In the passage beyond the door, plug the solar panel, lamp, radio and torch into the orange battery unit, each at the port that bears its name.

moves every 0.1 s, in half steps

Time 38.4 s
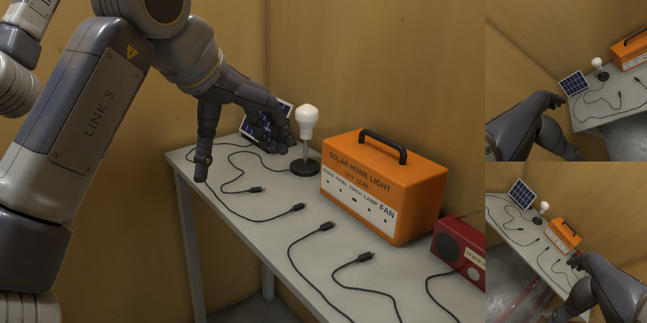C528 R500559371500600500573500568096t515488623i521606624m504606625r487607622l472604602e452559304 L446545485500600500427500432096t515512623i521394624m504394625r487393622l472396602e400545419

R496498500 L496498500
Le504510511
Le507524523
Le508530530
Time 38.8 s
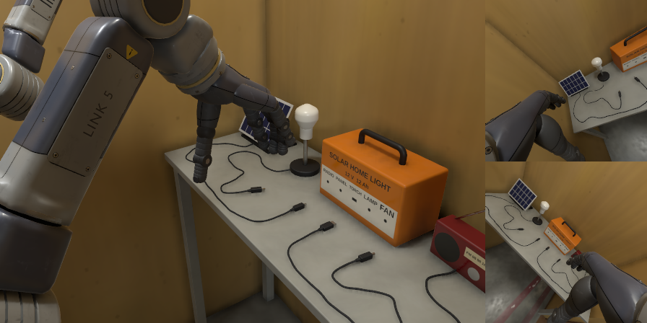C528 R500559371500600500573500568096t515488623i521606624m504606625r487607622l472604602e452559304 L446545485500600500427500432096t515512623i521394624m504394625r487393622l472396602e401548421

R497498501 L497500501e507528532
Le503516517
hold
hold
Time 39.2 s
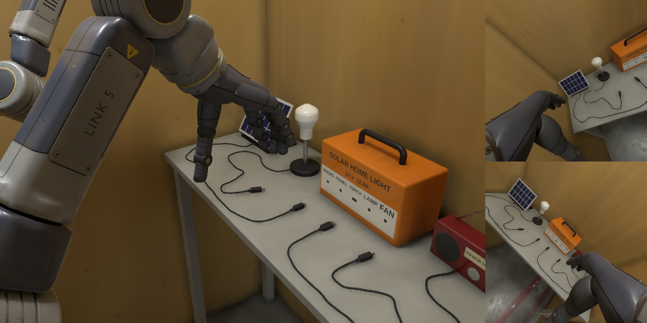C528 R500559371500600500573500568096t515488623i521606624m504606625r487607622l472604602e452559304 L446546485499600500427500432096t515512623i521394624m504394625r487393622l472396602e402551425

B503499500
B513497500
B526493500
B537490500
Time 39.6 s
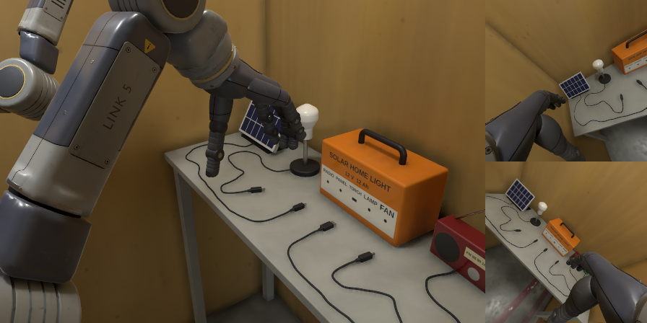C528 R506558374500600500573500568096t515488623i521606624m504606625r487607622l472604602e457559307 L452545488500600500427500432096t515512623i521394624m504394625r487393622l472396602e407551428

B542489500
B540490499
B531492499
B517496500
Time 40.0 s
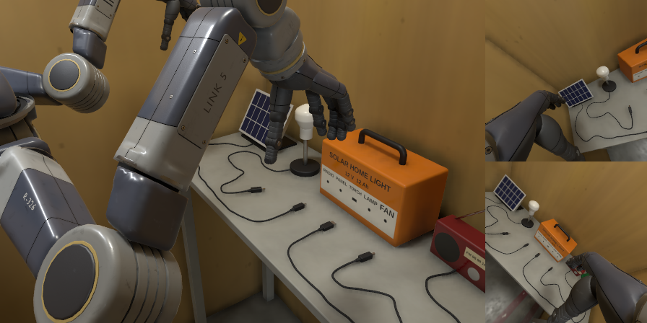C528 R523560383499600500573501568096t515488623i521606624m504606625r487607622l472604602e472559315 L469546498499600500427499432096t515512623i521394624m504394625r487393622l472396602e423551436

hold
hold
hold
hold
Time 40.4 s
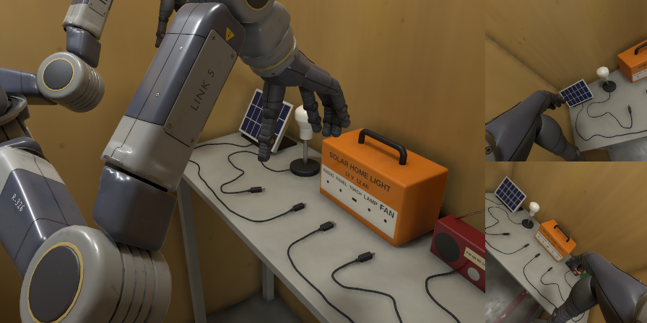C528 R520558382500600500573500568096t515488623i521606624m504606625r487607622l472604602e473559315 L466545496500600500427500432096t515512623i521394624m504394625r487393622l472396602e423551436

hold
hold
hold
hold
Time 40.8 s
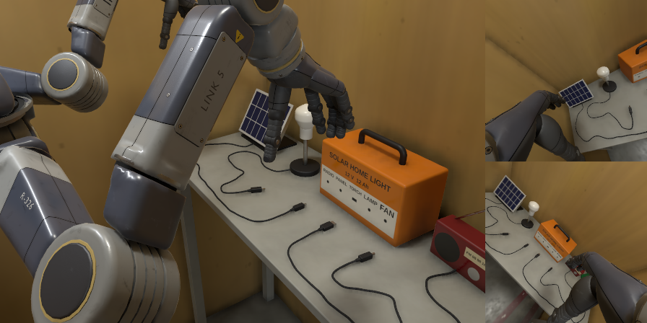C528 R522559383500600500573500568096t515488623i521606624m504606625r487607622l472604602e473559316 L468546497499600500427500432096t515512623i521394624m504394625r487393622l472396602e423551437

hold
hold
Rm500499500
Ri498500500m500488501r500494501l500499500
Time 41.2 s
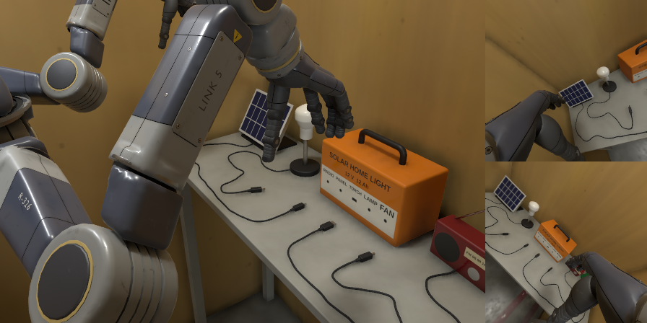C528 R522559383500600500573500568096t515488623i521606624m504606625r487607622l472604602e473559316 L468546497500600500427500432096t515512623i521394624m504394625r487393622l472396602e423551436

Ri496500500m500457488r500467498l502482507
Ri495500500m502442464r502438474l505451500
Rm502457455r502445453l507438474
Ri498500500m502481466r503470452l505457455
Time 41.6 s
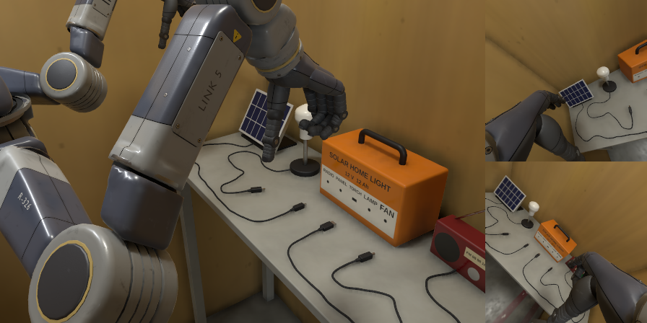C528 R521559383500600500573500568072t515488623i516604624m506546586r490542587l478544591e473559316 L467545497500600500427500432096t515512623i521394624m504394625r487393622l472396602e423551436

Rl503484459
Rm500498493l500499480
Rm500499495
R493504510502500496500t500507501i500493501r500501496l500501498
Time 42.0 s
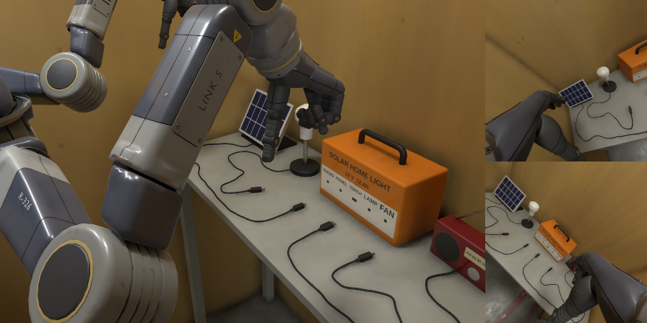C528 R522559383500600500573500568071t515488623i515605624m506544575r490539570l478538561e473559316 L468545497500600500427500432096t515512623i521394624m504394625r487393622l472396602e423551436

R490518531504500491500t500512501i500489501
R488528545509504485500t500513501i500488501
R483532550516510479500t500513500i500487500
R483530545522514477500t500513500i500486500
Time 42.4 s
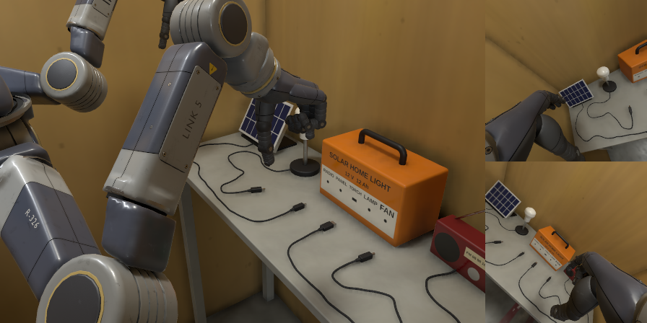C528 R519566393513599509576484563046t515504624i516588625m506543574r490541566l478539560e472568316 L468546497499600500427500432096t515512623i521394624m504394625r487393622l472396602e423551437

R486526540523518480500t500513500i500487500
R488524534524520482500t500513500i500487500
R489526532526520483500t500511500i500488500e475562506
R487526532527520484500t500509500i500493500e473564511
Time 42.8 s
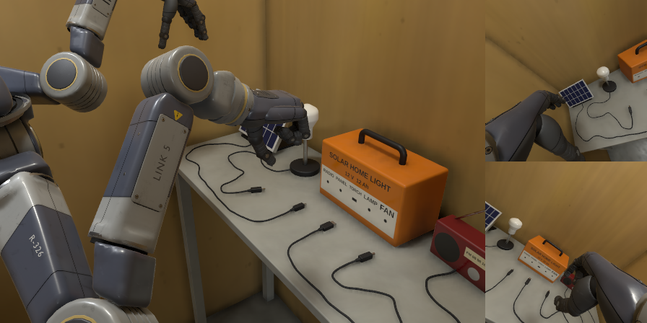C528 R518571401529593524581463546023t515519624i516572625m506543574r490541566l478539560e467581317 L468545497500600500427500432096t515512623i521394624m504394625r487393622l472396602e423551436

R487524532527520484500t500507500i500496500
R490524531528520487500t500502500i499497500
R490526531527520489500i499500500
R490526531527522490500t501511497i501488497m500500499r500500499l501500499
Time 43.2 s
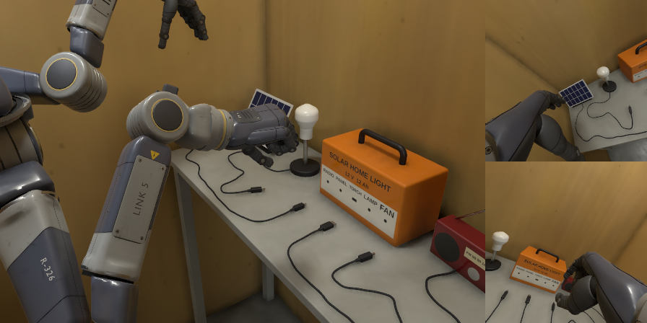C528 R517577409542582538582448524018t515523624i515570625m506543574r490541566l478539560e461598323 L468545497499600500427500432096t515512623i521394624m504394625r487393622l472396602e423551436

R492526532528522493500t500502500i500498500m500501500r501500500l501500500
R493526530529522494500t501512497i502488497m500500499r500500499l501500499
R493528530529522496500t499496501i499505501m500500501r500499500l500499500
R494528532529522498500i499504501l500499500
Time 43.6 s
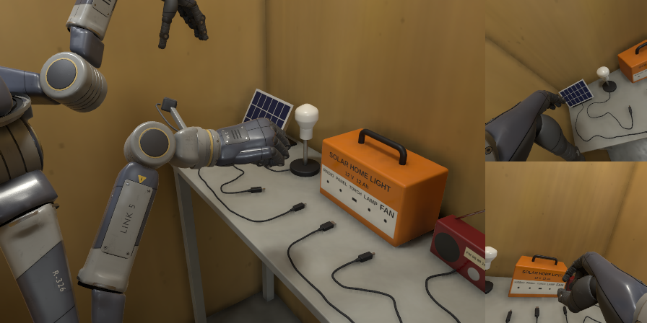C528 R516583416551571548582443497008t515530623i516564624m506543574r490540566l479539559e450615337 L468545497499600500427500432096t515512623i521394624m504394625r487393622l472396602e423551436

R495530531529522500500l500500501e446550563
R495530531527522504500e450540560
R495530531526524506500r500501500e459530560
R495532533525524507500e474520552
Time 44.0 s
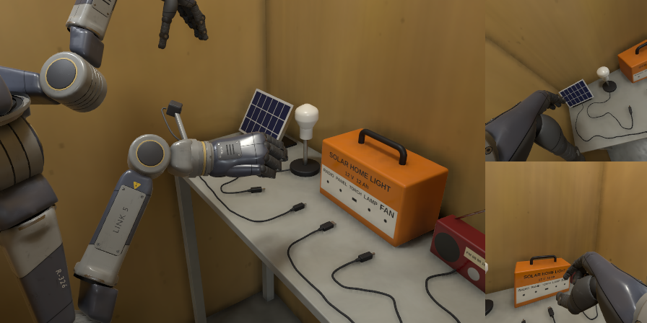C528 R515590424557563553582450471015t515525624i515568625m506543574r490540566l479539560e439624350 L467545497500600500427500432096t515512623i521394624m504394625r487393622l472396602e423551436

R495532533524524509500e497512540
R499534530523524513500e520502532
R499534530521526516500e540494528
R501534531520526518500e552488531
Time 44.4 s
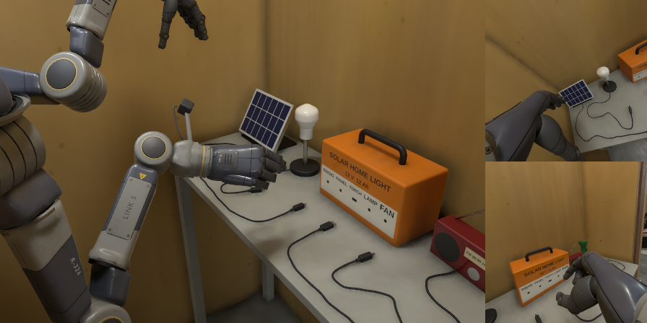C528 R515598431561560552578466448015t515525624i515568625m506543574r490540566l479539560e442625358 L468545497500600500427500432096t515512623i521394624m504394625r487393622l472396602e423551436

R501534531518526517500e556486535
R501536531515526520500
R501538531512526521500
R503538530511526523500
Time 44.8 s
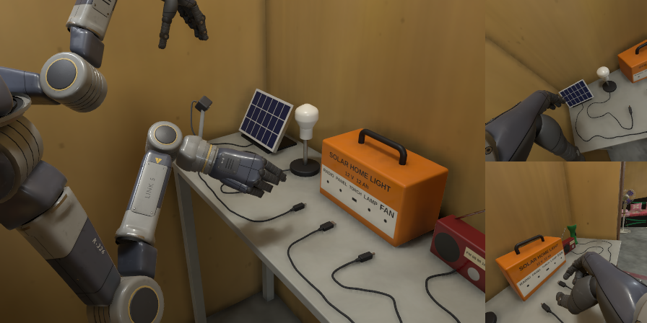C528 R516607438561564547570484430015t515525624i515568625m506543574r490540566l479539560e453622367 L468545497500600500427500432096t515512623i521394624m504394625r487393622l472396602e423551436

R506542529509526524500
R507546528505528522500
R510550527502528523500
R513548524501520521500
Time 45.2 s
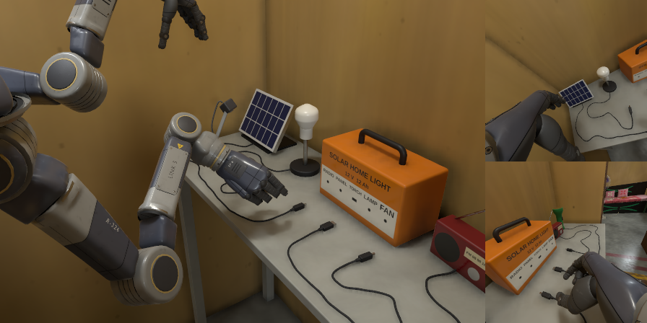C528 R518618444558573537555498417015t515525624i515568625m506543574r490540566l479539560e459617379 L468545497500600500427500432096t515512623i521394624m504394625r487393622l472396602e423551436

R512542517499510515500
R509530509498502508500e510492507
R504512502e507494499
hold
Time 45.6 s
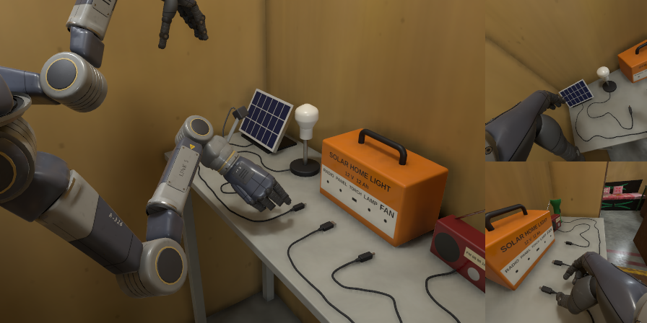C528 R520623445555576535553500415015t515525624i515568625m506543574r490540566l479539560e461616382 L467545497500600500427500432096t515512623i521394624m504394625r487393622l472396602e423551436

hold
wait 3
R496496500
hold
hold
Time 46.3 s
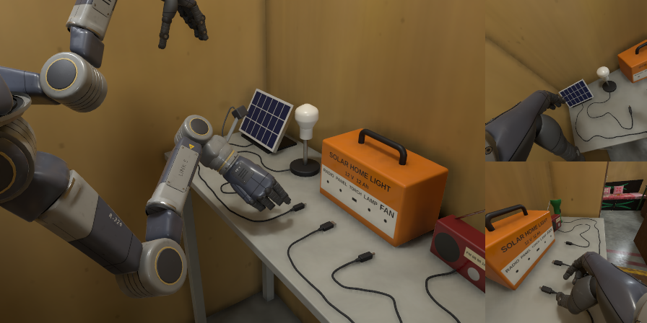C528 R520623445554576535554500416015t515525624i515568625m506543574r490540566l479539560e461616382 L468545497500600500427500432096t515512623i521394624m504394625r487393622l472396602e423551436

hold
R511504510497502501500
R526512521497504501500
R532524526500504500500
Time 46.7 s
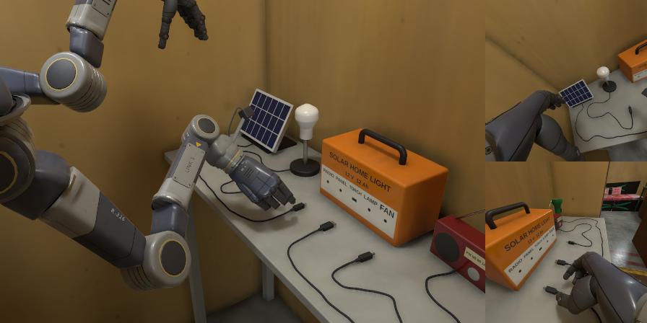C528 R523625448555577533552500415015t515525624i515568625m506543574r490540566l479539560e462614384 L467545497500600500427500432096t515512623i521394624m504394625r487393622l472396602e423551436

R531534523
R522536515500502500500
R512532508
R505526504
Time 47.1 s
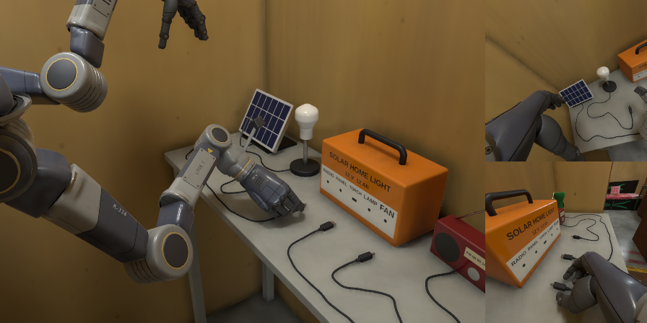C528 R529633451555577532551500414015t515525624i515568625m506543574r490540566l479539560e463613387 L468545497500600500427500432096t515512623i521394624m504394625r487393622l472396602e423551436

R499520502
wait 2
R498504499
hold
Rt499503500i500496500
R498502499t499504500
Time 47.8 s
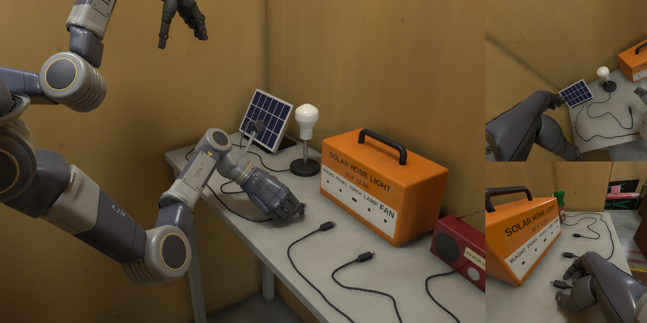C528 R529635452555577533551500414015t516526624i515568625m506543574r490540566l479539560e462613387 L467545497500600500427500432096t515512623i521394624m504394625r487393622l472396602e423551436

Ri500495500
Rt499504500i500495500
Rt499504500i500495500
Ri500494500
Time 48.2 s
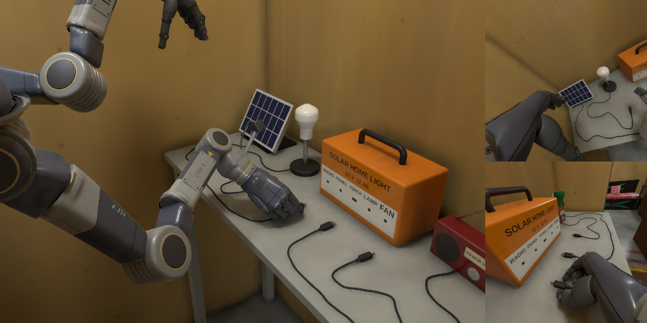C528 R529635452555577532551500414008t516530624i516563626m506543574r490540566l479539560e462613387 L467545497500600500427500432096t515512623i521394624m504394625r487393622l472396602e423551436

Rt499504500i500493500
Rt499504500i500493499
Rt499504500i501492499
Rt499500500i500495499
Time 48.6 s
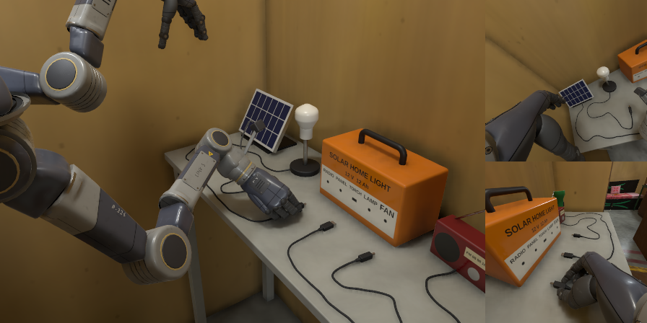C528 R529635452555577532551500414002t516533625i516558626m506543574r490540566l479539560e462613387 L467545497500600500427500432096t515512623i521394624m504394625r487393622l472396602e423551436

R498500499t500509497i502489496m500500499r500500499l500500498
R504486497t501518493i504480491m500500497r500500497
R511468494t502526489i505475487l501500497
R526456486501504498500t501518493i501482492m500500497r500500497
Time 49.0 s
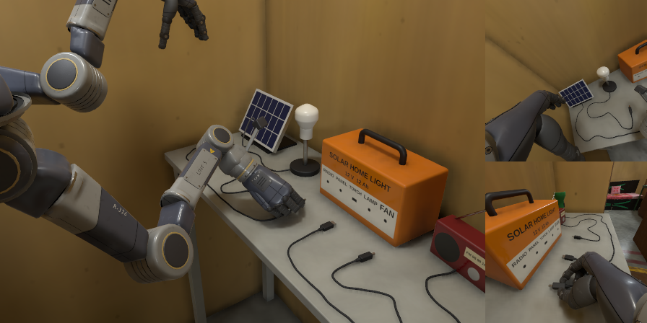C528 R531632451555577532551500414000t514535624i520555626m506543572r490540564l479539558e464612387 L468546497499600500427500432096t515512623i521394624m504394625r487393622l472396602e423551436

R541456479501506498500t503510497i498489496m500500497r500500497l501501497e529478500
R547466480500504500500t505511497i502489496m500500497r500500497
R545478484500504500500i502489496m500500497r500500497l500500498
R537490491m500500497r500500497l500500498
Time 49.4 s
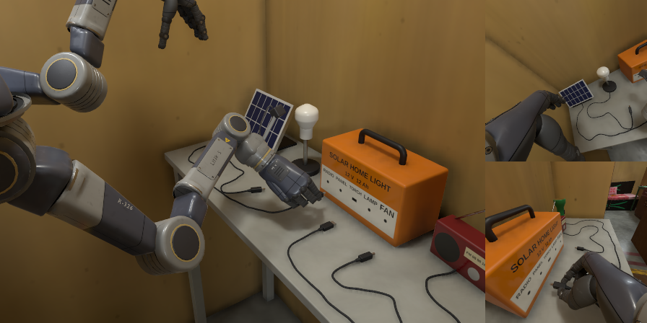C528 R540625448556577531548500412001t515534624i516556626m506543569r490540561l479540555e469608388 L467545497500600500427500432096t515512623i521394624m504394625r487393622l472396602e423551436

R527494499
R513496501m500500497r500501497l500501498
hold
Rm500500497l500501498
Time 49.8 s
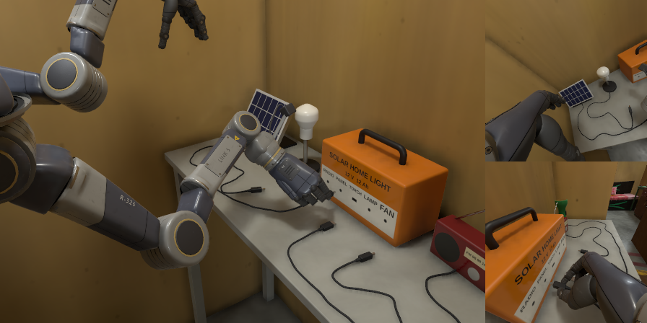C528 R545624447557577530547500412001t516534624i516556626m506544565r490541557l478541552e470607388 L468545497500600500427500432096t515512623i521394624m504394625r487393622l472396602e423551436

hold
R498500499m500501498r499501499l500501499
R503498499501498498500
R507498499
R508498502501498498500
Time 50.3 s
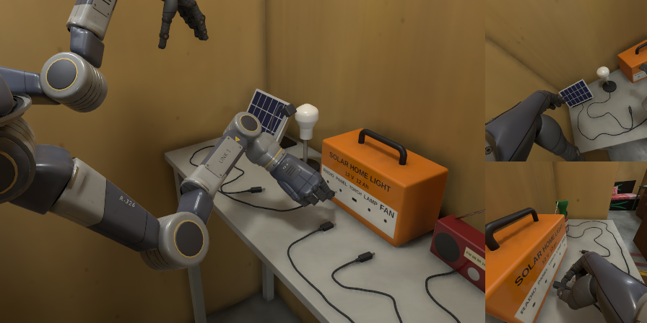C528 R546624447557576531548500412001t516534624i516556626m506545563r490542556l478542551e470607388 L468545497500600500427500432096t515512623i521394624m504394625r487393622l472396602e423551436

R507496503
R505496503
R505498504
R503498504
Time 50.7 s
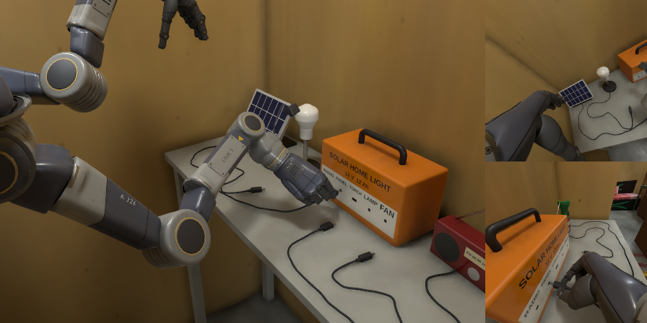C528 R548624448557576532548500412001t516534624i516556626m506545563r490542556l478542551e471606389 L468545497500600500427500432096t515512623i521394624m504394625r487393622l472396602e423551436

R503498504
R503498504
hold
Rt502514495i502487495r500501500
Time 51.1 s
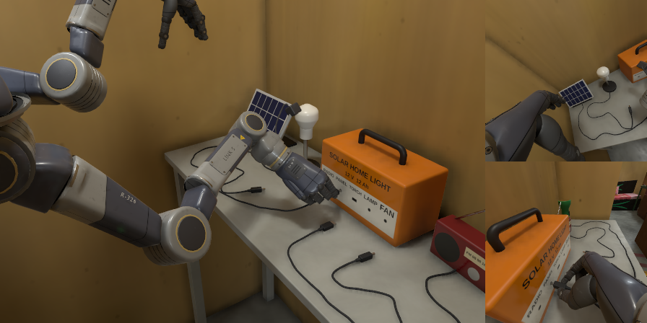C528 R549624448557576531548500412001t516534624i516556626m506545563r490542556l478542551e471605389 L467545497500600500427500432096t515512623i521394624m504394625r487393622l472396602e423551436

R500498500t503517494i503484494
Rt502519493i503482493
Rt503521492i504479491
Rt503523491i504477489
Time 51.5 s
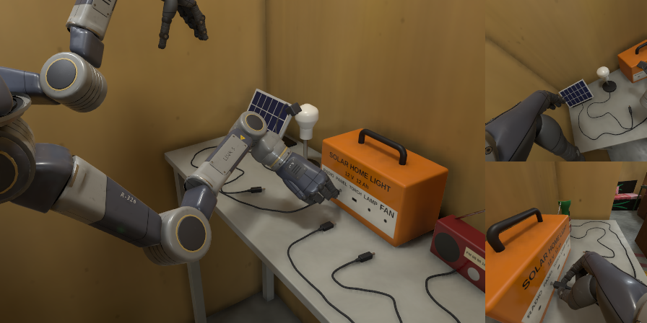C528 R549624448557576531548500412001t516535624i516556626m506545563r490543556l478542551e471605389 L467545497500600500427500432096t515512623i521394624m504394625r487393622l472396602e423551436

Rt504524490i505475488
Rt503524490
hold
hold
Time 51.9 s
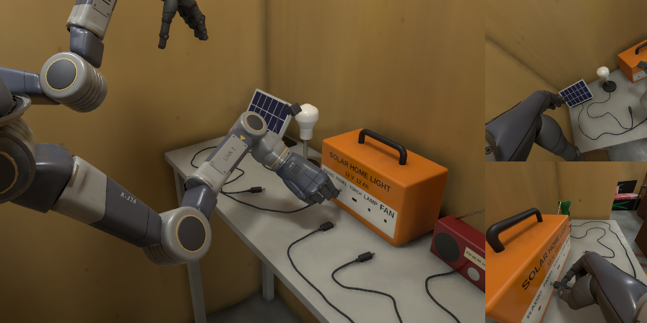C528 R549624448557576531548500412000t516535624i516555626m506545563r490543556l478542551e471605389 L467545497500600500427500432096t515512623i521394624m504394625r487393622l472396602e423551436

hold
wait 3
R502498505t504528488i505472486
R505498509t505532485i507469483
R506496511t505532484i507468482
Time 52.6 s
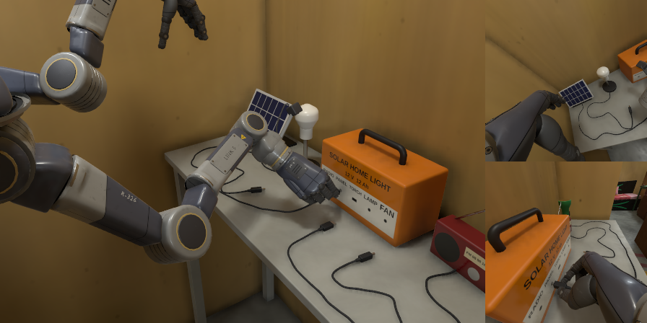C528 R549624449557576531548500412000t516535624i516555626m506545563r490543556l478542551e472605390 L467545497500600500427500432096t515512623i521394624m504394625r487393622l472396602e423551436

R506498511t505532484
R507498512
R509498513
R508498515501498498500
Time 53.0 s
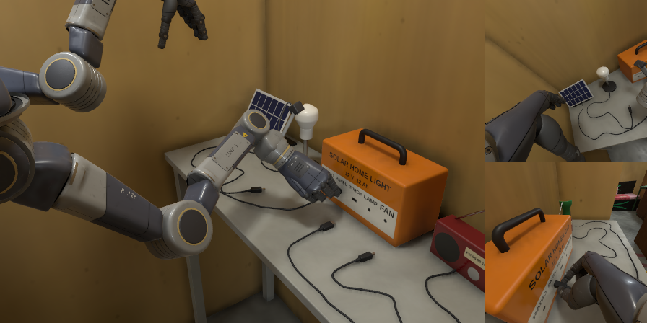C528 R550624450557576531548500412000t517536623i516556626m506545563r490543556l478542551e472603392 L467545497500600500427500432096t515512623i521394624m504394625r487393622l472396602e423551436

R508498515
hold
Rt506529486i507466481
R506500511
hold
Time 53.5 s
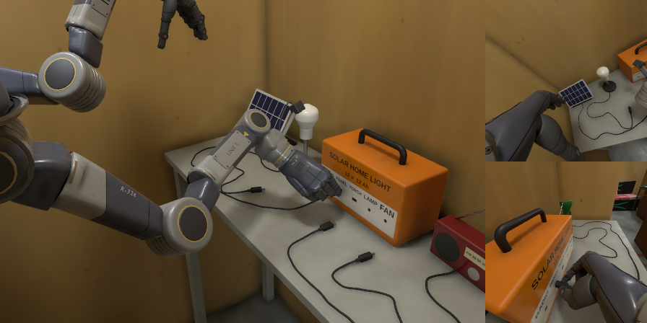C528 R551624450557576531548500412000t515537623i516557626m506545563r490543556l478542551e472603392 L467545497500600500427500432096t515512623i521394624m504394625r487393622l472396602e423551436

hold
R501500507
R496500503
R494500499
R494498499
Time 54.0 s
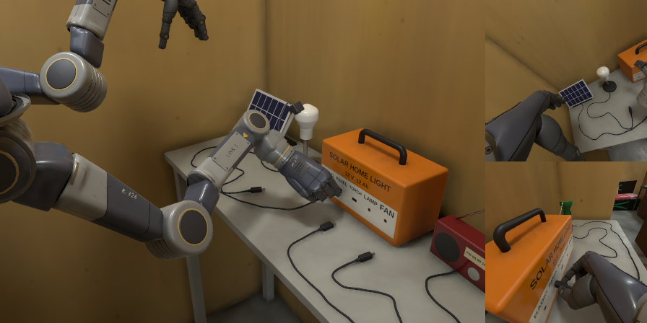C528 R550624450557576531548500412000t516537623i516557626m506545563r490543556l478542551e472604391 L468546497499600500427500432096t515512623i521394624m504394625r487393622l472396602e423551437

R493498501
hold
R495498502
hold
Rt503523491i505473487
R497498501t501508498i501490497
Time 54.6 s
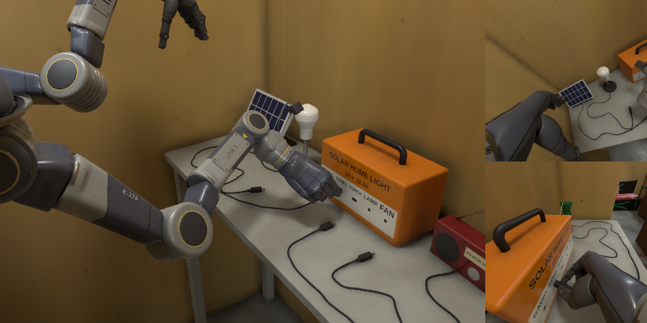C528 R550624450557576531548500412000t516536623i516557626m506545563r490543556l478542551e472604391 L468545497500600500427500432096t515512623i521394624m504394625r487393622l472396602e423551436

R499500502t500499500i500501500
Rt500498500i500502500
Rt500497500i500503500
Rt501496500i500503500
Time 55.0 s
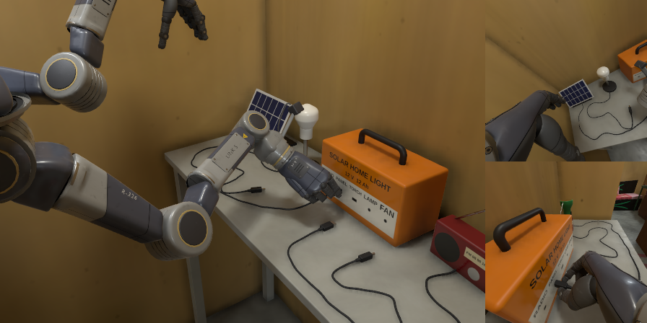C528 R551624450557576532549500413004t516533624i516560626m506545563r490543556l478542551e472604391 L467545497500600500427500432096t515512623i521394624m504394625r487393622l472396602e423551436

R496494498t500489500i499512499m500499505r500499502l501498502
R489480490t499491500i499510499m500499504r500498506l501497503
R480466477m500499508r500500505l500499504e504504482
R466462460498498499500t499498501r500499503l500499503e498514466
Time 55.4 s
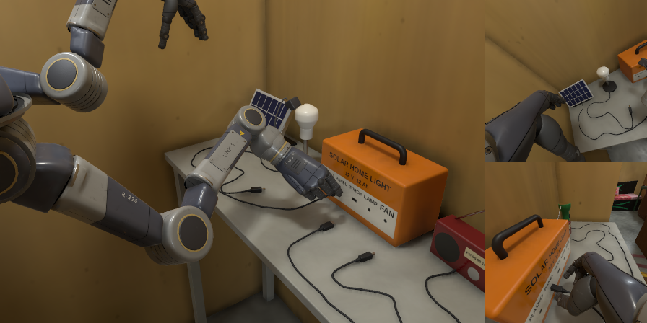C528 R549620448557576532549500413017t515524624i515570625m506543568r490541561l478539554e472605389 L468546497500600500427500432096t515512623i521394624m504394625r487393622l472396602e423551436

R454470443499496502500m500501504r500500502e486528454
R447482433498494504500i500499500m500500502r500500502l501500502e475536449
R448496432497494505500m500500502r500500502l501500502e467538447
R455512441496494505500m500500502r500500502
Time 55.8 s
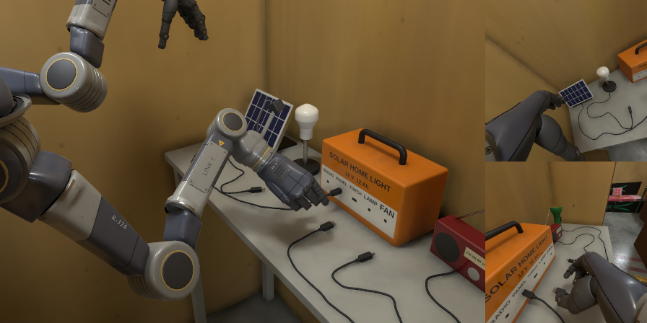C528 R537617432554578533553500415018t515524625i515570625m506543573r490541563l479539557e467612377 L467545497500600500427500432096t515512623i521394624m504394625r487393622l472396602e423551436

R467524453496496503500m500500502r500500502l500500502
R480530471499498502500r500500502
R493528488l500500502
R497518496r500499501
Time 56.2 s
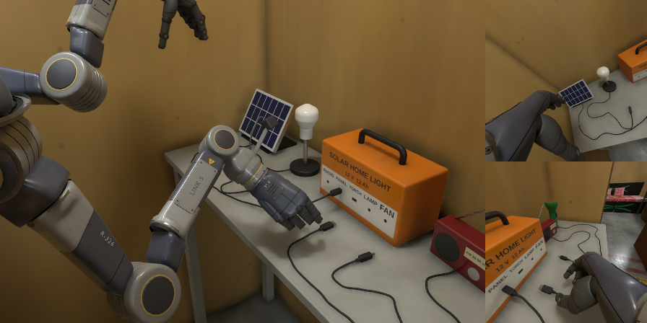C528 R534623427552579533554500416018t515524625i515570625m506543574r490541566l478539559e460618371 L468545497500600500427500432096t515512623i521394624m504394625r487393622l472396602e423551436

hold
hold
hold
R516508512500502500500
R535520525500504500500
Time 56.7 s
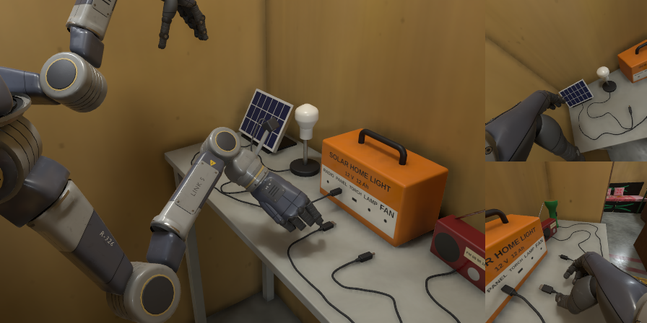C528 R534624427552579533554500416018t515524625i515570625m506543574r490540566l478539560e460618372 L467545497500600500427500432096t515512623i521394624m504394625r487393622l472396602e423551436

R536532526500504500500
R526540519500504500500
R513536510e506494505
R505526504
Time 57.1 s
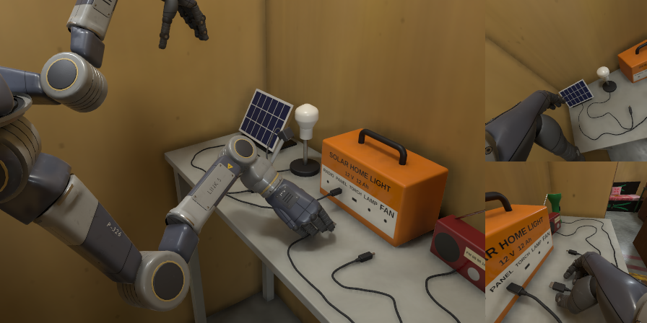C528 R542633432553579531551500414018t515524625i515570625m506543574r490540566l478539560e463615375 L468546497500600500427500432096t515512623i521394624m504394625r487393622l472396602e423551436

R500514500
hold
hold
hold
Rt499505500i500495500
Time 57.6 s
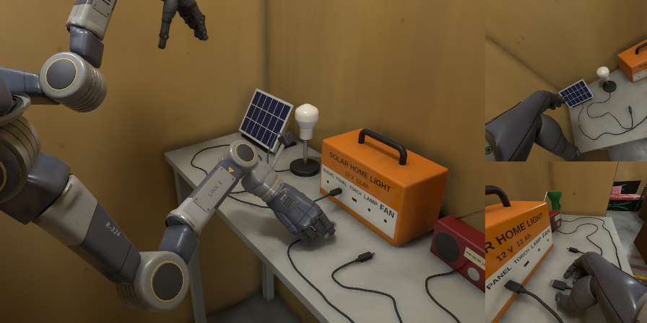C528 R542635432553579532551500414017t516524625i515570625m506543574r490540566l478539560e463616375 L467545497500600500427500432096t515512623i521394624m504394625r487393622l472396602e423551436

hold
Rt499506500i500495500
Rt499506500i500495500
Ri500495500
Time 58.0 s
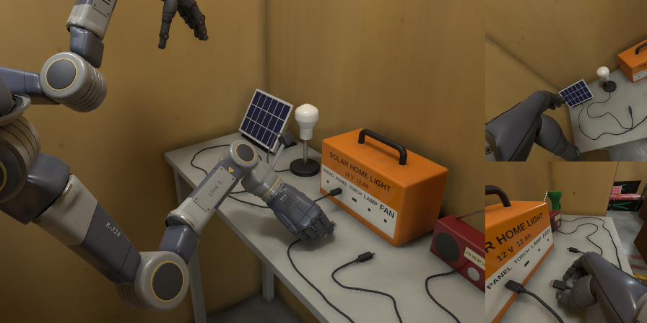C528 R542635433553579532551500414011t516528625i515566625m506543574r490540566l478539560e463616375 L467545497500600500427500432096t515512623i521394624m504394625r487393622l472396602e423551436

Rt498506500i500495500
Rt499506499i501494500
Rt499506499i501494500
Ri501496499
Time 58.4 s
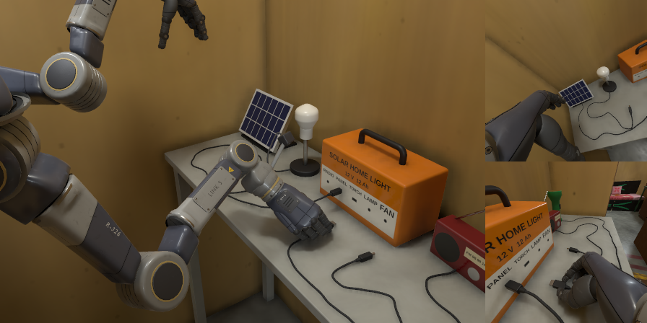C528 R542635433553579532551500414004t516533625i516561626m506543574r490540566l478539560e463616375 L467545497500600500427500432096t515512623i521394624m504394625r487393622l472396602e423551436

Rt500512496i502490496m500500498r500500498l501500498
Rt500519493i502483493m500500497r500500497
Rt501520493i503482493m500500497r500500497l501500497
Ri503482493m500500497r500500497l501500497
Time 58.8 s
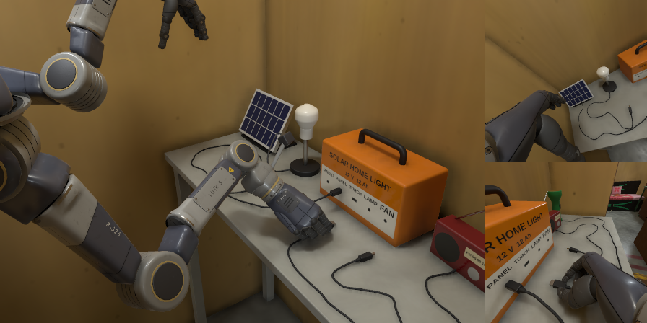C528 R542635433553579532551500414002t516534624i516560625m506543572r490540564l479539558e463616375 L468545497500600500427500432096t515512623i521394624m504394625r487393622l472396602e423551436

Rm500500497r500500497
R498498499t500517494i502483494m500500497r500500497l501500498
Rt501519493i503482493m500500497r500500497l500500498
R498490499t500516494i502484494m500500497l500500498
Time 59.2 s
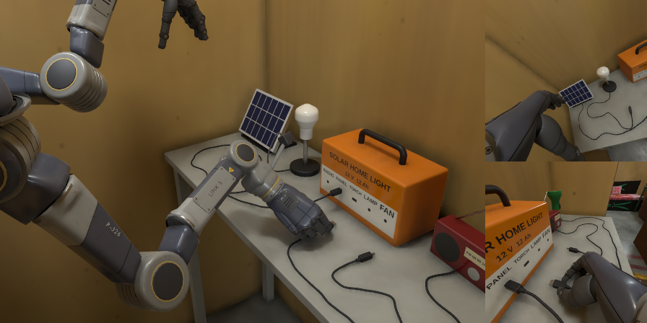C528 R542635432553579532551500414002t517534625i516560626m507543568r490540561l479539555e463616375 L467545497500600500427500432096t515512623i521394624m504394625r487393622l472396602e423551436

R500478500t500511497i501489497m500500497r500501497l500500498
R505464504501502498500t500508498i500491497m500500497l500501498
R511456510501504498500
R519458511501506498500t501509497m500501498r500501499l500501499
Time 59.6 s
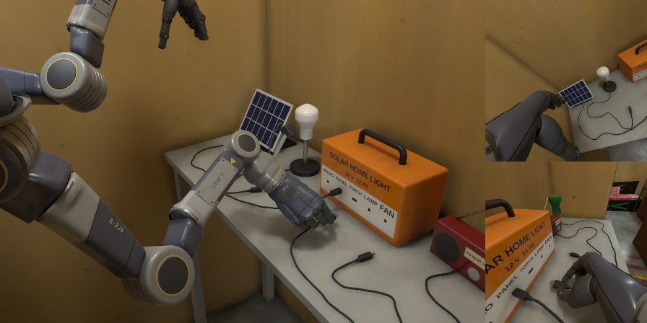C528 R544628433554578531550500413003t516533625i516560626m507544564r490541557l479540552e466613377 L468545497500600500427500432096t515512623i521394624m504394625r487393622l472396602e423551436

R525468514501504498500t501510497l500501499
R523480513501502498500
R519488511r499501499l500501499
R512494508
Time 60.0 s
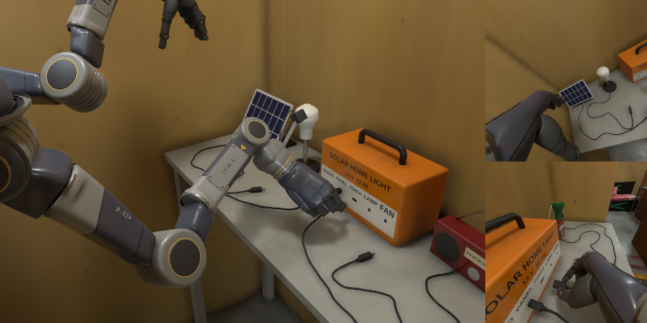C528 R550623436555578530548500412003t516534625i516560626m507545563r490542557l478541551e470609381 L468545497500600500427500432096t515512623i521394624m504394625r487393622l472396602e423551436

R505496504
hold
hold
hold
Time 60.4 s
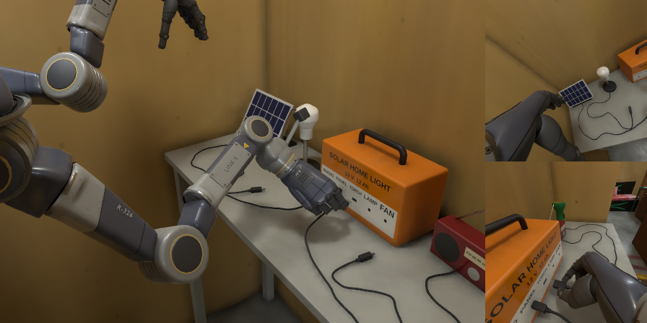C528 R550623437555578530548500412003t516534625i516560626m507545563r490542556l478541551e471608382 L468545497500600500427500432096t515512623i521394624m504394625r487393622l472396602e423551436

R501500503498502499500
R504500506496504498500
R506500507
R505500504498502499500
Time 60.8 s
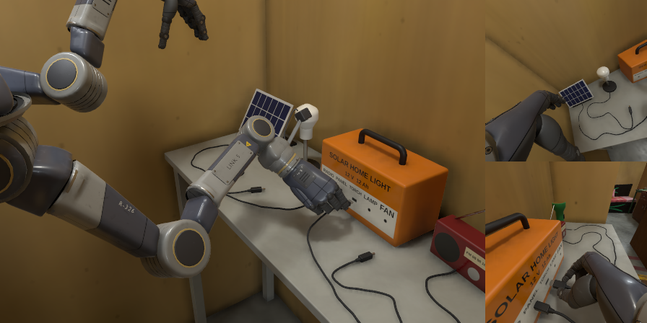C528 R552624438556578528546498411003t516534625i516560626m507545563r490542556l478541551e471607383 L468545497500600500427500432096t515512623i521394624m504394625r487393622l472396602e423551436

R505496504
R505496503
R504498502
R503498504
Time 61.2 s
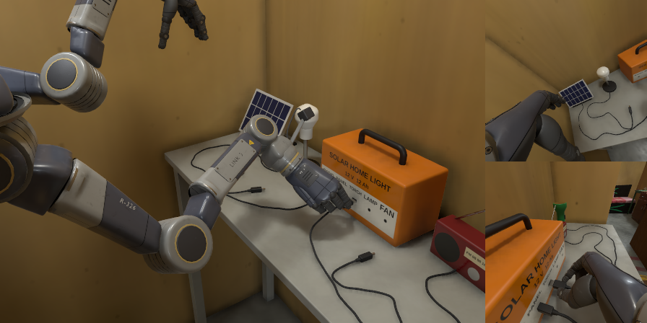C528 R553624438557578527546498411003t516534625i516560626m507545563r490542556l478541551e472606385 L468545497500600500427500432096t515512623i521394624m504394625r487393622l472396602e423551436

R503498504
hold
Rt502510497r500501500
Rt503512496i502488496
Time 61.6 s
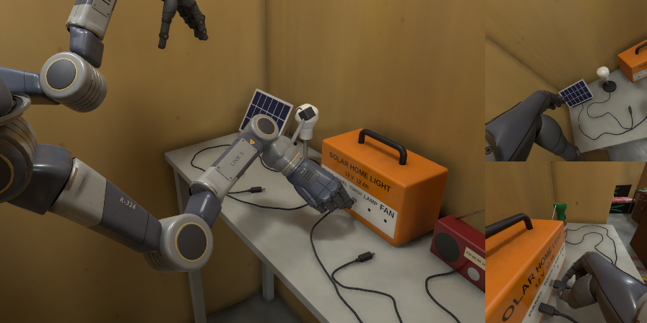C528 R554624439557578527546498411003t516534624i516560626m507545563r490542556l478541551e472605385 L467545497500600500427500432096t515512623i521394624m504394625r487393622l472396602e423551436

Rt503514496i502486495
Rt503515495i503484494
Rt503517494i503483493
Rt502519494i503482493
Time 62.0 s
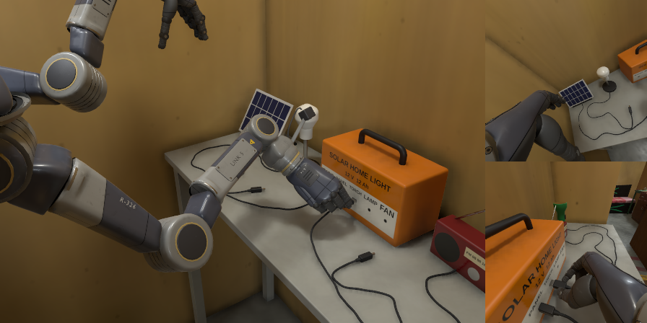C528 R554624439556578527546498411003t516534624i516559625m507545563r490543556l478541551e472605385 L467545497500600500427500432096t515512623i521394624m504394625r487393622l472396602e423551436

Rt503523491i504478491
R502498505t505533484i507468484l500500501
R506498507t505535483i507467482
R507498510i506466481
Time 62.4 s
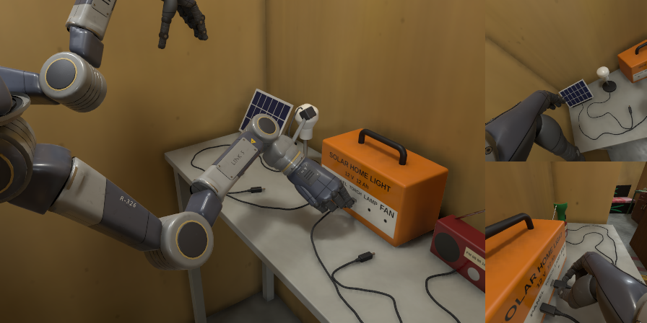C528 R554624439556578527545498411001t515535624i516560625m507545563r490543556l478541551e473605386 L467545497500600500427500432096t515512623i521394624m504394625r487393622l472396602e423551436

R507498512l501500500
R509498513
R511500514
R512500517
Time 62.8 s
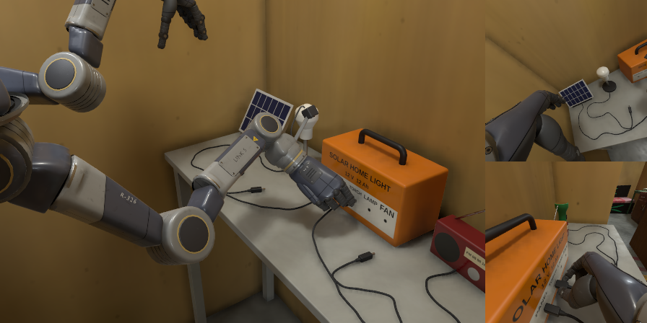C528 R556624440557578527545498411001t514536624i516560625m507545563r490543556l478541551e474604387 L467545497500600500427500432096t515512623i521394624m504394625r487393622l472396602e423551436

R510500516
hold
Rt509533484
hold
hold
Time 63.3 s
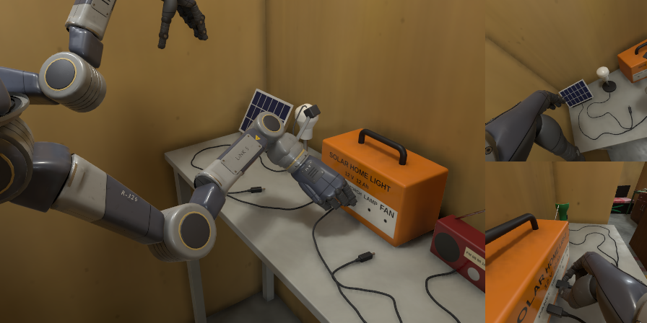C528 R557624441557578526545498411001t514536624i516560625m507545563r490543556l478541551e474603388 L467545497500600500427500432096t515512623i521394624m504394625r487393622l472396602e423551436

R499500506
R495500502e502500492
R493500501e502500490
R494498499
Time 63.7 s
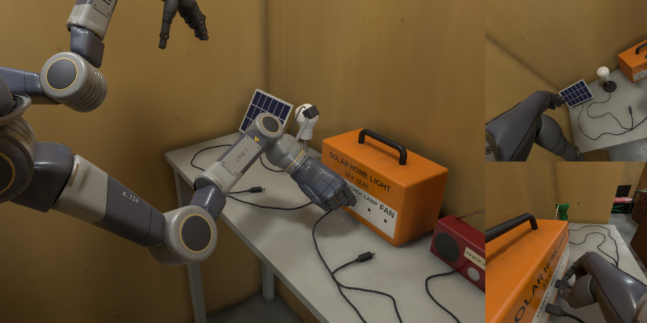C528 R556624440557578527545498411001t516536624i516560625m507545563r490543556l478541551e474603387 L468546497499600500427500432096t515512623i521394624m504394625r487393622l472396602e423551436

R493498501
R493498501
hold
hold
R497498501t504518494i503481493
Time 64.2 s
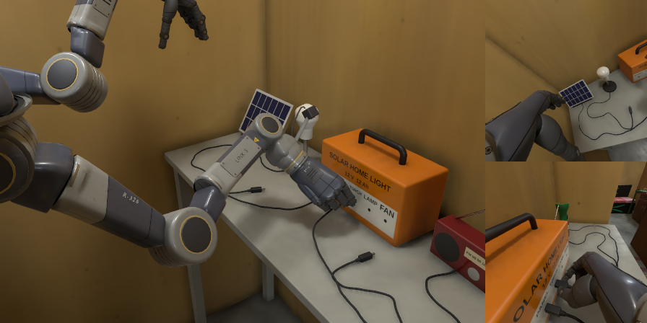C528 R556624440557578527546498411001t516536624i516560625m507545563r490543556l478541551e474603386 L468545497500600500427500432096t515512623i521394624m504394625r487393622l472396602e423551436

R497500501t499500500i500499500
Rt500499500i499501500
Rt500498500i499502500
Rt500497499i499503499
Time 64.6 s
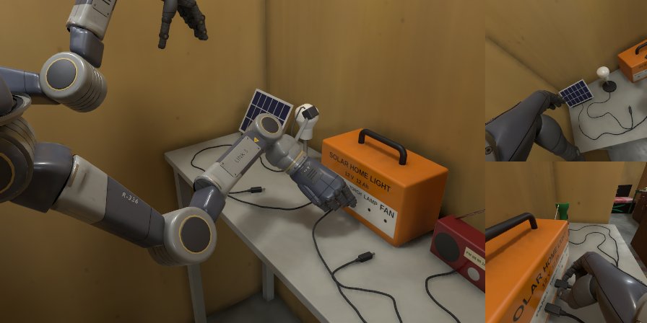C528 R556624440557578527546498411005t516534624i516563626m507545563r490543556l478541551e474603386 L467545497500600500427500432096t515512623i521394624m504394625r487393622l472396602e423551436

R496496500t500491499i500507499m500500502r500499502l500499501
R482482505t499492500i499508499m500499505r500498504l500499504
R463470513i499504500m500500506r500499503l500499503
R438468524i499500501m500500506r500499507l501499505
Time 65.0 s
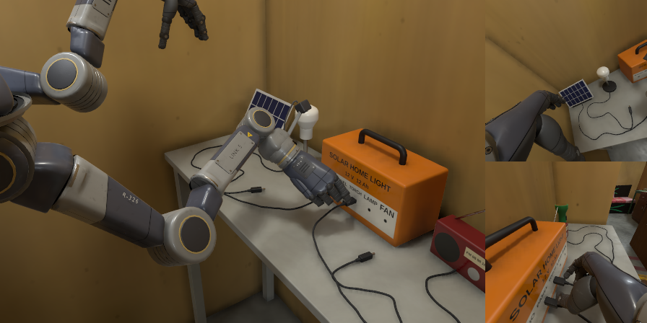C528 R550620443557578527546498411017t515525624i515570625m507544569r490541560l478540554e474604387 L468545497499600500427500432096t515512623i521394624m504394625r487393622l472396602e423551436

R420474533498502499500m500500506r500499505l501499504
R412482543498506499500m500499504r500499505l501499504
R407488547501512498500m500500502
R406492549503518499500m499500501e483490554
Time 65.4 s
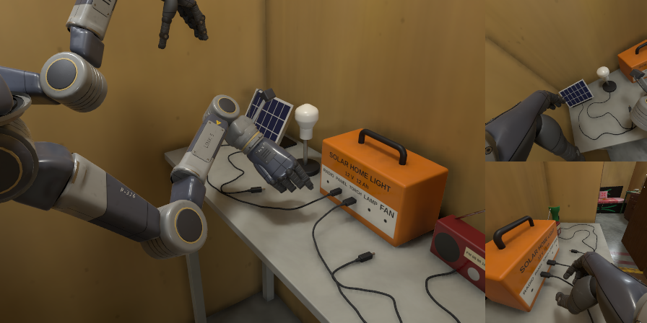C528 R531617452559577524540498408016t515525624i515569626m507543573r490540566l479539559e469605394 L467545497500600500427500432096t515512623i521394624m504394625r487393622l472396602e423551436

R410494546503522499500l500500501e477488564
R424494540503520499500e442506572
R438498533500516500500m500500501e414518575
R443504528500516500500e410512568
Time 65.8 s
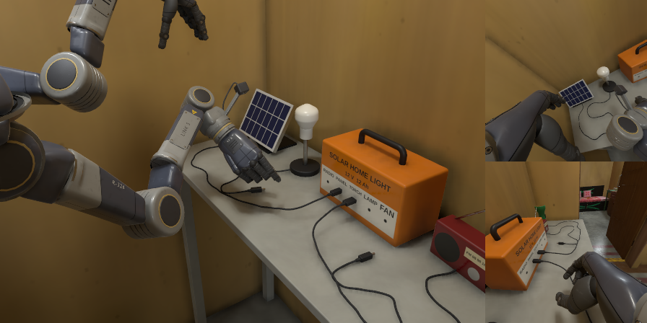C528 R517616459562577517528499404016t515525624i515569626m506543574r490540566l479539560e457606408 L467545497500600500427500432096t515512623i521394624m504394625r487393622l472396602e423551436

R436506532501516498500e409500568
R423510541501518498500e403486571
R422514543500516500500e414478561
R429518539500510500500e435478545
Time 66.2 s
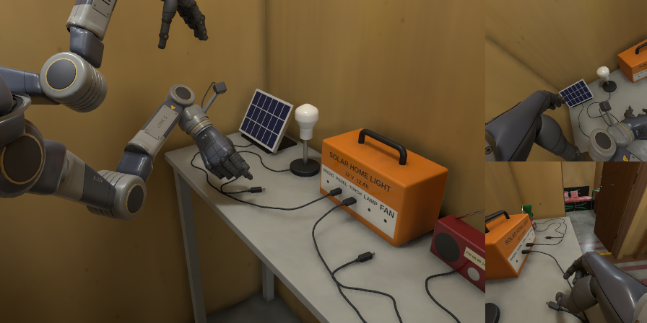C528 R501618467564576509515499401016t515525624i515569626m506543574r490540566l479539560e437604422 L467546497500600500427500432096t515512623i521394624m504394625r487393622l472396602e423551436

R449522529502506501500e456484528
R471526520e470488517
R487520509e482492509
R495508502
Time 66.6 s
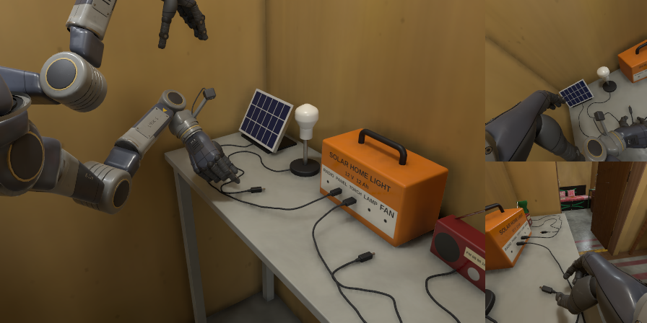C528 R494624472564577508513500401016t515525624i515569626m506543574r490540566l479539560e429602426 L467545497500600500427500432096t515512623i521394624m504394625r487393622l472396602e423551436

R498502499
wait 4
R499498497
hold
hold
R503500499
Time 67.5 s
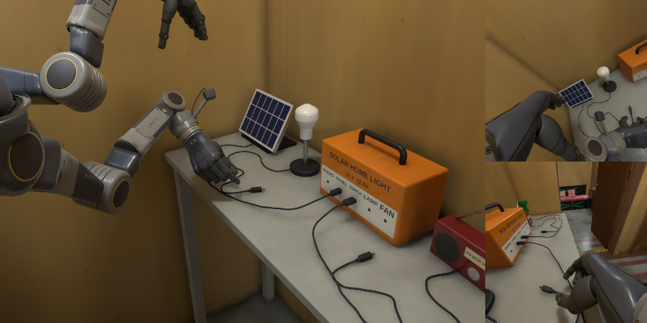C528 R494624472564577508513500401016t515525624i515569626m506543574r490540566l479539560e429602426 L467545497500600500427500432096t515512623i521394624m504394625r487393622l472396602e423551436

R523508502
R542518504501502498500
R544532505
R533542505
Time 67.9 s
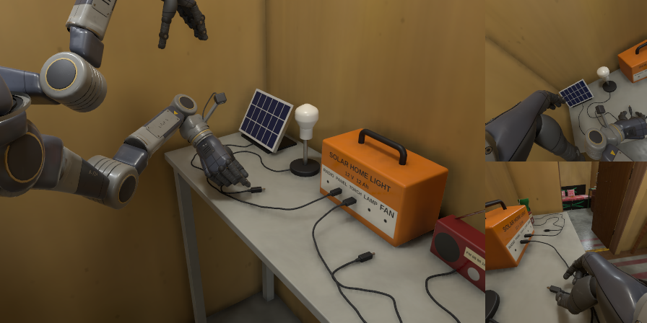C528 R501628473564576507512500401016t515525624i515569626m506543574r490540566l479539560e433599427 L467545497500600500427500432096t515512623i521394624m504394625r487393622l472396602e423551436

R519538502
R507526499
R501514498
hold
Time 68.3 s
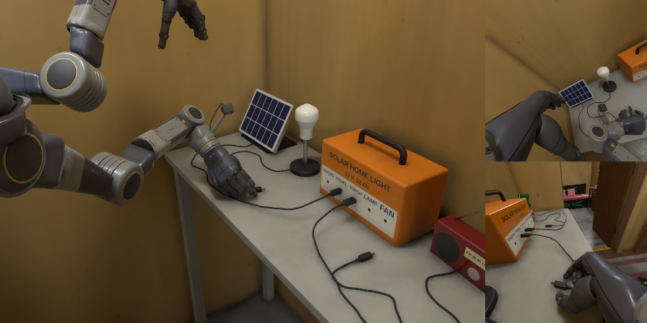C528 R504635474565576508512500401016t515525624i515569626m506543574r490540566l479539560e435598428 L467545497500600500427500432096t515512623i521394624m504394625r487393622l472396602e423551436

Ri500500499
hold
Rt500504500i500494499
Ri500496500
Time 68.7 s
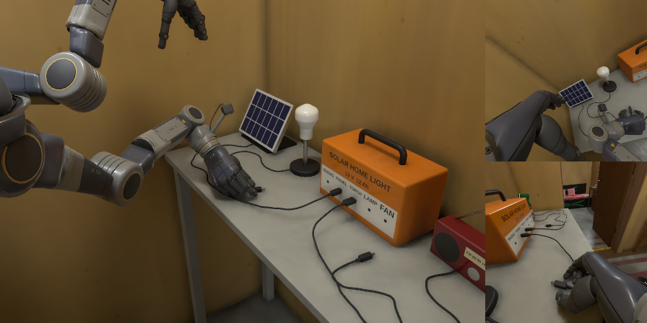C528 R504635474564576508512500401015t516526624i515568625m506543574r490540566l479539560e435598428 L467545497500600500427500432096t515512623i521394624m504394625r487393622l472396602e423551436

R499500497t499504500
Rt499504500i500496500
Rt499504500
Rt499504500i500496500
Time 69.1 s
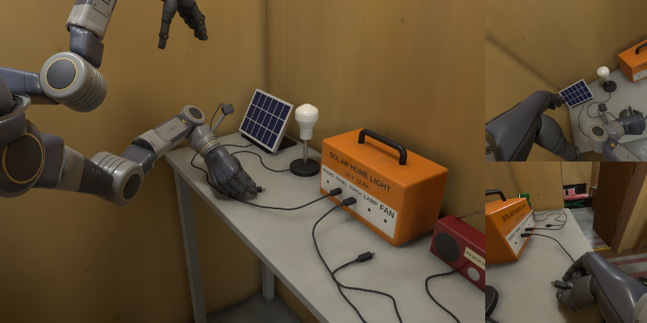C528 R504635474564576508512500401009t516529624i515564625m506543574r490540566l479539560e435598428 L467545497500600500427500432096t515512623i521394624m504394625r487393622l472396602e423551436

Rt499505500i500496500
Ri500496500
Rt499505500i501495500
Rt499505500i501495500
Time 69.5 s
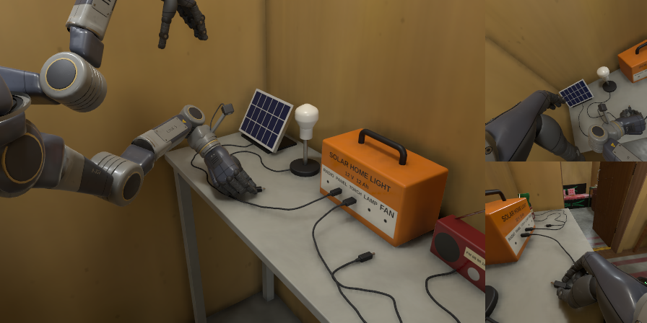C528 R504635474564576508512500401002t517533625i516559626m506543574r490540566l479539560e435598428 L467545497500600500427500432096t515512623i521394624m504394625r487393622l472396602e423551436

Rt499502500i500499500
Rt499511496i501491496m500500498r500500499l500500499
R499500497t500520492i503481492m500500497r500500497l501500497
Rt501526489i504476489m500500497
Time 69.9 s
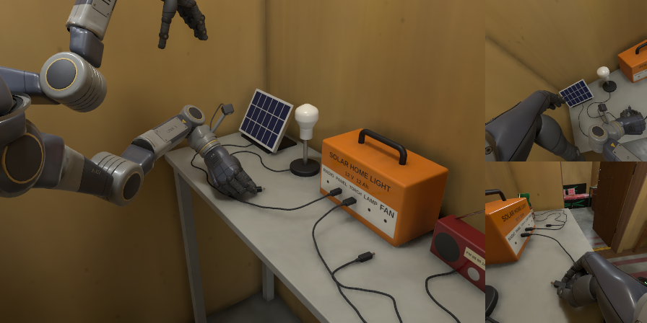C528 R504635474564576508512500401000t517535624i516557625m506544573r490540565l479539558e435598428 L467545497500600500427500432096t515512623i521394624m504394625r487393622l472396602e423551436

Rt501521491i504480491m500500497r500500497l501501497
Rt500513495i502487495m500500497r500500497l501501497
R496494498t499509497i500489496m500500497
R497478496t500510497m500500497r500500497l500500498
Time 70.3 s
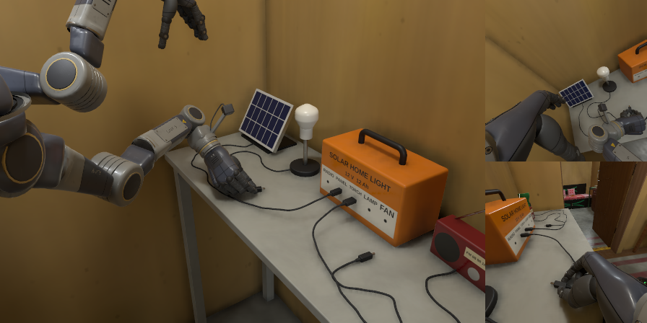C528 R504635473564576508512500401000t516536624i516557625m506544569r490540561l479540555e435598428 L467545497500600500427500432096t515512623i521394624m504394625r487393622l472396602e423551436

R500460496m500500497l500500498
R505442494i502490496m500500497r500501497l500500498
R513430486
R526430472500494500500m500500497r500501498l500501498
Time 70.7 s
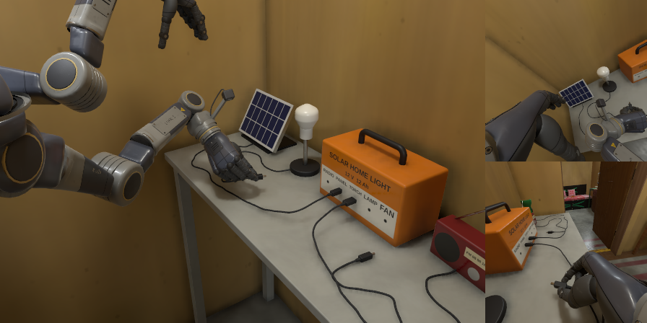C528 R506623472564576508512500401000t516535624i516557625m506544566r490541558l479540552e436598428 L467545497500600500427500432096t515512623i521394624m504394625r487393622l472396602e423551436

R539440459500490500500
R550458446499486497500t502513496i502489496m500501498r500501499
R557474439499484497500t501511497i501490497l500501499
R559484435501482498500m500501499r499501499
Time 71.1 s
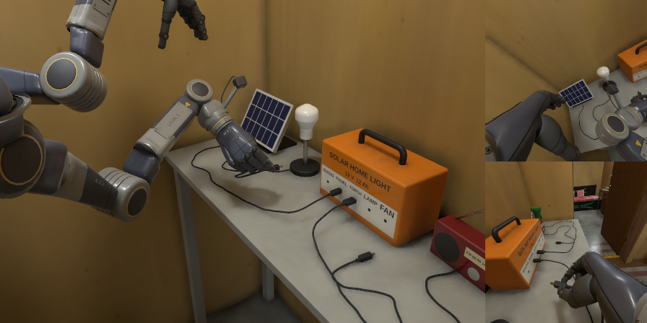C528 R515614463563576514521500402001t516535624i517557625m506545563r490541557l478541551e439605421 L467545497500600500427500432096t515512623i521394624m504394625r487393622l472396602e423551436

R559490435501482498500t501511496r499501499l500501500
R558494437499482497500
R558496437499480497500r500501500
R559500435501482498500
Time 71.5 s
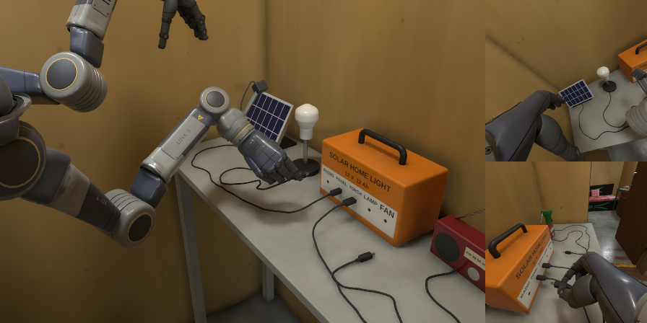C528 R531612448561576524537500407001t516536624i516558625m506545563r490542556l478542551e443612411 L467545497500600500427500432096t515512623i521394624m504394625r487393622l472396602e423551436

R561502436501484498500
R560506438501486498500
R559510439501488498500i502488495
R556516447i502489496
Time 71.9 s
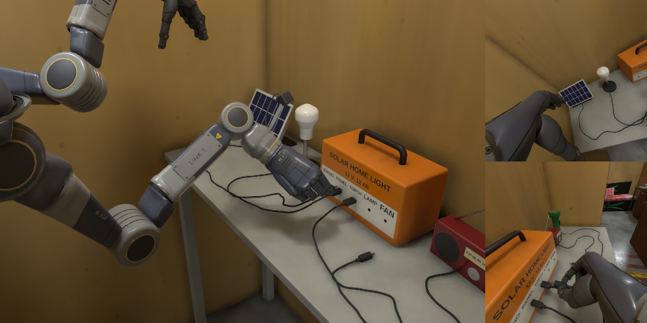C528 R545614434558575531547500412001t516536624i516558625m506545563r490543556l478542551e446615403 L467545497500600500427500432096t515512623i521394624m504394625r487393622l472396602e423551436

R550522455t502512497i502488496
R539528468t502515495i502486495
R530532479t502511497i502490497
R519530491t501510497i502489496
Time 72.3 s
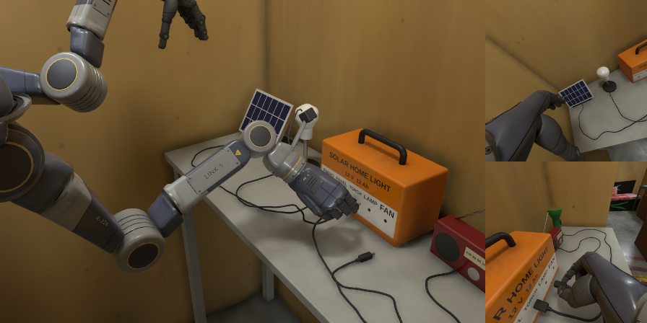C528 R555620427558575531547500412001t517536624i516558625m506545563r490543556l478542551e449616400 L468545497500600500427500432096t515512623i521394624m504394625r487393622l472396602e423551436

R510524498
R503512499
hold
hold
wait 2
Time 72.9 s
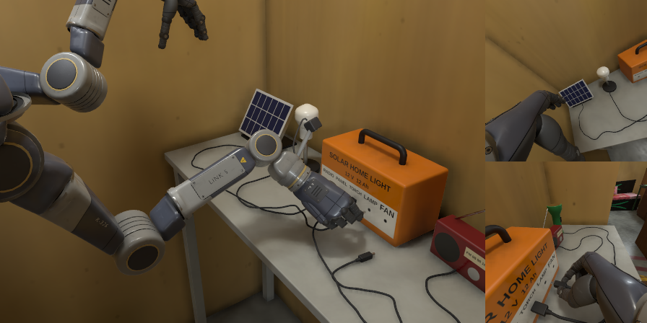C528 R556624426558575531547500412001t517535624i516558625m506545563r490543556l478542551e449616400 L468545497500600500427500432096t515512623i521394624m504394625r487393622l472396602e423551436

R495496502
hold
hold
hold
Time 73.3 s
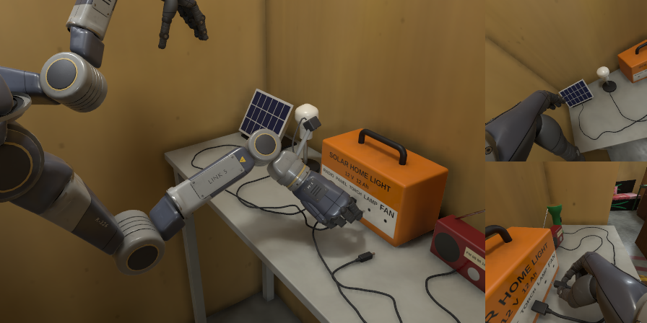C528 R556623427558575531547500412001t517535624i516558625m506545563r490543556l478542551e449616400 L468545497500600500427500432096t515512623i521394624m504394625r487393622l472396602e423551436

R503500504
R506500505500498500500
R506498505
R505498504
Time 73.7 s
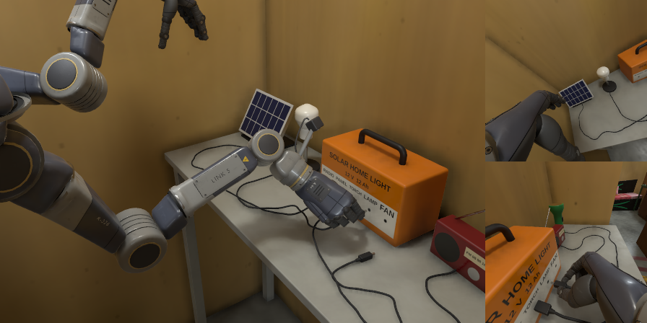C528 R558624428558575532548500412001t517535624i516558625m506545563r490543556l478542551e450615400 L468545497500600500427500432096t515512623i521394624m504394625r487393622l472396602e423551436

R505498504
R505496504
R505498504
R503498504
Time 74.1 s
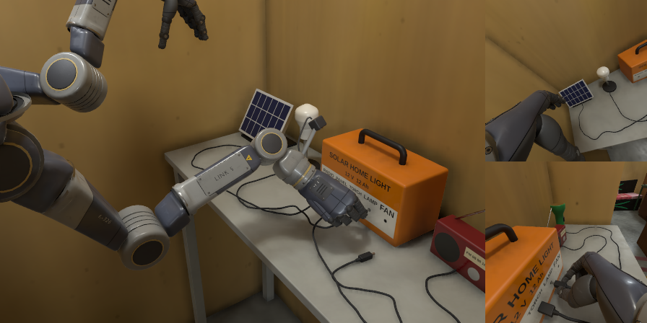C528 R559624428558575532548500412001t517535624i516557625m506545563r490543556l478542551e451614401 L468545497500600500427500432096t515512623i521394624m504394625r487393622l472396602e423551436

R503496504
hold
Rt501513495i502487495
Rt502516494i503484494
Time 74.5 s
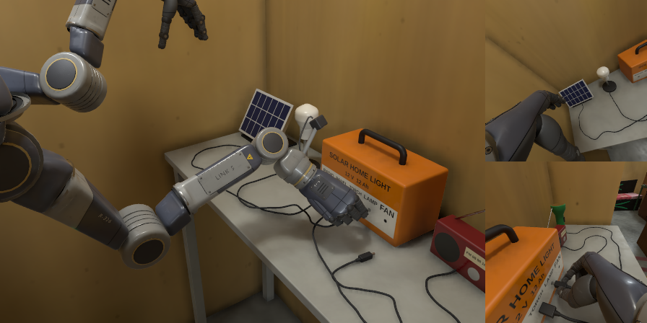C528 R560624429558575532548500412001t516536624i516557625m506545563r490543556l478542551e452614401 L467545497500600500427500432096t515512623i521394624m504394625r487393622l472396602e423551436

Rt502518493i503482492
Rt503520492i504480491
Rt503522491i504478490
R499498502t503524490i504477489
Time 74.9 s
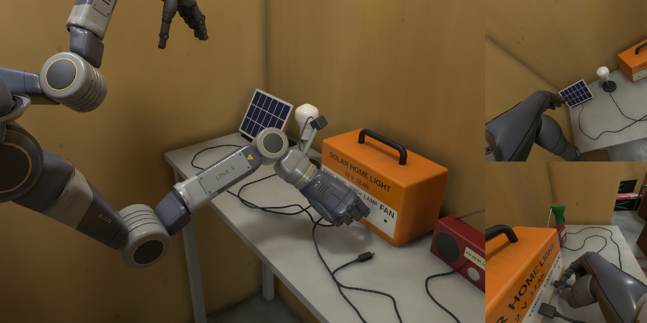C528 R560624428558575531548500412000t517536624i519557625m506545563r490543556l478542551e452614401 L467545497500600500427500432096t515512623i521394624m504394625r487393622l472396602e423551436

Ri501476488
Ri503477489
hold
hold
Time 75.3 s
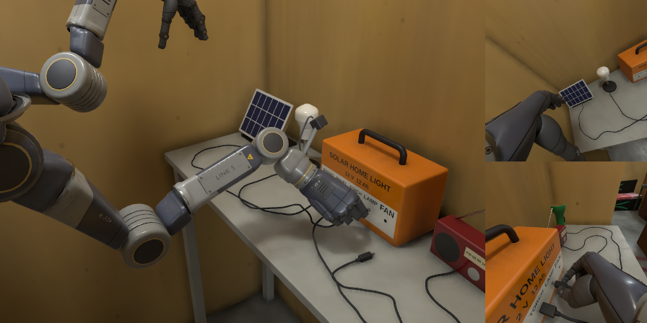C528 R560624429558575532548500412000t516536624i516557625m506545563r490543556l478542551e452614402 L467545497500600500427500432096t515512623i521394624m504394625r487393622l472396602e423551436

R503500504t504527488i505474487
R506502507t505531485i506470484
R507502510t505532484
R507502512i507469483
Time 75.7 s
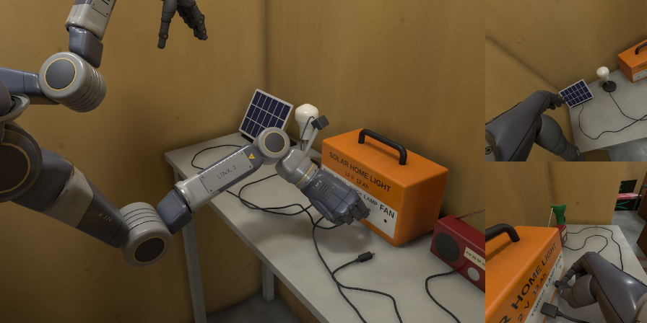C528 R561624429558575531548500412000t516537624i516557625m506545563r490543556l478542551e452613402 L467545497500600500427500432096t515512623i521394624m504394625r487393622l472396602e423551436

R509500513
R511500514500498500500
R512500517
R511500518
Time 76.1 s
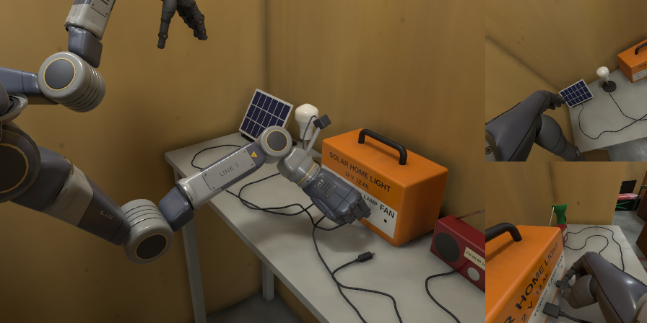C528 R562624430558575531548500412000t515538623i516558625m506545563r490543556l478542551e454612403 L467545496500600500427500432096t515512623i521394624m504394625r487393622l472396602e423551436

R510500516t506531485i507468483
hold
hold
hold
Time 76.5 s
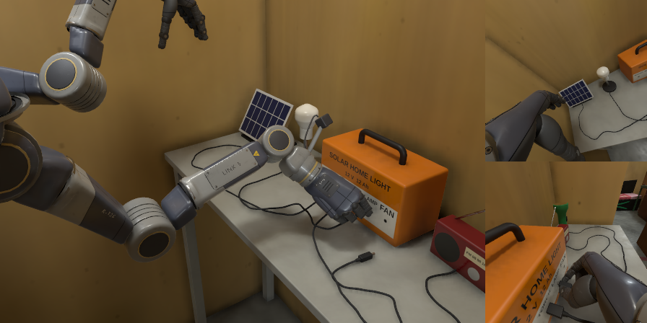C528 R562624431558575531547500412000t514538623i516558625m506545563r490543556l478542551e454611403 L467545497500600500427500432096t515512623i521394624m504394625r487393622l472396602e423551436

R500498504t503523490i505474488
R499498502500500500500t501508497i502491497
Rt500499500i500501500
R497498501t500498500i500502500
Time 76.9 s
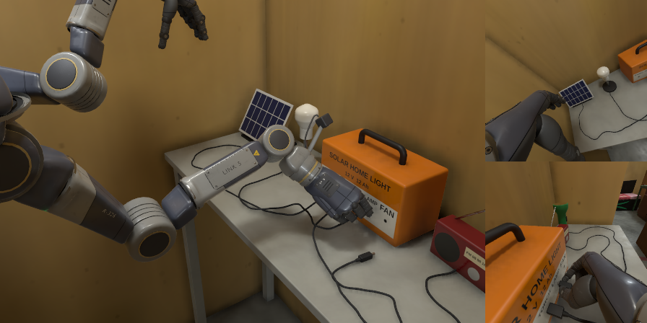C528 R562624431558576531547500412001t514537623i516561626m506545563r490543556l478542551e454611403 L467545497500600500427500432096t515512623i521394624m504394625r487393622l472396602e423551436

R489500495t500497500i499502500
R479502488t500496500i499503500
R474502485t500494500i499504499m500498503r500499502l501498502
R475502488t501495501i500502500m500499504r500498506l500499503
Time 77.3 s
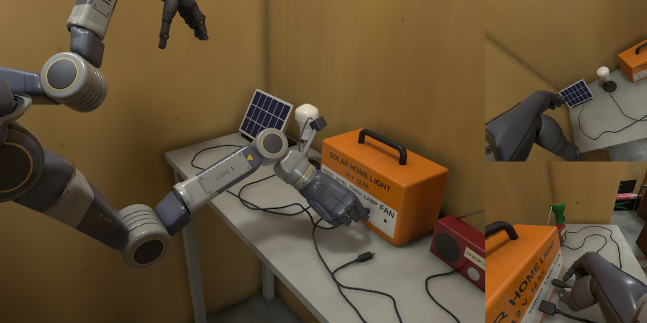C528 R559625429558575531547500412007t514532623i515564625m506544564r490542557l478541552e451614402 L467545497500600500427500432096t515512623i521394624m504394625r487393622l472396602e423551436

R484502492i500501500m500499508r500499504l501498506
Rm500500505l500499503
Rr500500502l501498503
Rm500500502l501499503
Rm500500502r500500502
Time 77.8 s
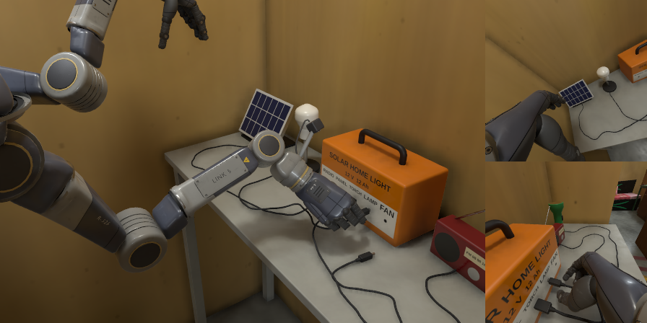C528 R558625428558576531547500412010t515529624i515565626m506543571r490541563l479539558e450615401 L468545497500600500427500432096t515512623i521394624m504394625r487393622l472396602e423551436

Rm500500502r500500502
Rt500504500i500495500m500500503r500499503l500500501
Rt500505500
Ri501494500
Rt500504500i501494500
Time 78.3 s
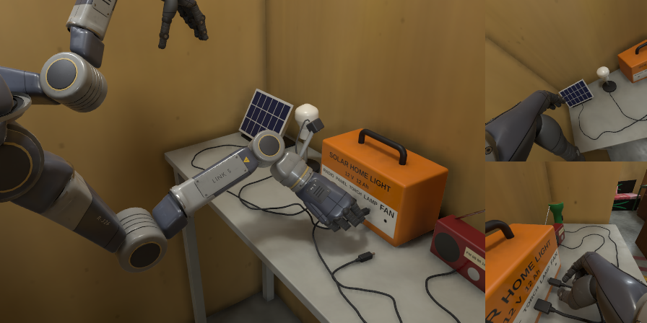C528 R558625428558575531547500412003t515534624i516560626m507543574r490540566l479539559e450615401 L468545497500600500427500432096t515512623i521394624m504394625r487393622l472396602e423551436

Rt500504500i501494500
Rt500504500i501494500
Rt500504500i500500499
Rt501504499i501493498
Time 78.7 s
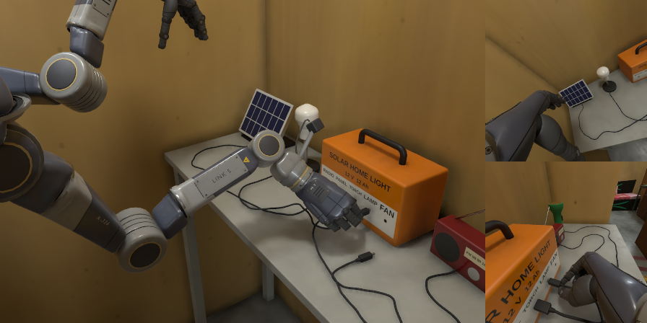C528 R558625428558575531547500412000t515536625i516557626m507543574r490540566l479539559e450615401 L467545497500600500427500432096t515512623i521394624m504394625r487393622l472396602e423551436

Rt501512495i502486494m500500497r500500498l500501498
Rt502519492i504478491r500500497l501500497
Rt502521491i504477490m500500497l501500497
Rt501517494i503481493m500500497r500500497l501501497
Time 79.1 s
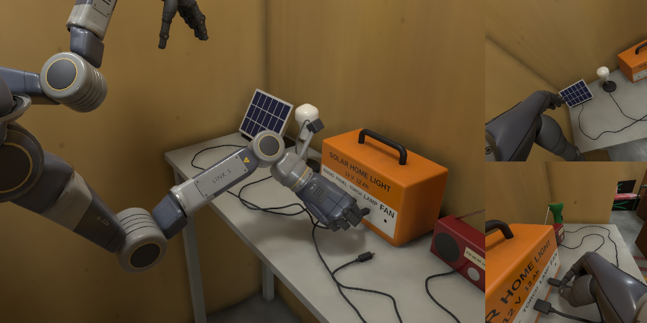C528 R558625428558576531547500412000t515538624i516554625m507543571r490540563l479539557e450615401 L468545497500600500427500432096t515512623i521394624m504394625r487393622l472396602e423551436

Rt501515495i503484494m500500497r500500497l501501497
R500494504500498500500t501517494i501481492m500500497
Rt501519492i499479490m500500497r500500497l500500498
R502496505t502520492i502477490m500500497l500500498
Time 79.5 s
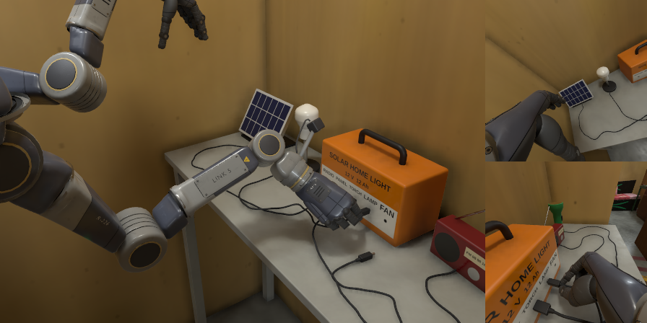C528 R558625427557576531547500412000t514539624i517554626m507543567r490540560l479540554e450615401 L468545497500600500427500432096t515512623i521394624m504394625r487393622l472396602e423551436

R504496506m500500497r500501497
R505494509t504520492i504478490m500500497l500501499
R506496511
R507498512
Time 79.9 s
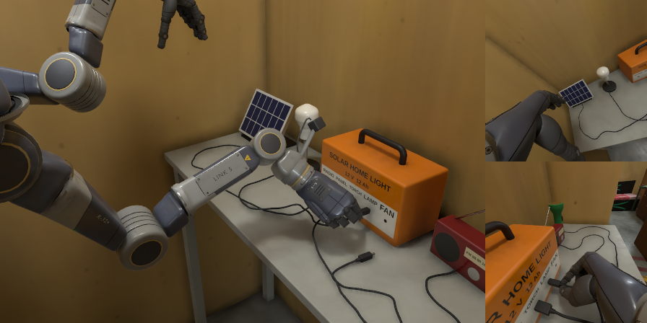C528 R558625428557576531547500412000t513539624i516554626m507543564r490541557l479541552e451614401 L467545496500600500427500432096t515512623i521394624m504394625r487393622l472396602e423551436

R509496513i504477490m500501499r499501499l500501499
R508496515
R509494518
Rt504520492m500501500r500502499
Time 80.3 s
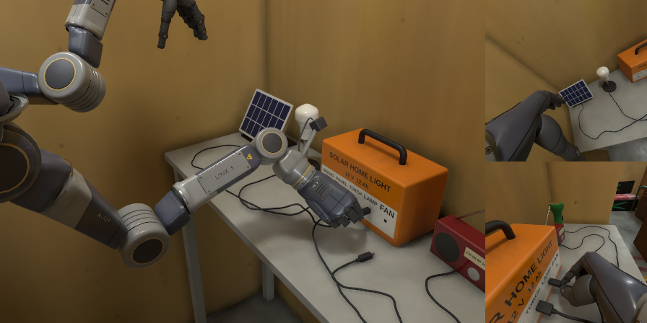C528 R558625428557577530547500411000t513539624i516554626m507544563r490542556l478542551e452614402 L467545496500600500427500432096t515512623i521394624m504394625r487393622l472396602e423551436

hold
hold
R502496510
R496496503
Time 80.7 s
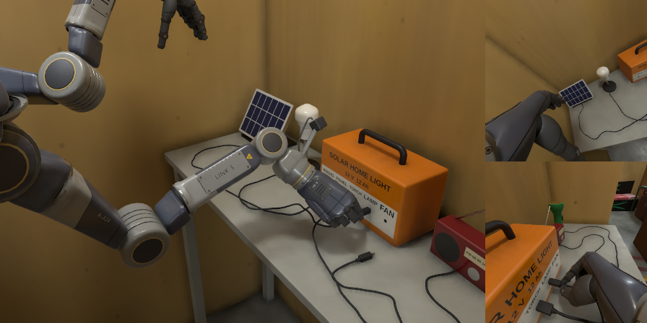C528 R558625428557576530547500412000t513540623i516555626m507545563r490543556l478542551e451614402 L467545497500600500427500432096t515512623i521394624m504394625r487393622l472396602e423551436

R495496502
R491496500
hold
hold
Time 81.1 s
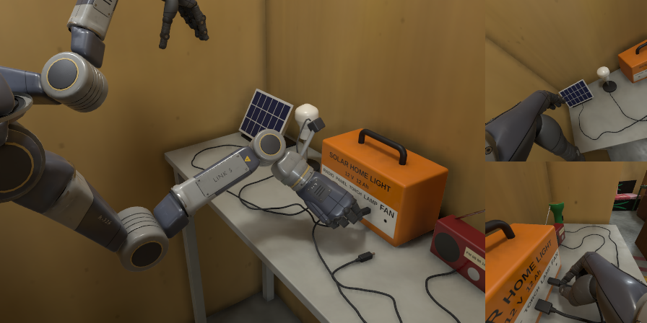C528 R558625428557576531548500412000t514540624i516554626m507545563r490543556l478542551e450615401 L468546497499600500427500432096t515512623i521394624m504394625r487393622l472396602e423551436

hold
R496496500
hold
R497496501t502512495i503485493m500499502r500499502l500499501
R499498502t501497499i500502498m500499506r500499504l501498506
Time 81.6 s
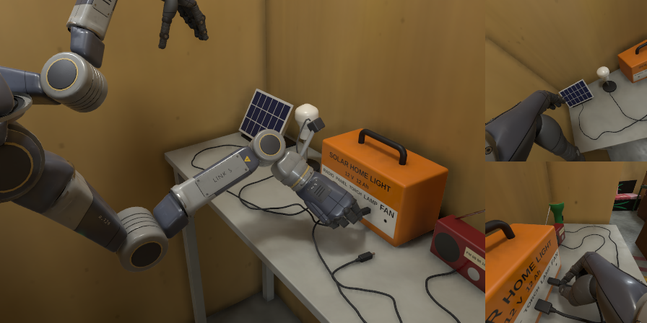C528 R558625428557576531548500412000t515540624i516554626m507545563r490543556l478542551e450615401 L468545497500600500427500432096t515512623i521394624m504394625r487393622l472396602e423551436

Rt500487500i498513499m500499510r500496507l501498505
R499496502t500485501i498515499m500499509r500498507l500499503
Ri498514500m500499504r500499505l500500502
R496496498t500495501i500505501m500500502r500501503
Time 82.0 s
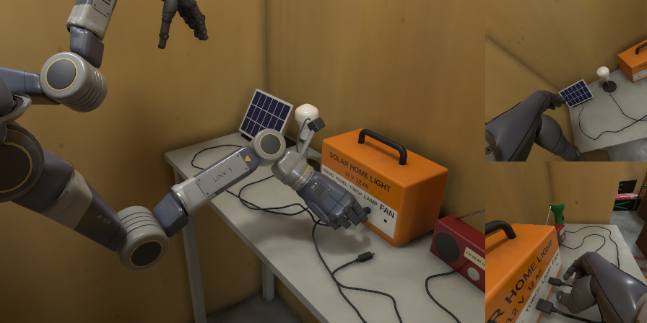C528 R558625428557576531548500412012t515528624i515567625m507543573r490540564l478539556e451615401 L467545497500600500427500432096t515512623i521394624m504394625r487393622l472396602e423551436

R491480491r500500502
R485464480499500502500i500498500l500500502
R475460459499502502500
R466466440498504499500
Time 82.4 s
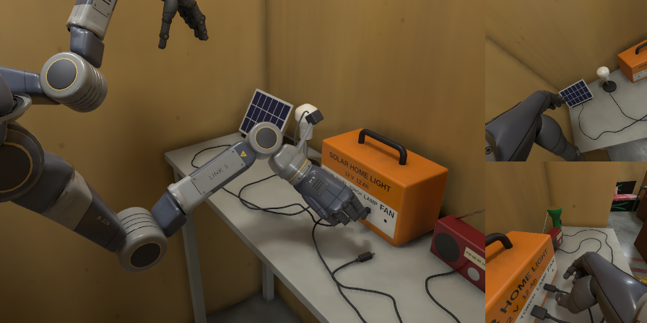C528 R556620425557576531548500412016t515525625i515569625m507543574r490540566l478539558e450616400 L468545497499600500427500432096t515512623i521394624m504394625r487393622l472396602e423551436

R463478428498506499500l501500501
R464492426499508502500
R471510435499508502500
R480524449500506500500
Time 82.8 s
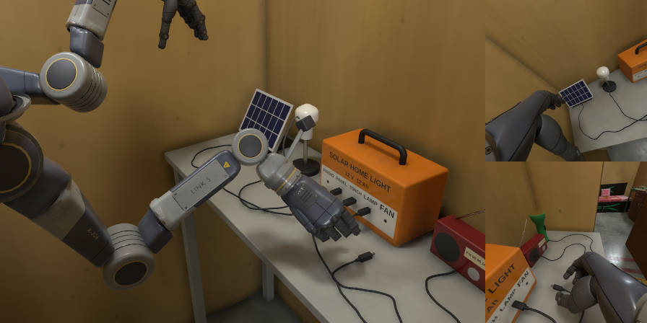C528 R549617409558577528543500410016t515525625i515568625m507544574r490540566l479539559e444621394 L467545497500600500427500432096t515512623i521394624m504394625r487393622l472396602e423551436

R488530468500504500500
R496528485
R498518495
hold
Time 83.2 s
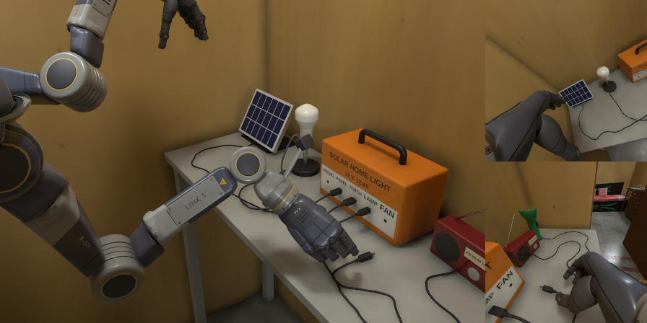C528 R547623403558577526541500409016t515525625i515568625m507544574r490540566l479539559e441623391 L468545497500600500427500432096t515512623i521394624m504394625r487393622l472396602e423551436

hold
hold
R519508511
R540520519500502500500
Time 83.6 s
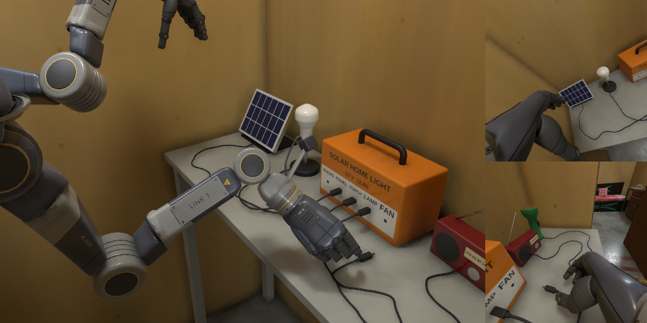C528 R551625404558577526541500409016t515525625i515568625m507544574r490540566l479539559e442622391 L467545497500600500427500432096t515512623i521394624m504394625r487393622l472396602e423551436

R540534519
R529542514
R514538507501500498500
R503526504
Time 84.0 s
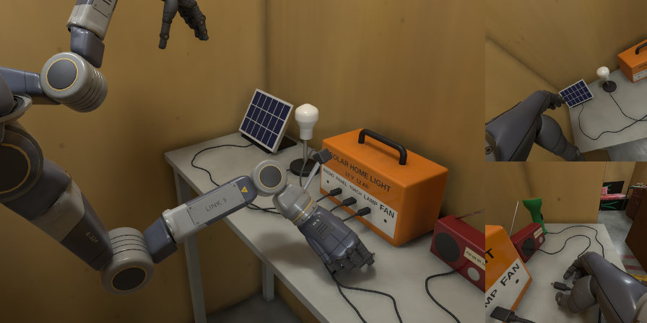C528 R557634407559577526540500409016t515525625i515568625m507544574r490540566l479539559e445621393 L468546497499600500427500432096t515512623i521394624m504394625r487393622l472396602e423551436

R497514501
hold
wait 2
Rt499506500i500496500
R500500500
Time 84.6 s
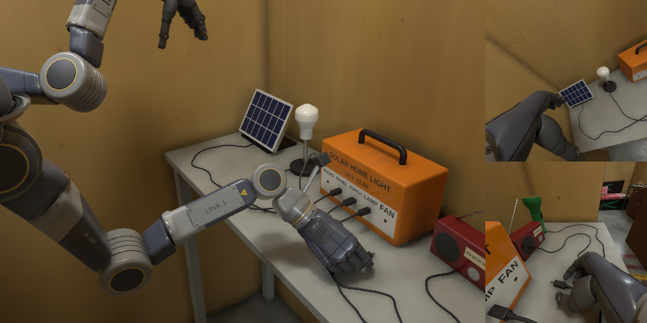C528 R556635407559576526540500409016t516525625i515568625m507544574r490540566l479539559e445621392 L467545497500600500427500432096t515512623i521394624m504394625r487393622l472396602e423551436

Ri500496500
Rt498506499i500496500
Ri500496500
Rt498505500i500495500
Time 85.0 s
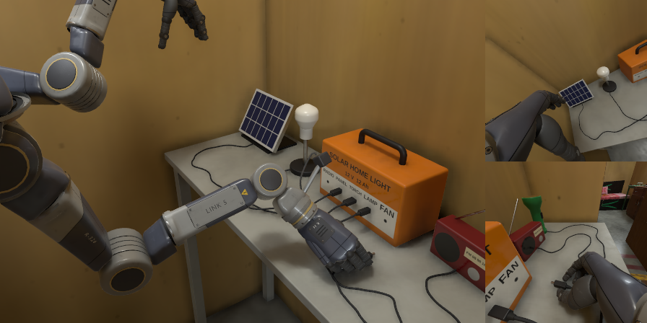C528 R557635407559576526540500409007t516532624i515564625m507544574r490540566l479539559e445621392 L467545497500600500427500432096t515512623i521394624m504394625r487393622l472396602e423551436

Rt499504500i500495500
Rt499504500i500495500
Rt499505500i501495500
Rt499506498i501495498
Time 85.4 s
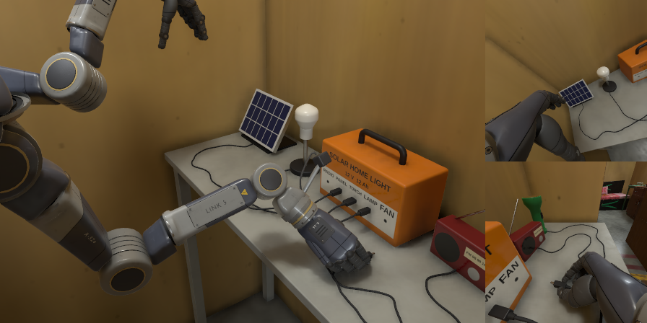C528 R557635407559576526540500409001t516535625i516559626m507544574r490540566l479539559e445621393 L467545497500600500427500432096t515512623i521394624m504394625r487393622l472396602e423551436

R498500499t500515494i502486494m500500497r500500498l500500498
Rt501524490i504478490r500500497
Rt502525489i505477489m500500497l501500497
Rt501522491i504479491m500500497r500500497
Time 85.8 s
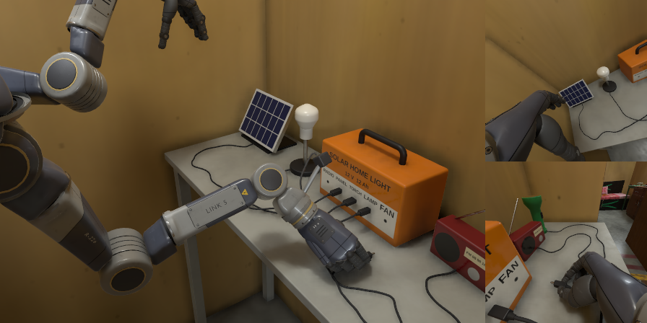C528 R557635407559577526540500409000t516537624i516557625m507544571r490540563l479539557e445621393 L468545497500600500427500432096t515512623i521394624m504394625r487393622l472396602e423551436

R497488501t501520492i504481492m500500497r500500497l501501498
R497472501t500512496i502488496m500500497r500500497l500500498
R496452505t500510497i501490497m500500497r500500497l500500498
R494436508t501510497i498489496m500500497r500500497l500500498
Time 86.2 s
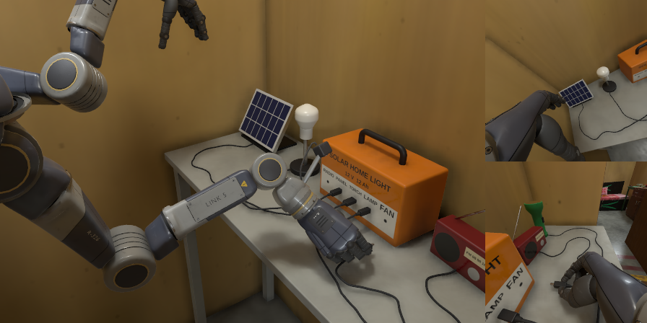C528 R556628408559577526540500409000t515536624i517558626m507544567r490540560l479540554e446620394 L468545497499600500427500432096t515512623i521394624m504394625r487393622l472396602e423551436

R492428518t502510497m500500497l500501498
R487430533500498500500m500500497r500501498l500501498
R479444550500496500500
R472462564501496498500i502489496m500501498r500501498l500501499
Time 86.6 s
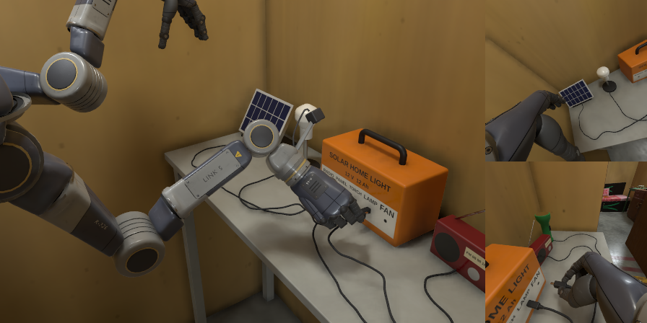C528 R553614417558577527542500409000t515536624i516558625m507544564r490540558l479541552e449616399 L468545497500600500427500432096t515512623i521394624m504394625r487393622l472396602e423551436

R469476571501496498500
R468486573500496500500
R467492575500496500500t502511496r499502499
R467498575500494500500
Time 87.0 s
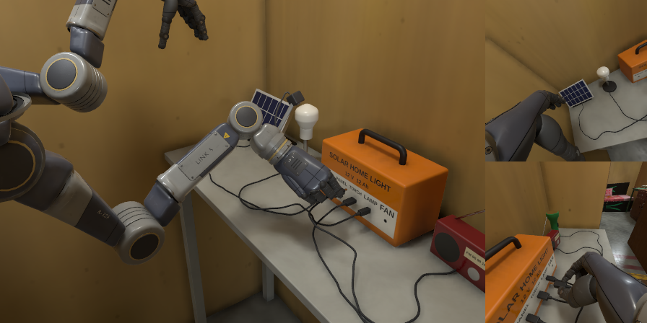C528 R546612433558576529545500411000t515536624i516558625m507545563r490542556l478542551e448614404 L468545497500600500427500432096t515512623i521394624m504394625r487393622l472396602e423551436

R469502576
R469506576501496498500
R471514571
R479522563
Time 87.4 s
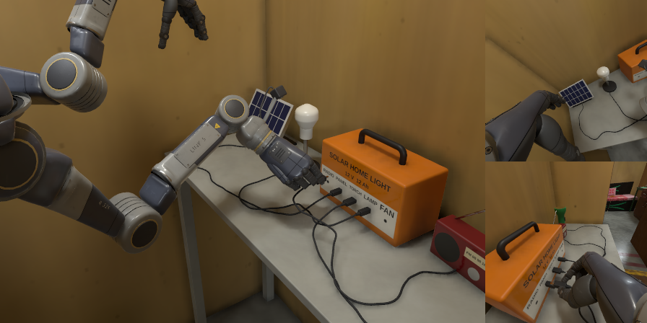C528 R540614448558576531547500412001t516536624i516558625m507545563r490542556l478542551e446612409 L467545497500600500427500432096t515512623i521394624m504394625r487393622l472396602e423551436

R487528551
R494534537
R499532522
R501526512
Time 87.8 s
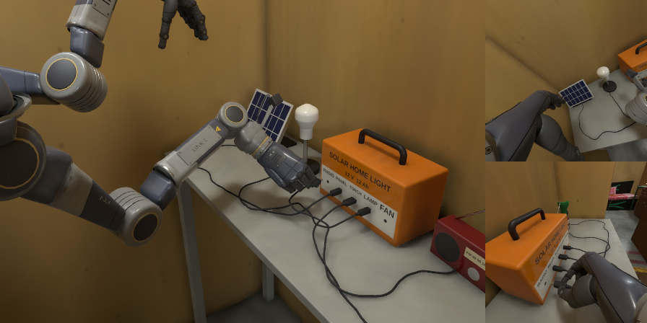C528 R539621457558576531547500412001t516536624i516558625m507545563r490542556l478542551e446610412 L467545497500600500427500432096t515512623i521394624m504394625r487393622l472396602e423551436

R500518504
hold
R498500499
hold
Rt503511497l500500499
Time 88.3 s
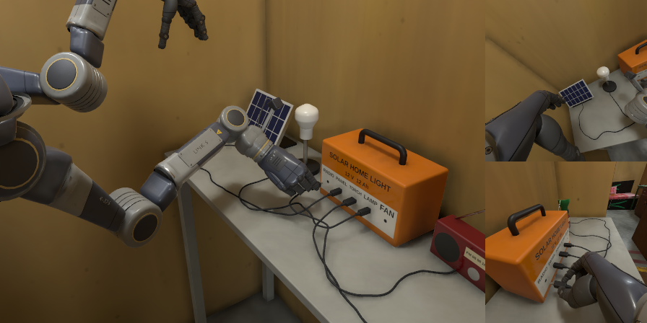C528 R539624457558576531547500412001t516536624i516558625m507545563r490542556l478542551e446610412 L467545497500600500427500432096t515512623i521394624m504394625r487393622l472396602e423551436

R500498500500502500500
R505498503501506498500
R507498503501508498500
R505498504501506498500
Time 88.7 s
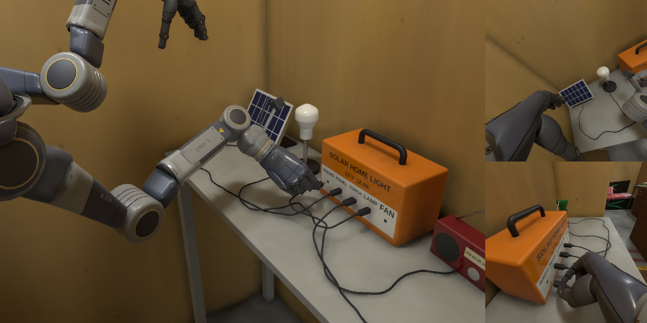C528 R541624458559575529545500411001t517536624i516558625m507545563r490543556l478542551e447609413 L467545497500600500427500432096t515512623i521394624m504394625r487393622l472396602e423551436

R505498504501504498500
R505496503
R505498503
R505498503
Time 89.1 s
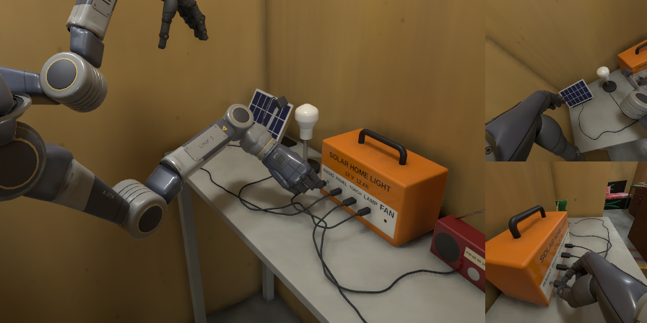C528 R542624459560575528542500409001t517536624i516558625m507545563r490543556l478542551e448607414 L467545497500600500427500432096t515512623i521394624m504394625r487393622l472396602e423551436

R503498504
R502498501t502512496i502489496
R502498501t502515495i502486495
Rt503517494i503484494
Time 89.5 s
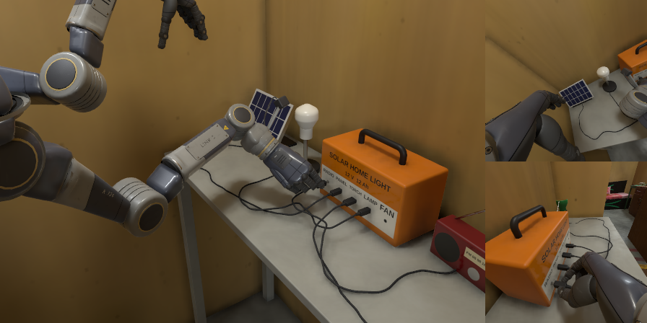C528 R543624459560575528542500409000t516536624i516558625m507545563r490543556l478542551e448607415 L467545497500600500427500432096t515512623i521394624m504394625r487393622l472396602e423551436

Rt503520492i503481492
Rt504522491i504479491
Rt504524490i504477489
hold
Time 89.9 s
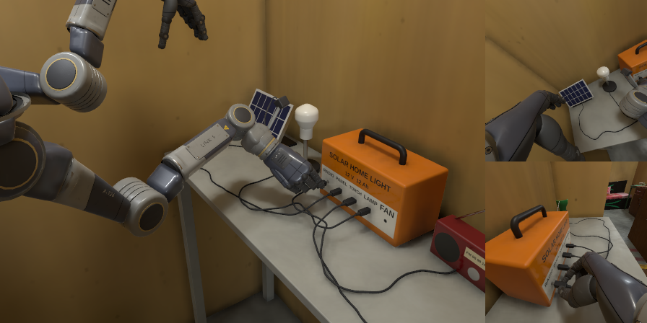C528 R543624459560575528542500409000t516537624i516558625m507545563r490543556l478542551e449606415 L467545497500600500427500432096t515512623i521394624m504394625r487393622l472396602e423551436

hold
R503498504t505530485i505470484
R506498507t505531484i505469483
R508498511t505531484
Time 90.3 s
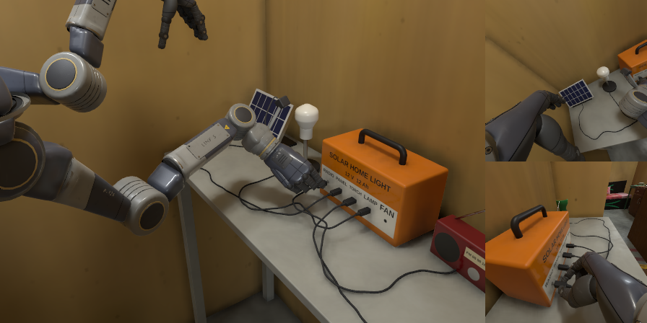C528 R544624459560575528542500409000t516537624i516558625m507545563r490543556l478542551e449606415 L467545497500600500427500432096t515512623i521394624m504394625r487393622l472396602e423551436

R508498511
R508498511
R511500514
R513500515
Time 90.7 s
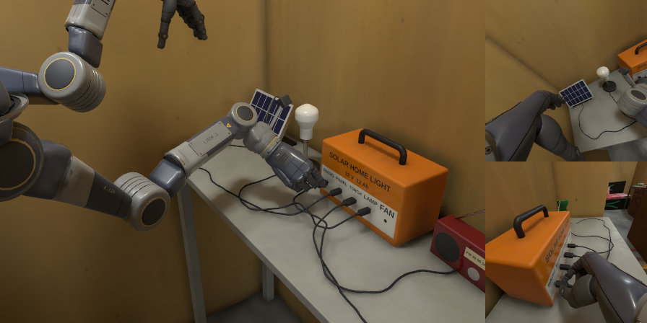C528 R545624461560575528542500409000t515539623i516559625m507545563r490543556l478542551e450604416 L467545497500600500427500432096t515512623i521394624m504394625r487393622l472396602e423551436

R511500514t507529486
hold
hold
hold
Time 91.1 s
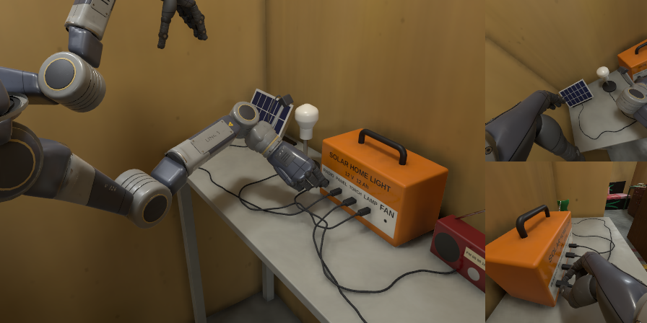C528 R545624461560575527541500409000t514539623i516559625m507545563r490543556l478542551e451603417 L467545497500600500427500432096t515512623i521394624m504394625r487393622l472396602e423551436

R502500505
R497498501
R496498500
R494498499
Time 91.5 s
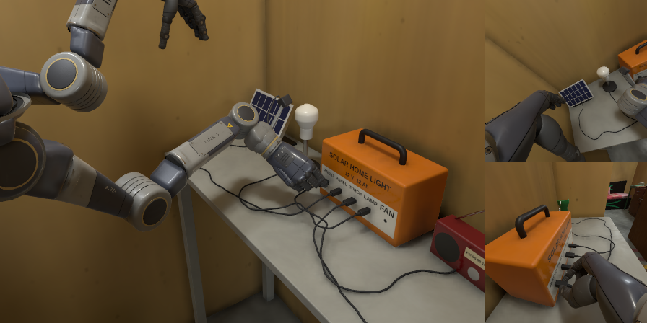C528 R545624461560575528542500409000t515539623i516559625m507545563r490543556l478542551e450604416 L468546497499600500427500432096t515512623i521394624m504394625r487393622l472396602e423551436

Rt508528486i507466482
hold
Rt506526488i506469484
Rt507529486i507467482
Rt505522490i505474488
R497498501t501508497i501491497
R500498500t500499500i500501500
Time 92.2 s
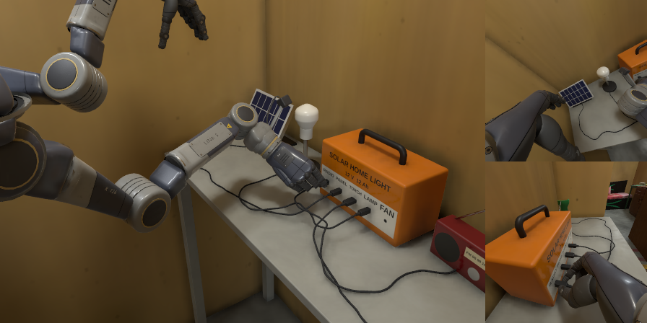C528 R545624461560575528542500409000t516538623i516559625m507545563r490543556l478542551e450605416 L468545497500600500427500432096t515512623i521394624m504394625r487393622l472396602e423551436

Rt500498500i500502500
Rt501497500i500503500
Rt501496500i500503500
R498496499t500490501i500508500m500498503r500500503l500499504
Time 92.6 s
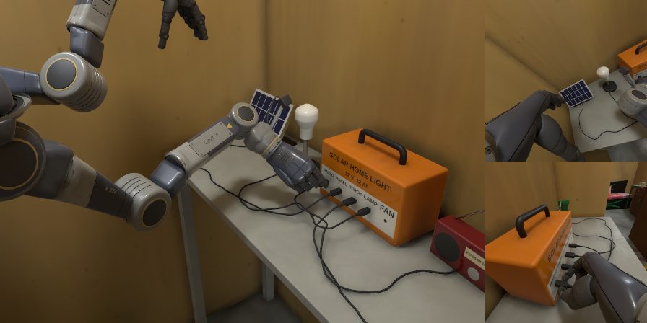C528 R545624461560575528543500409003t516535623i516562625m507545563r490543556l478542551e450605416 L467545497500600500427500432096t515512623i521394624m504394625r487393622l472396602e423551436

R495482497i499506500m500497505r500499504l500499503
R491468496m499501507r500498507l501498506
R486456493t499497500m499500506r500499504l500500503
R480450491m500500505r500501503l500501503
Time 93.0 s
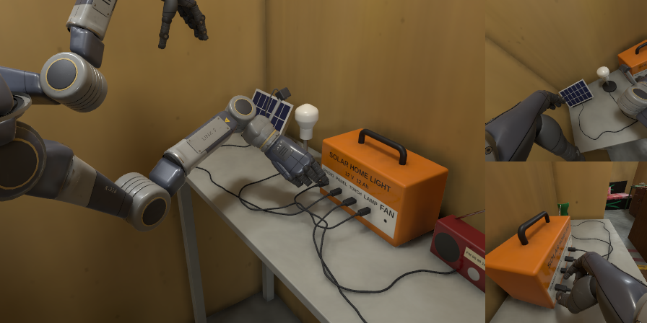C528 R543618460560575528542500409015t515526624i515569626m506544570r490541562l478540556e449605416 L467545497500600500427500432096t515512623i521394624m504394625r487393622l472396602e423551436

R477454487r500500502l500500502
R477462487i500499500m500500502r500500502l501500502
R484478492m500501502
Rr500500501l501500501
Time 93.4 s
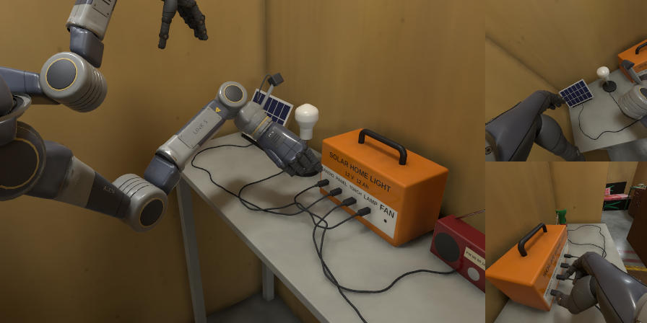C528 R539610458560575528543500409015t515525624i515569626m507543573r490541564l478540558e448605416 L467545497500600500427500432096t515512623i521394624m504394625r487393622l472396602e423551436

Rr500499501l500499501
hold
Rr500499501l500499501
hold
R488490492t500491500i500508500
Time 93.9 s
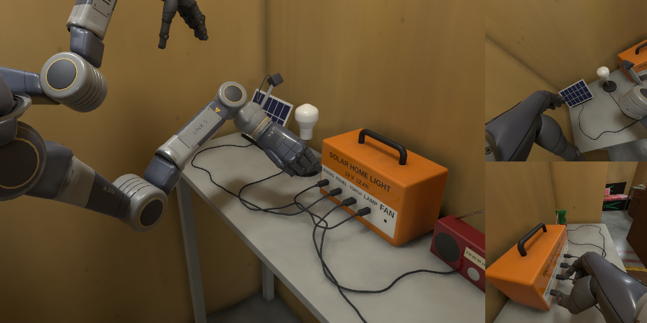C528 R539610458560575528542500409015t515525624i515568626m507544574r490540566l478539560e448605416 L467545497500600500427500432096t515512623i521394624m504394625r487393622l472396602e423551436

R472480485t500483500i500517500
R454470476t500476500i500524500
R441460470t500474500i500526499e471518495
R441460470t500478499i500521498
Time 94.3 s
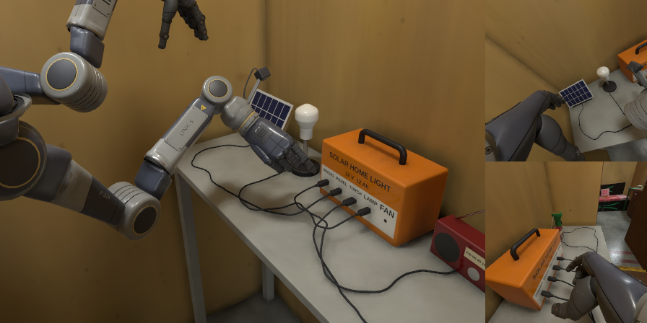C528 R531604453560575529543500410053t515501625i515594626m507544574r490540566l478539560e443609415 L467545497500600500427500432096t515512623i521394624m504394625r487393622l472396602e423551436

R448464474
R465474481
R485490491
hold
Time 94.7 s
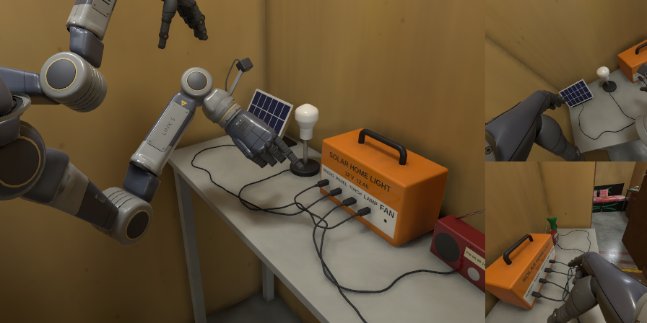C528 R523599449560575528543500409070t515488623i515604624m507544574r490540566l478539560e441611414 L467545497500600500427500432096t515512623i521394624m504394625r487393622l472396602e423551436

hold
hold
hold
hold
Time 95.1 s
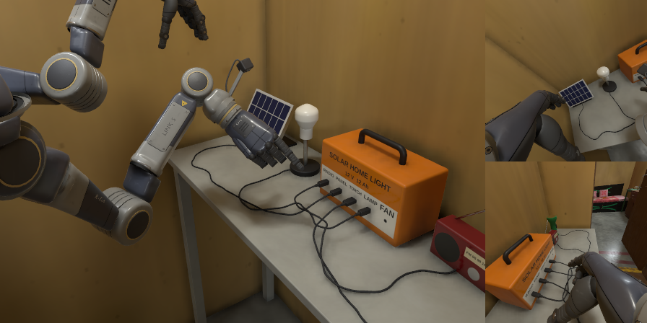C528 R523599449560575528542500409070t515488623i515604624m507544574r490540566l478539560e441611414 L467545497500600500427500432096t515512623i521394624m504394625r487393622l472396602e423551436

hold
hold
hold
hold
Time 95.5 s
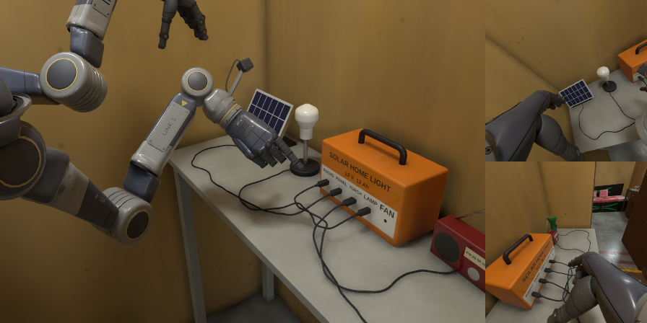C528 R523599449560575528542500409070t515488623i515604624m507544574r490540566l478539560e441611414 L467545497500600500427500432096t515512623i521394624m504394625r487393622l472396602e423551436

hold
hold
hold
hold
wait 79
done
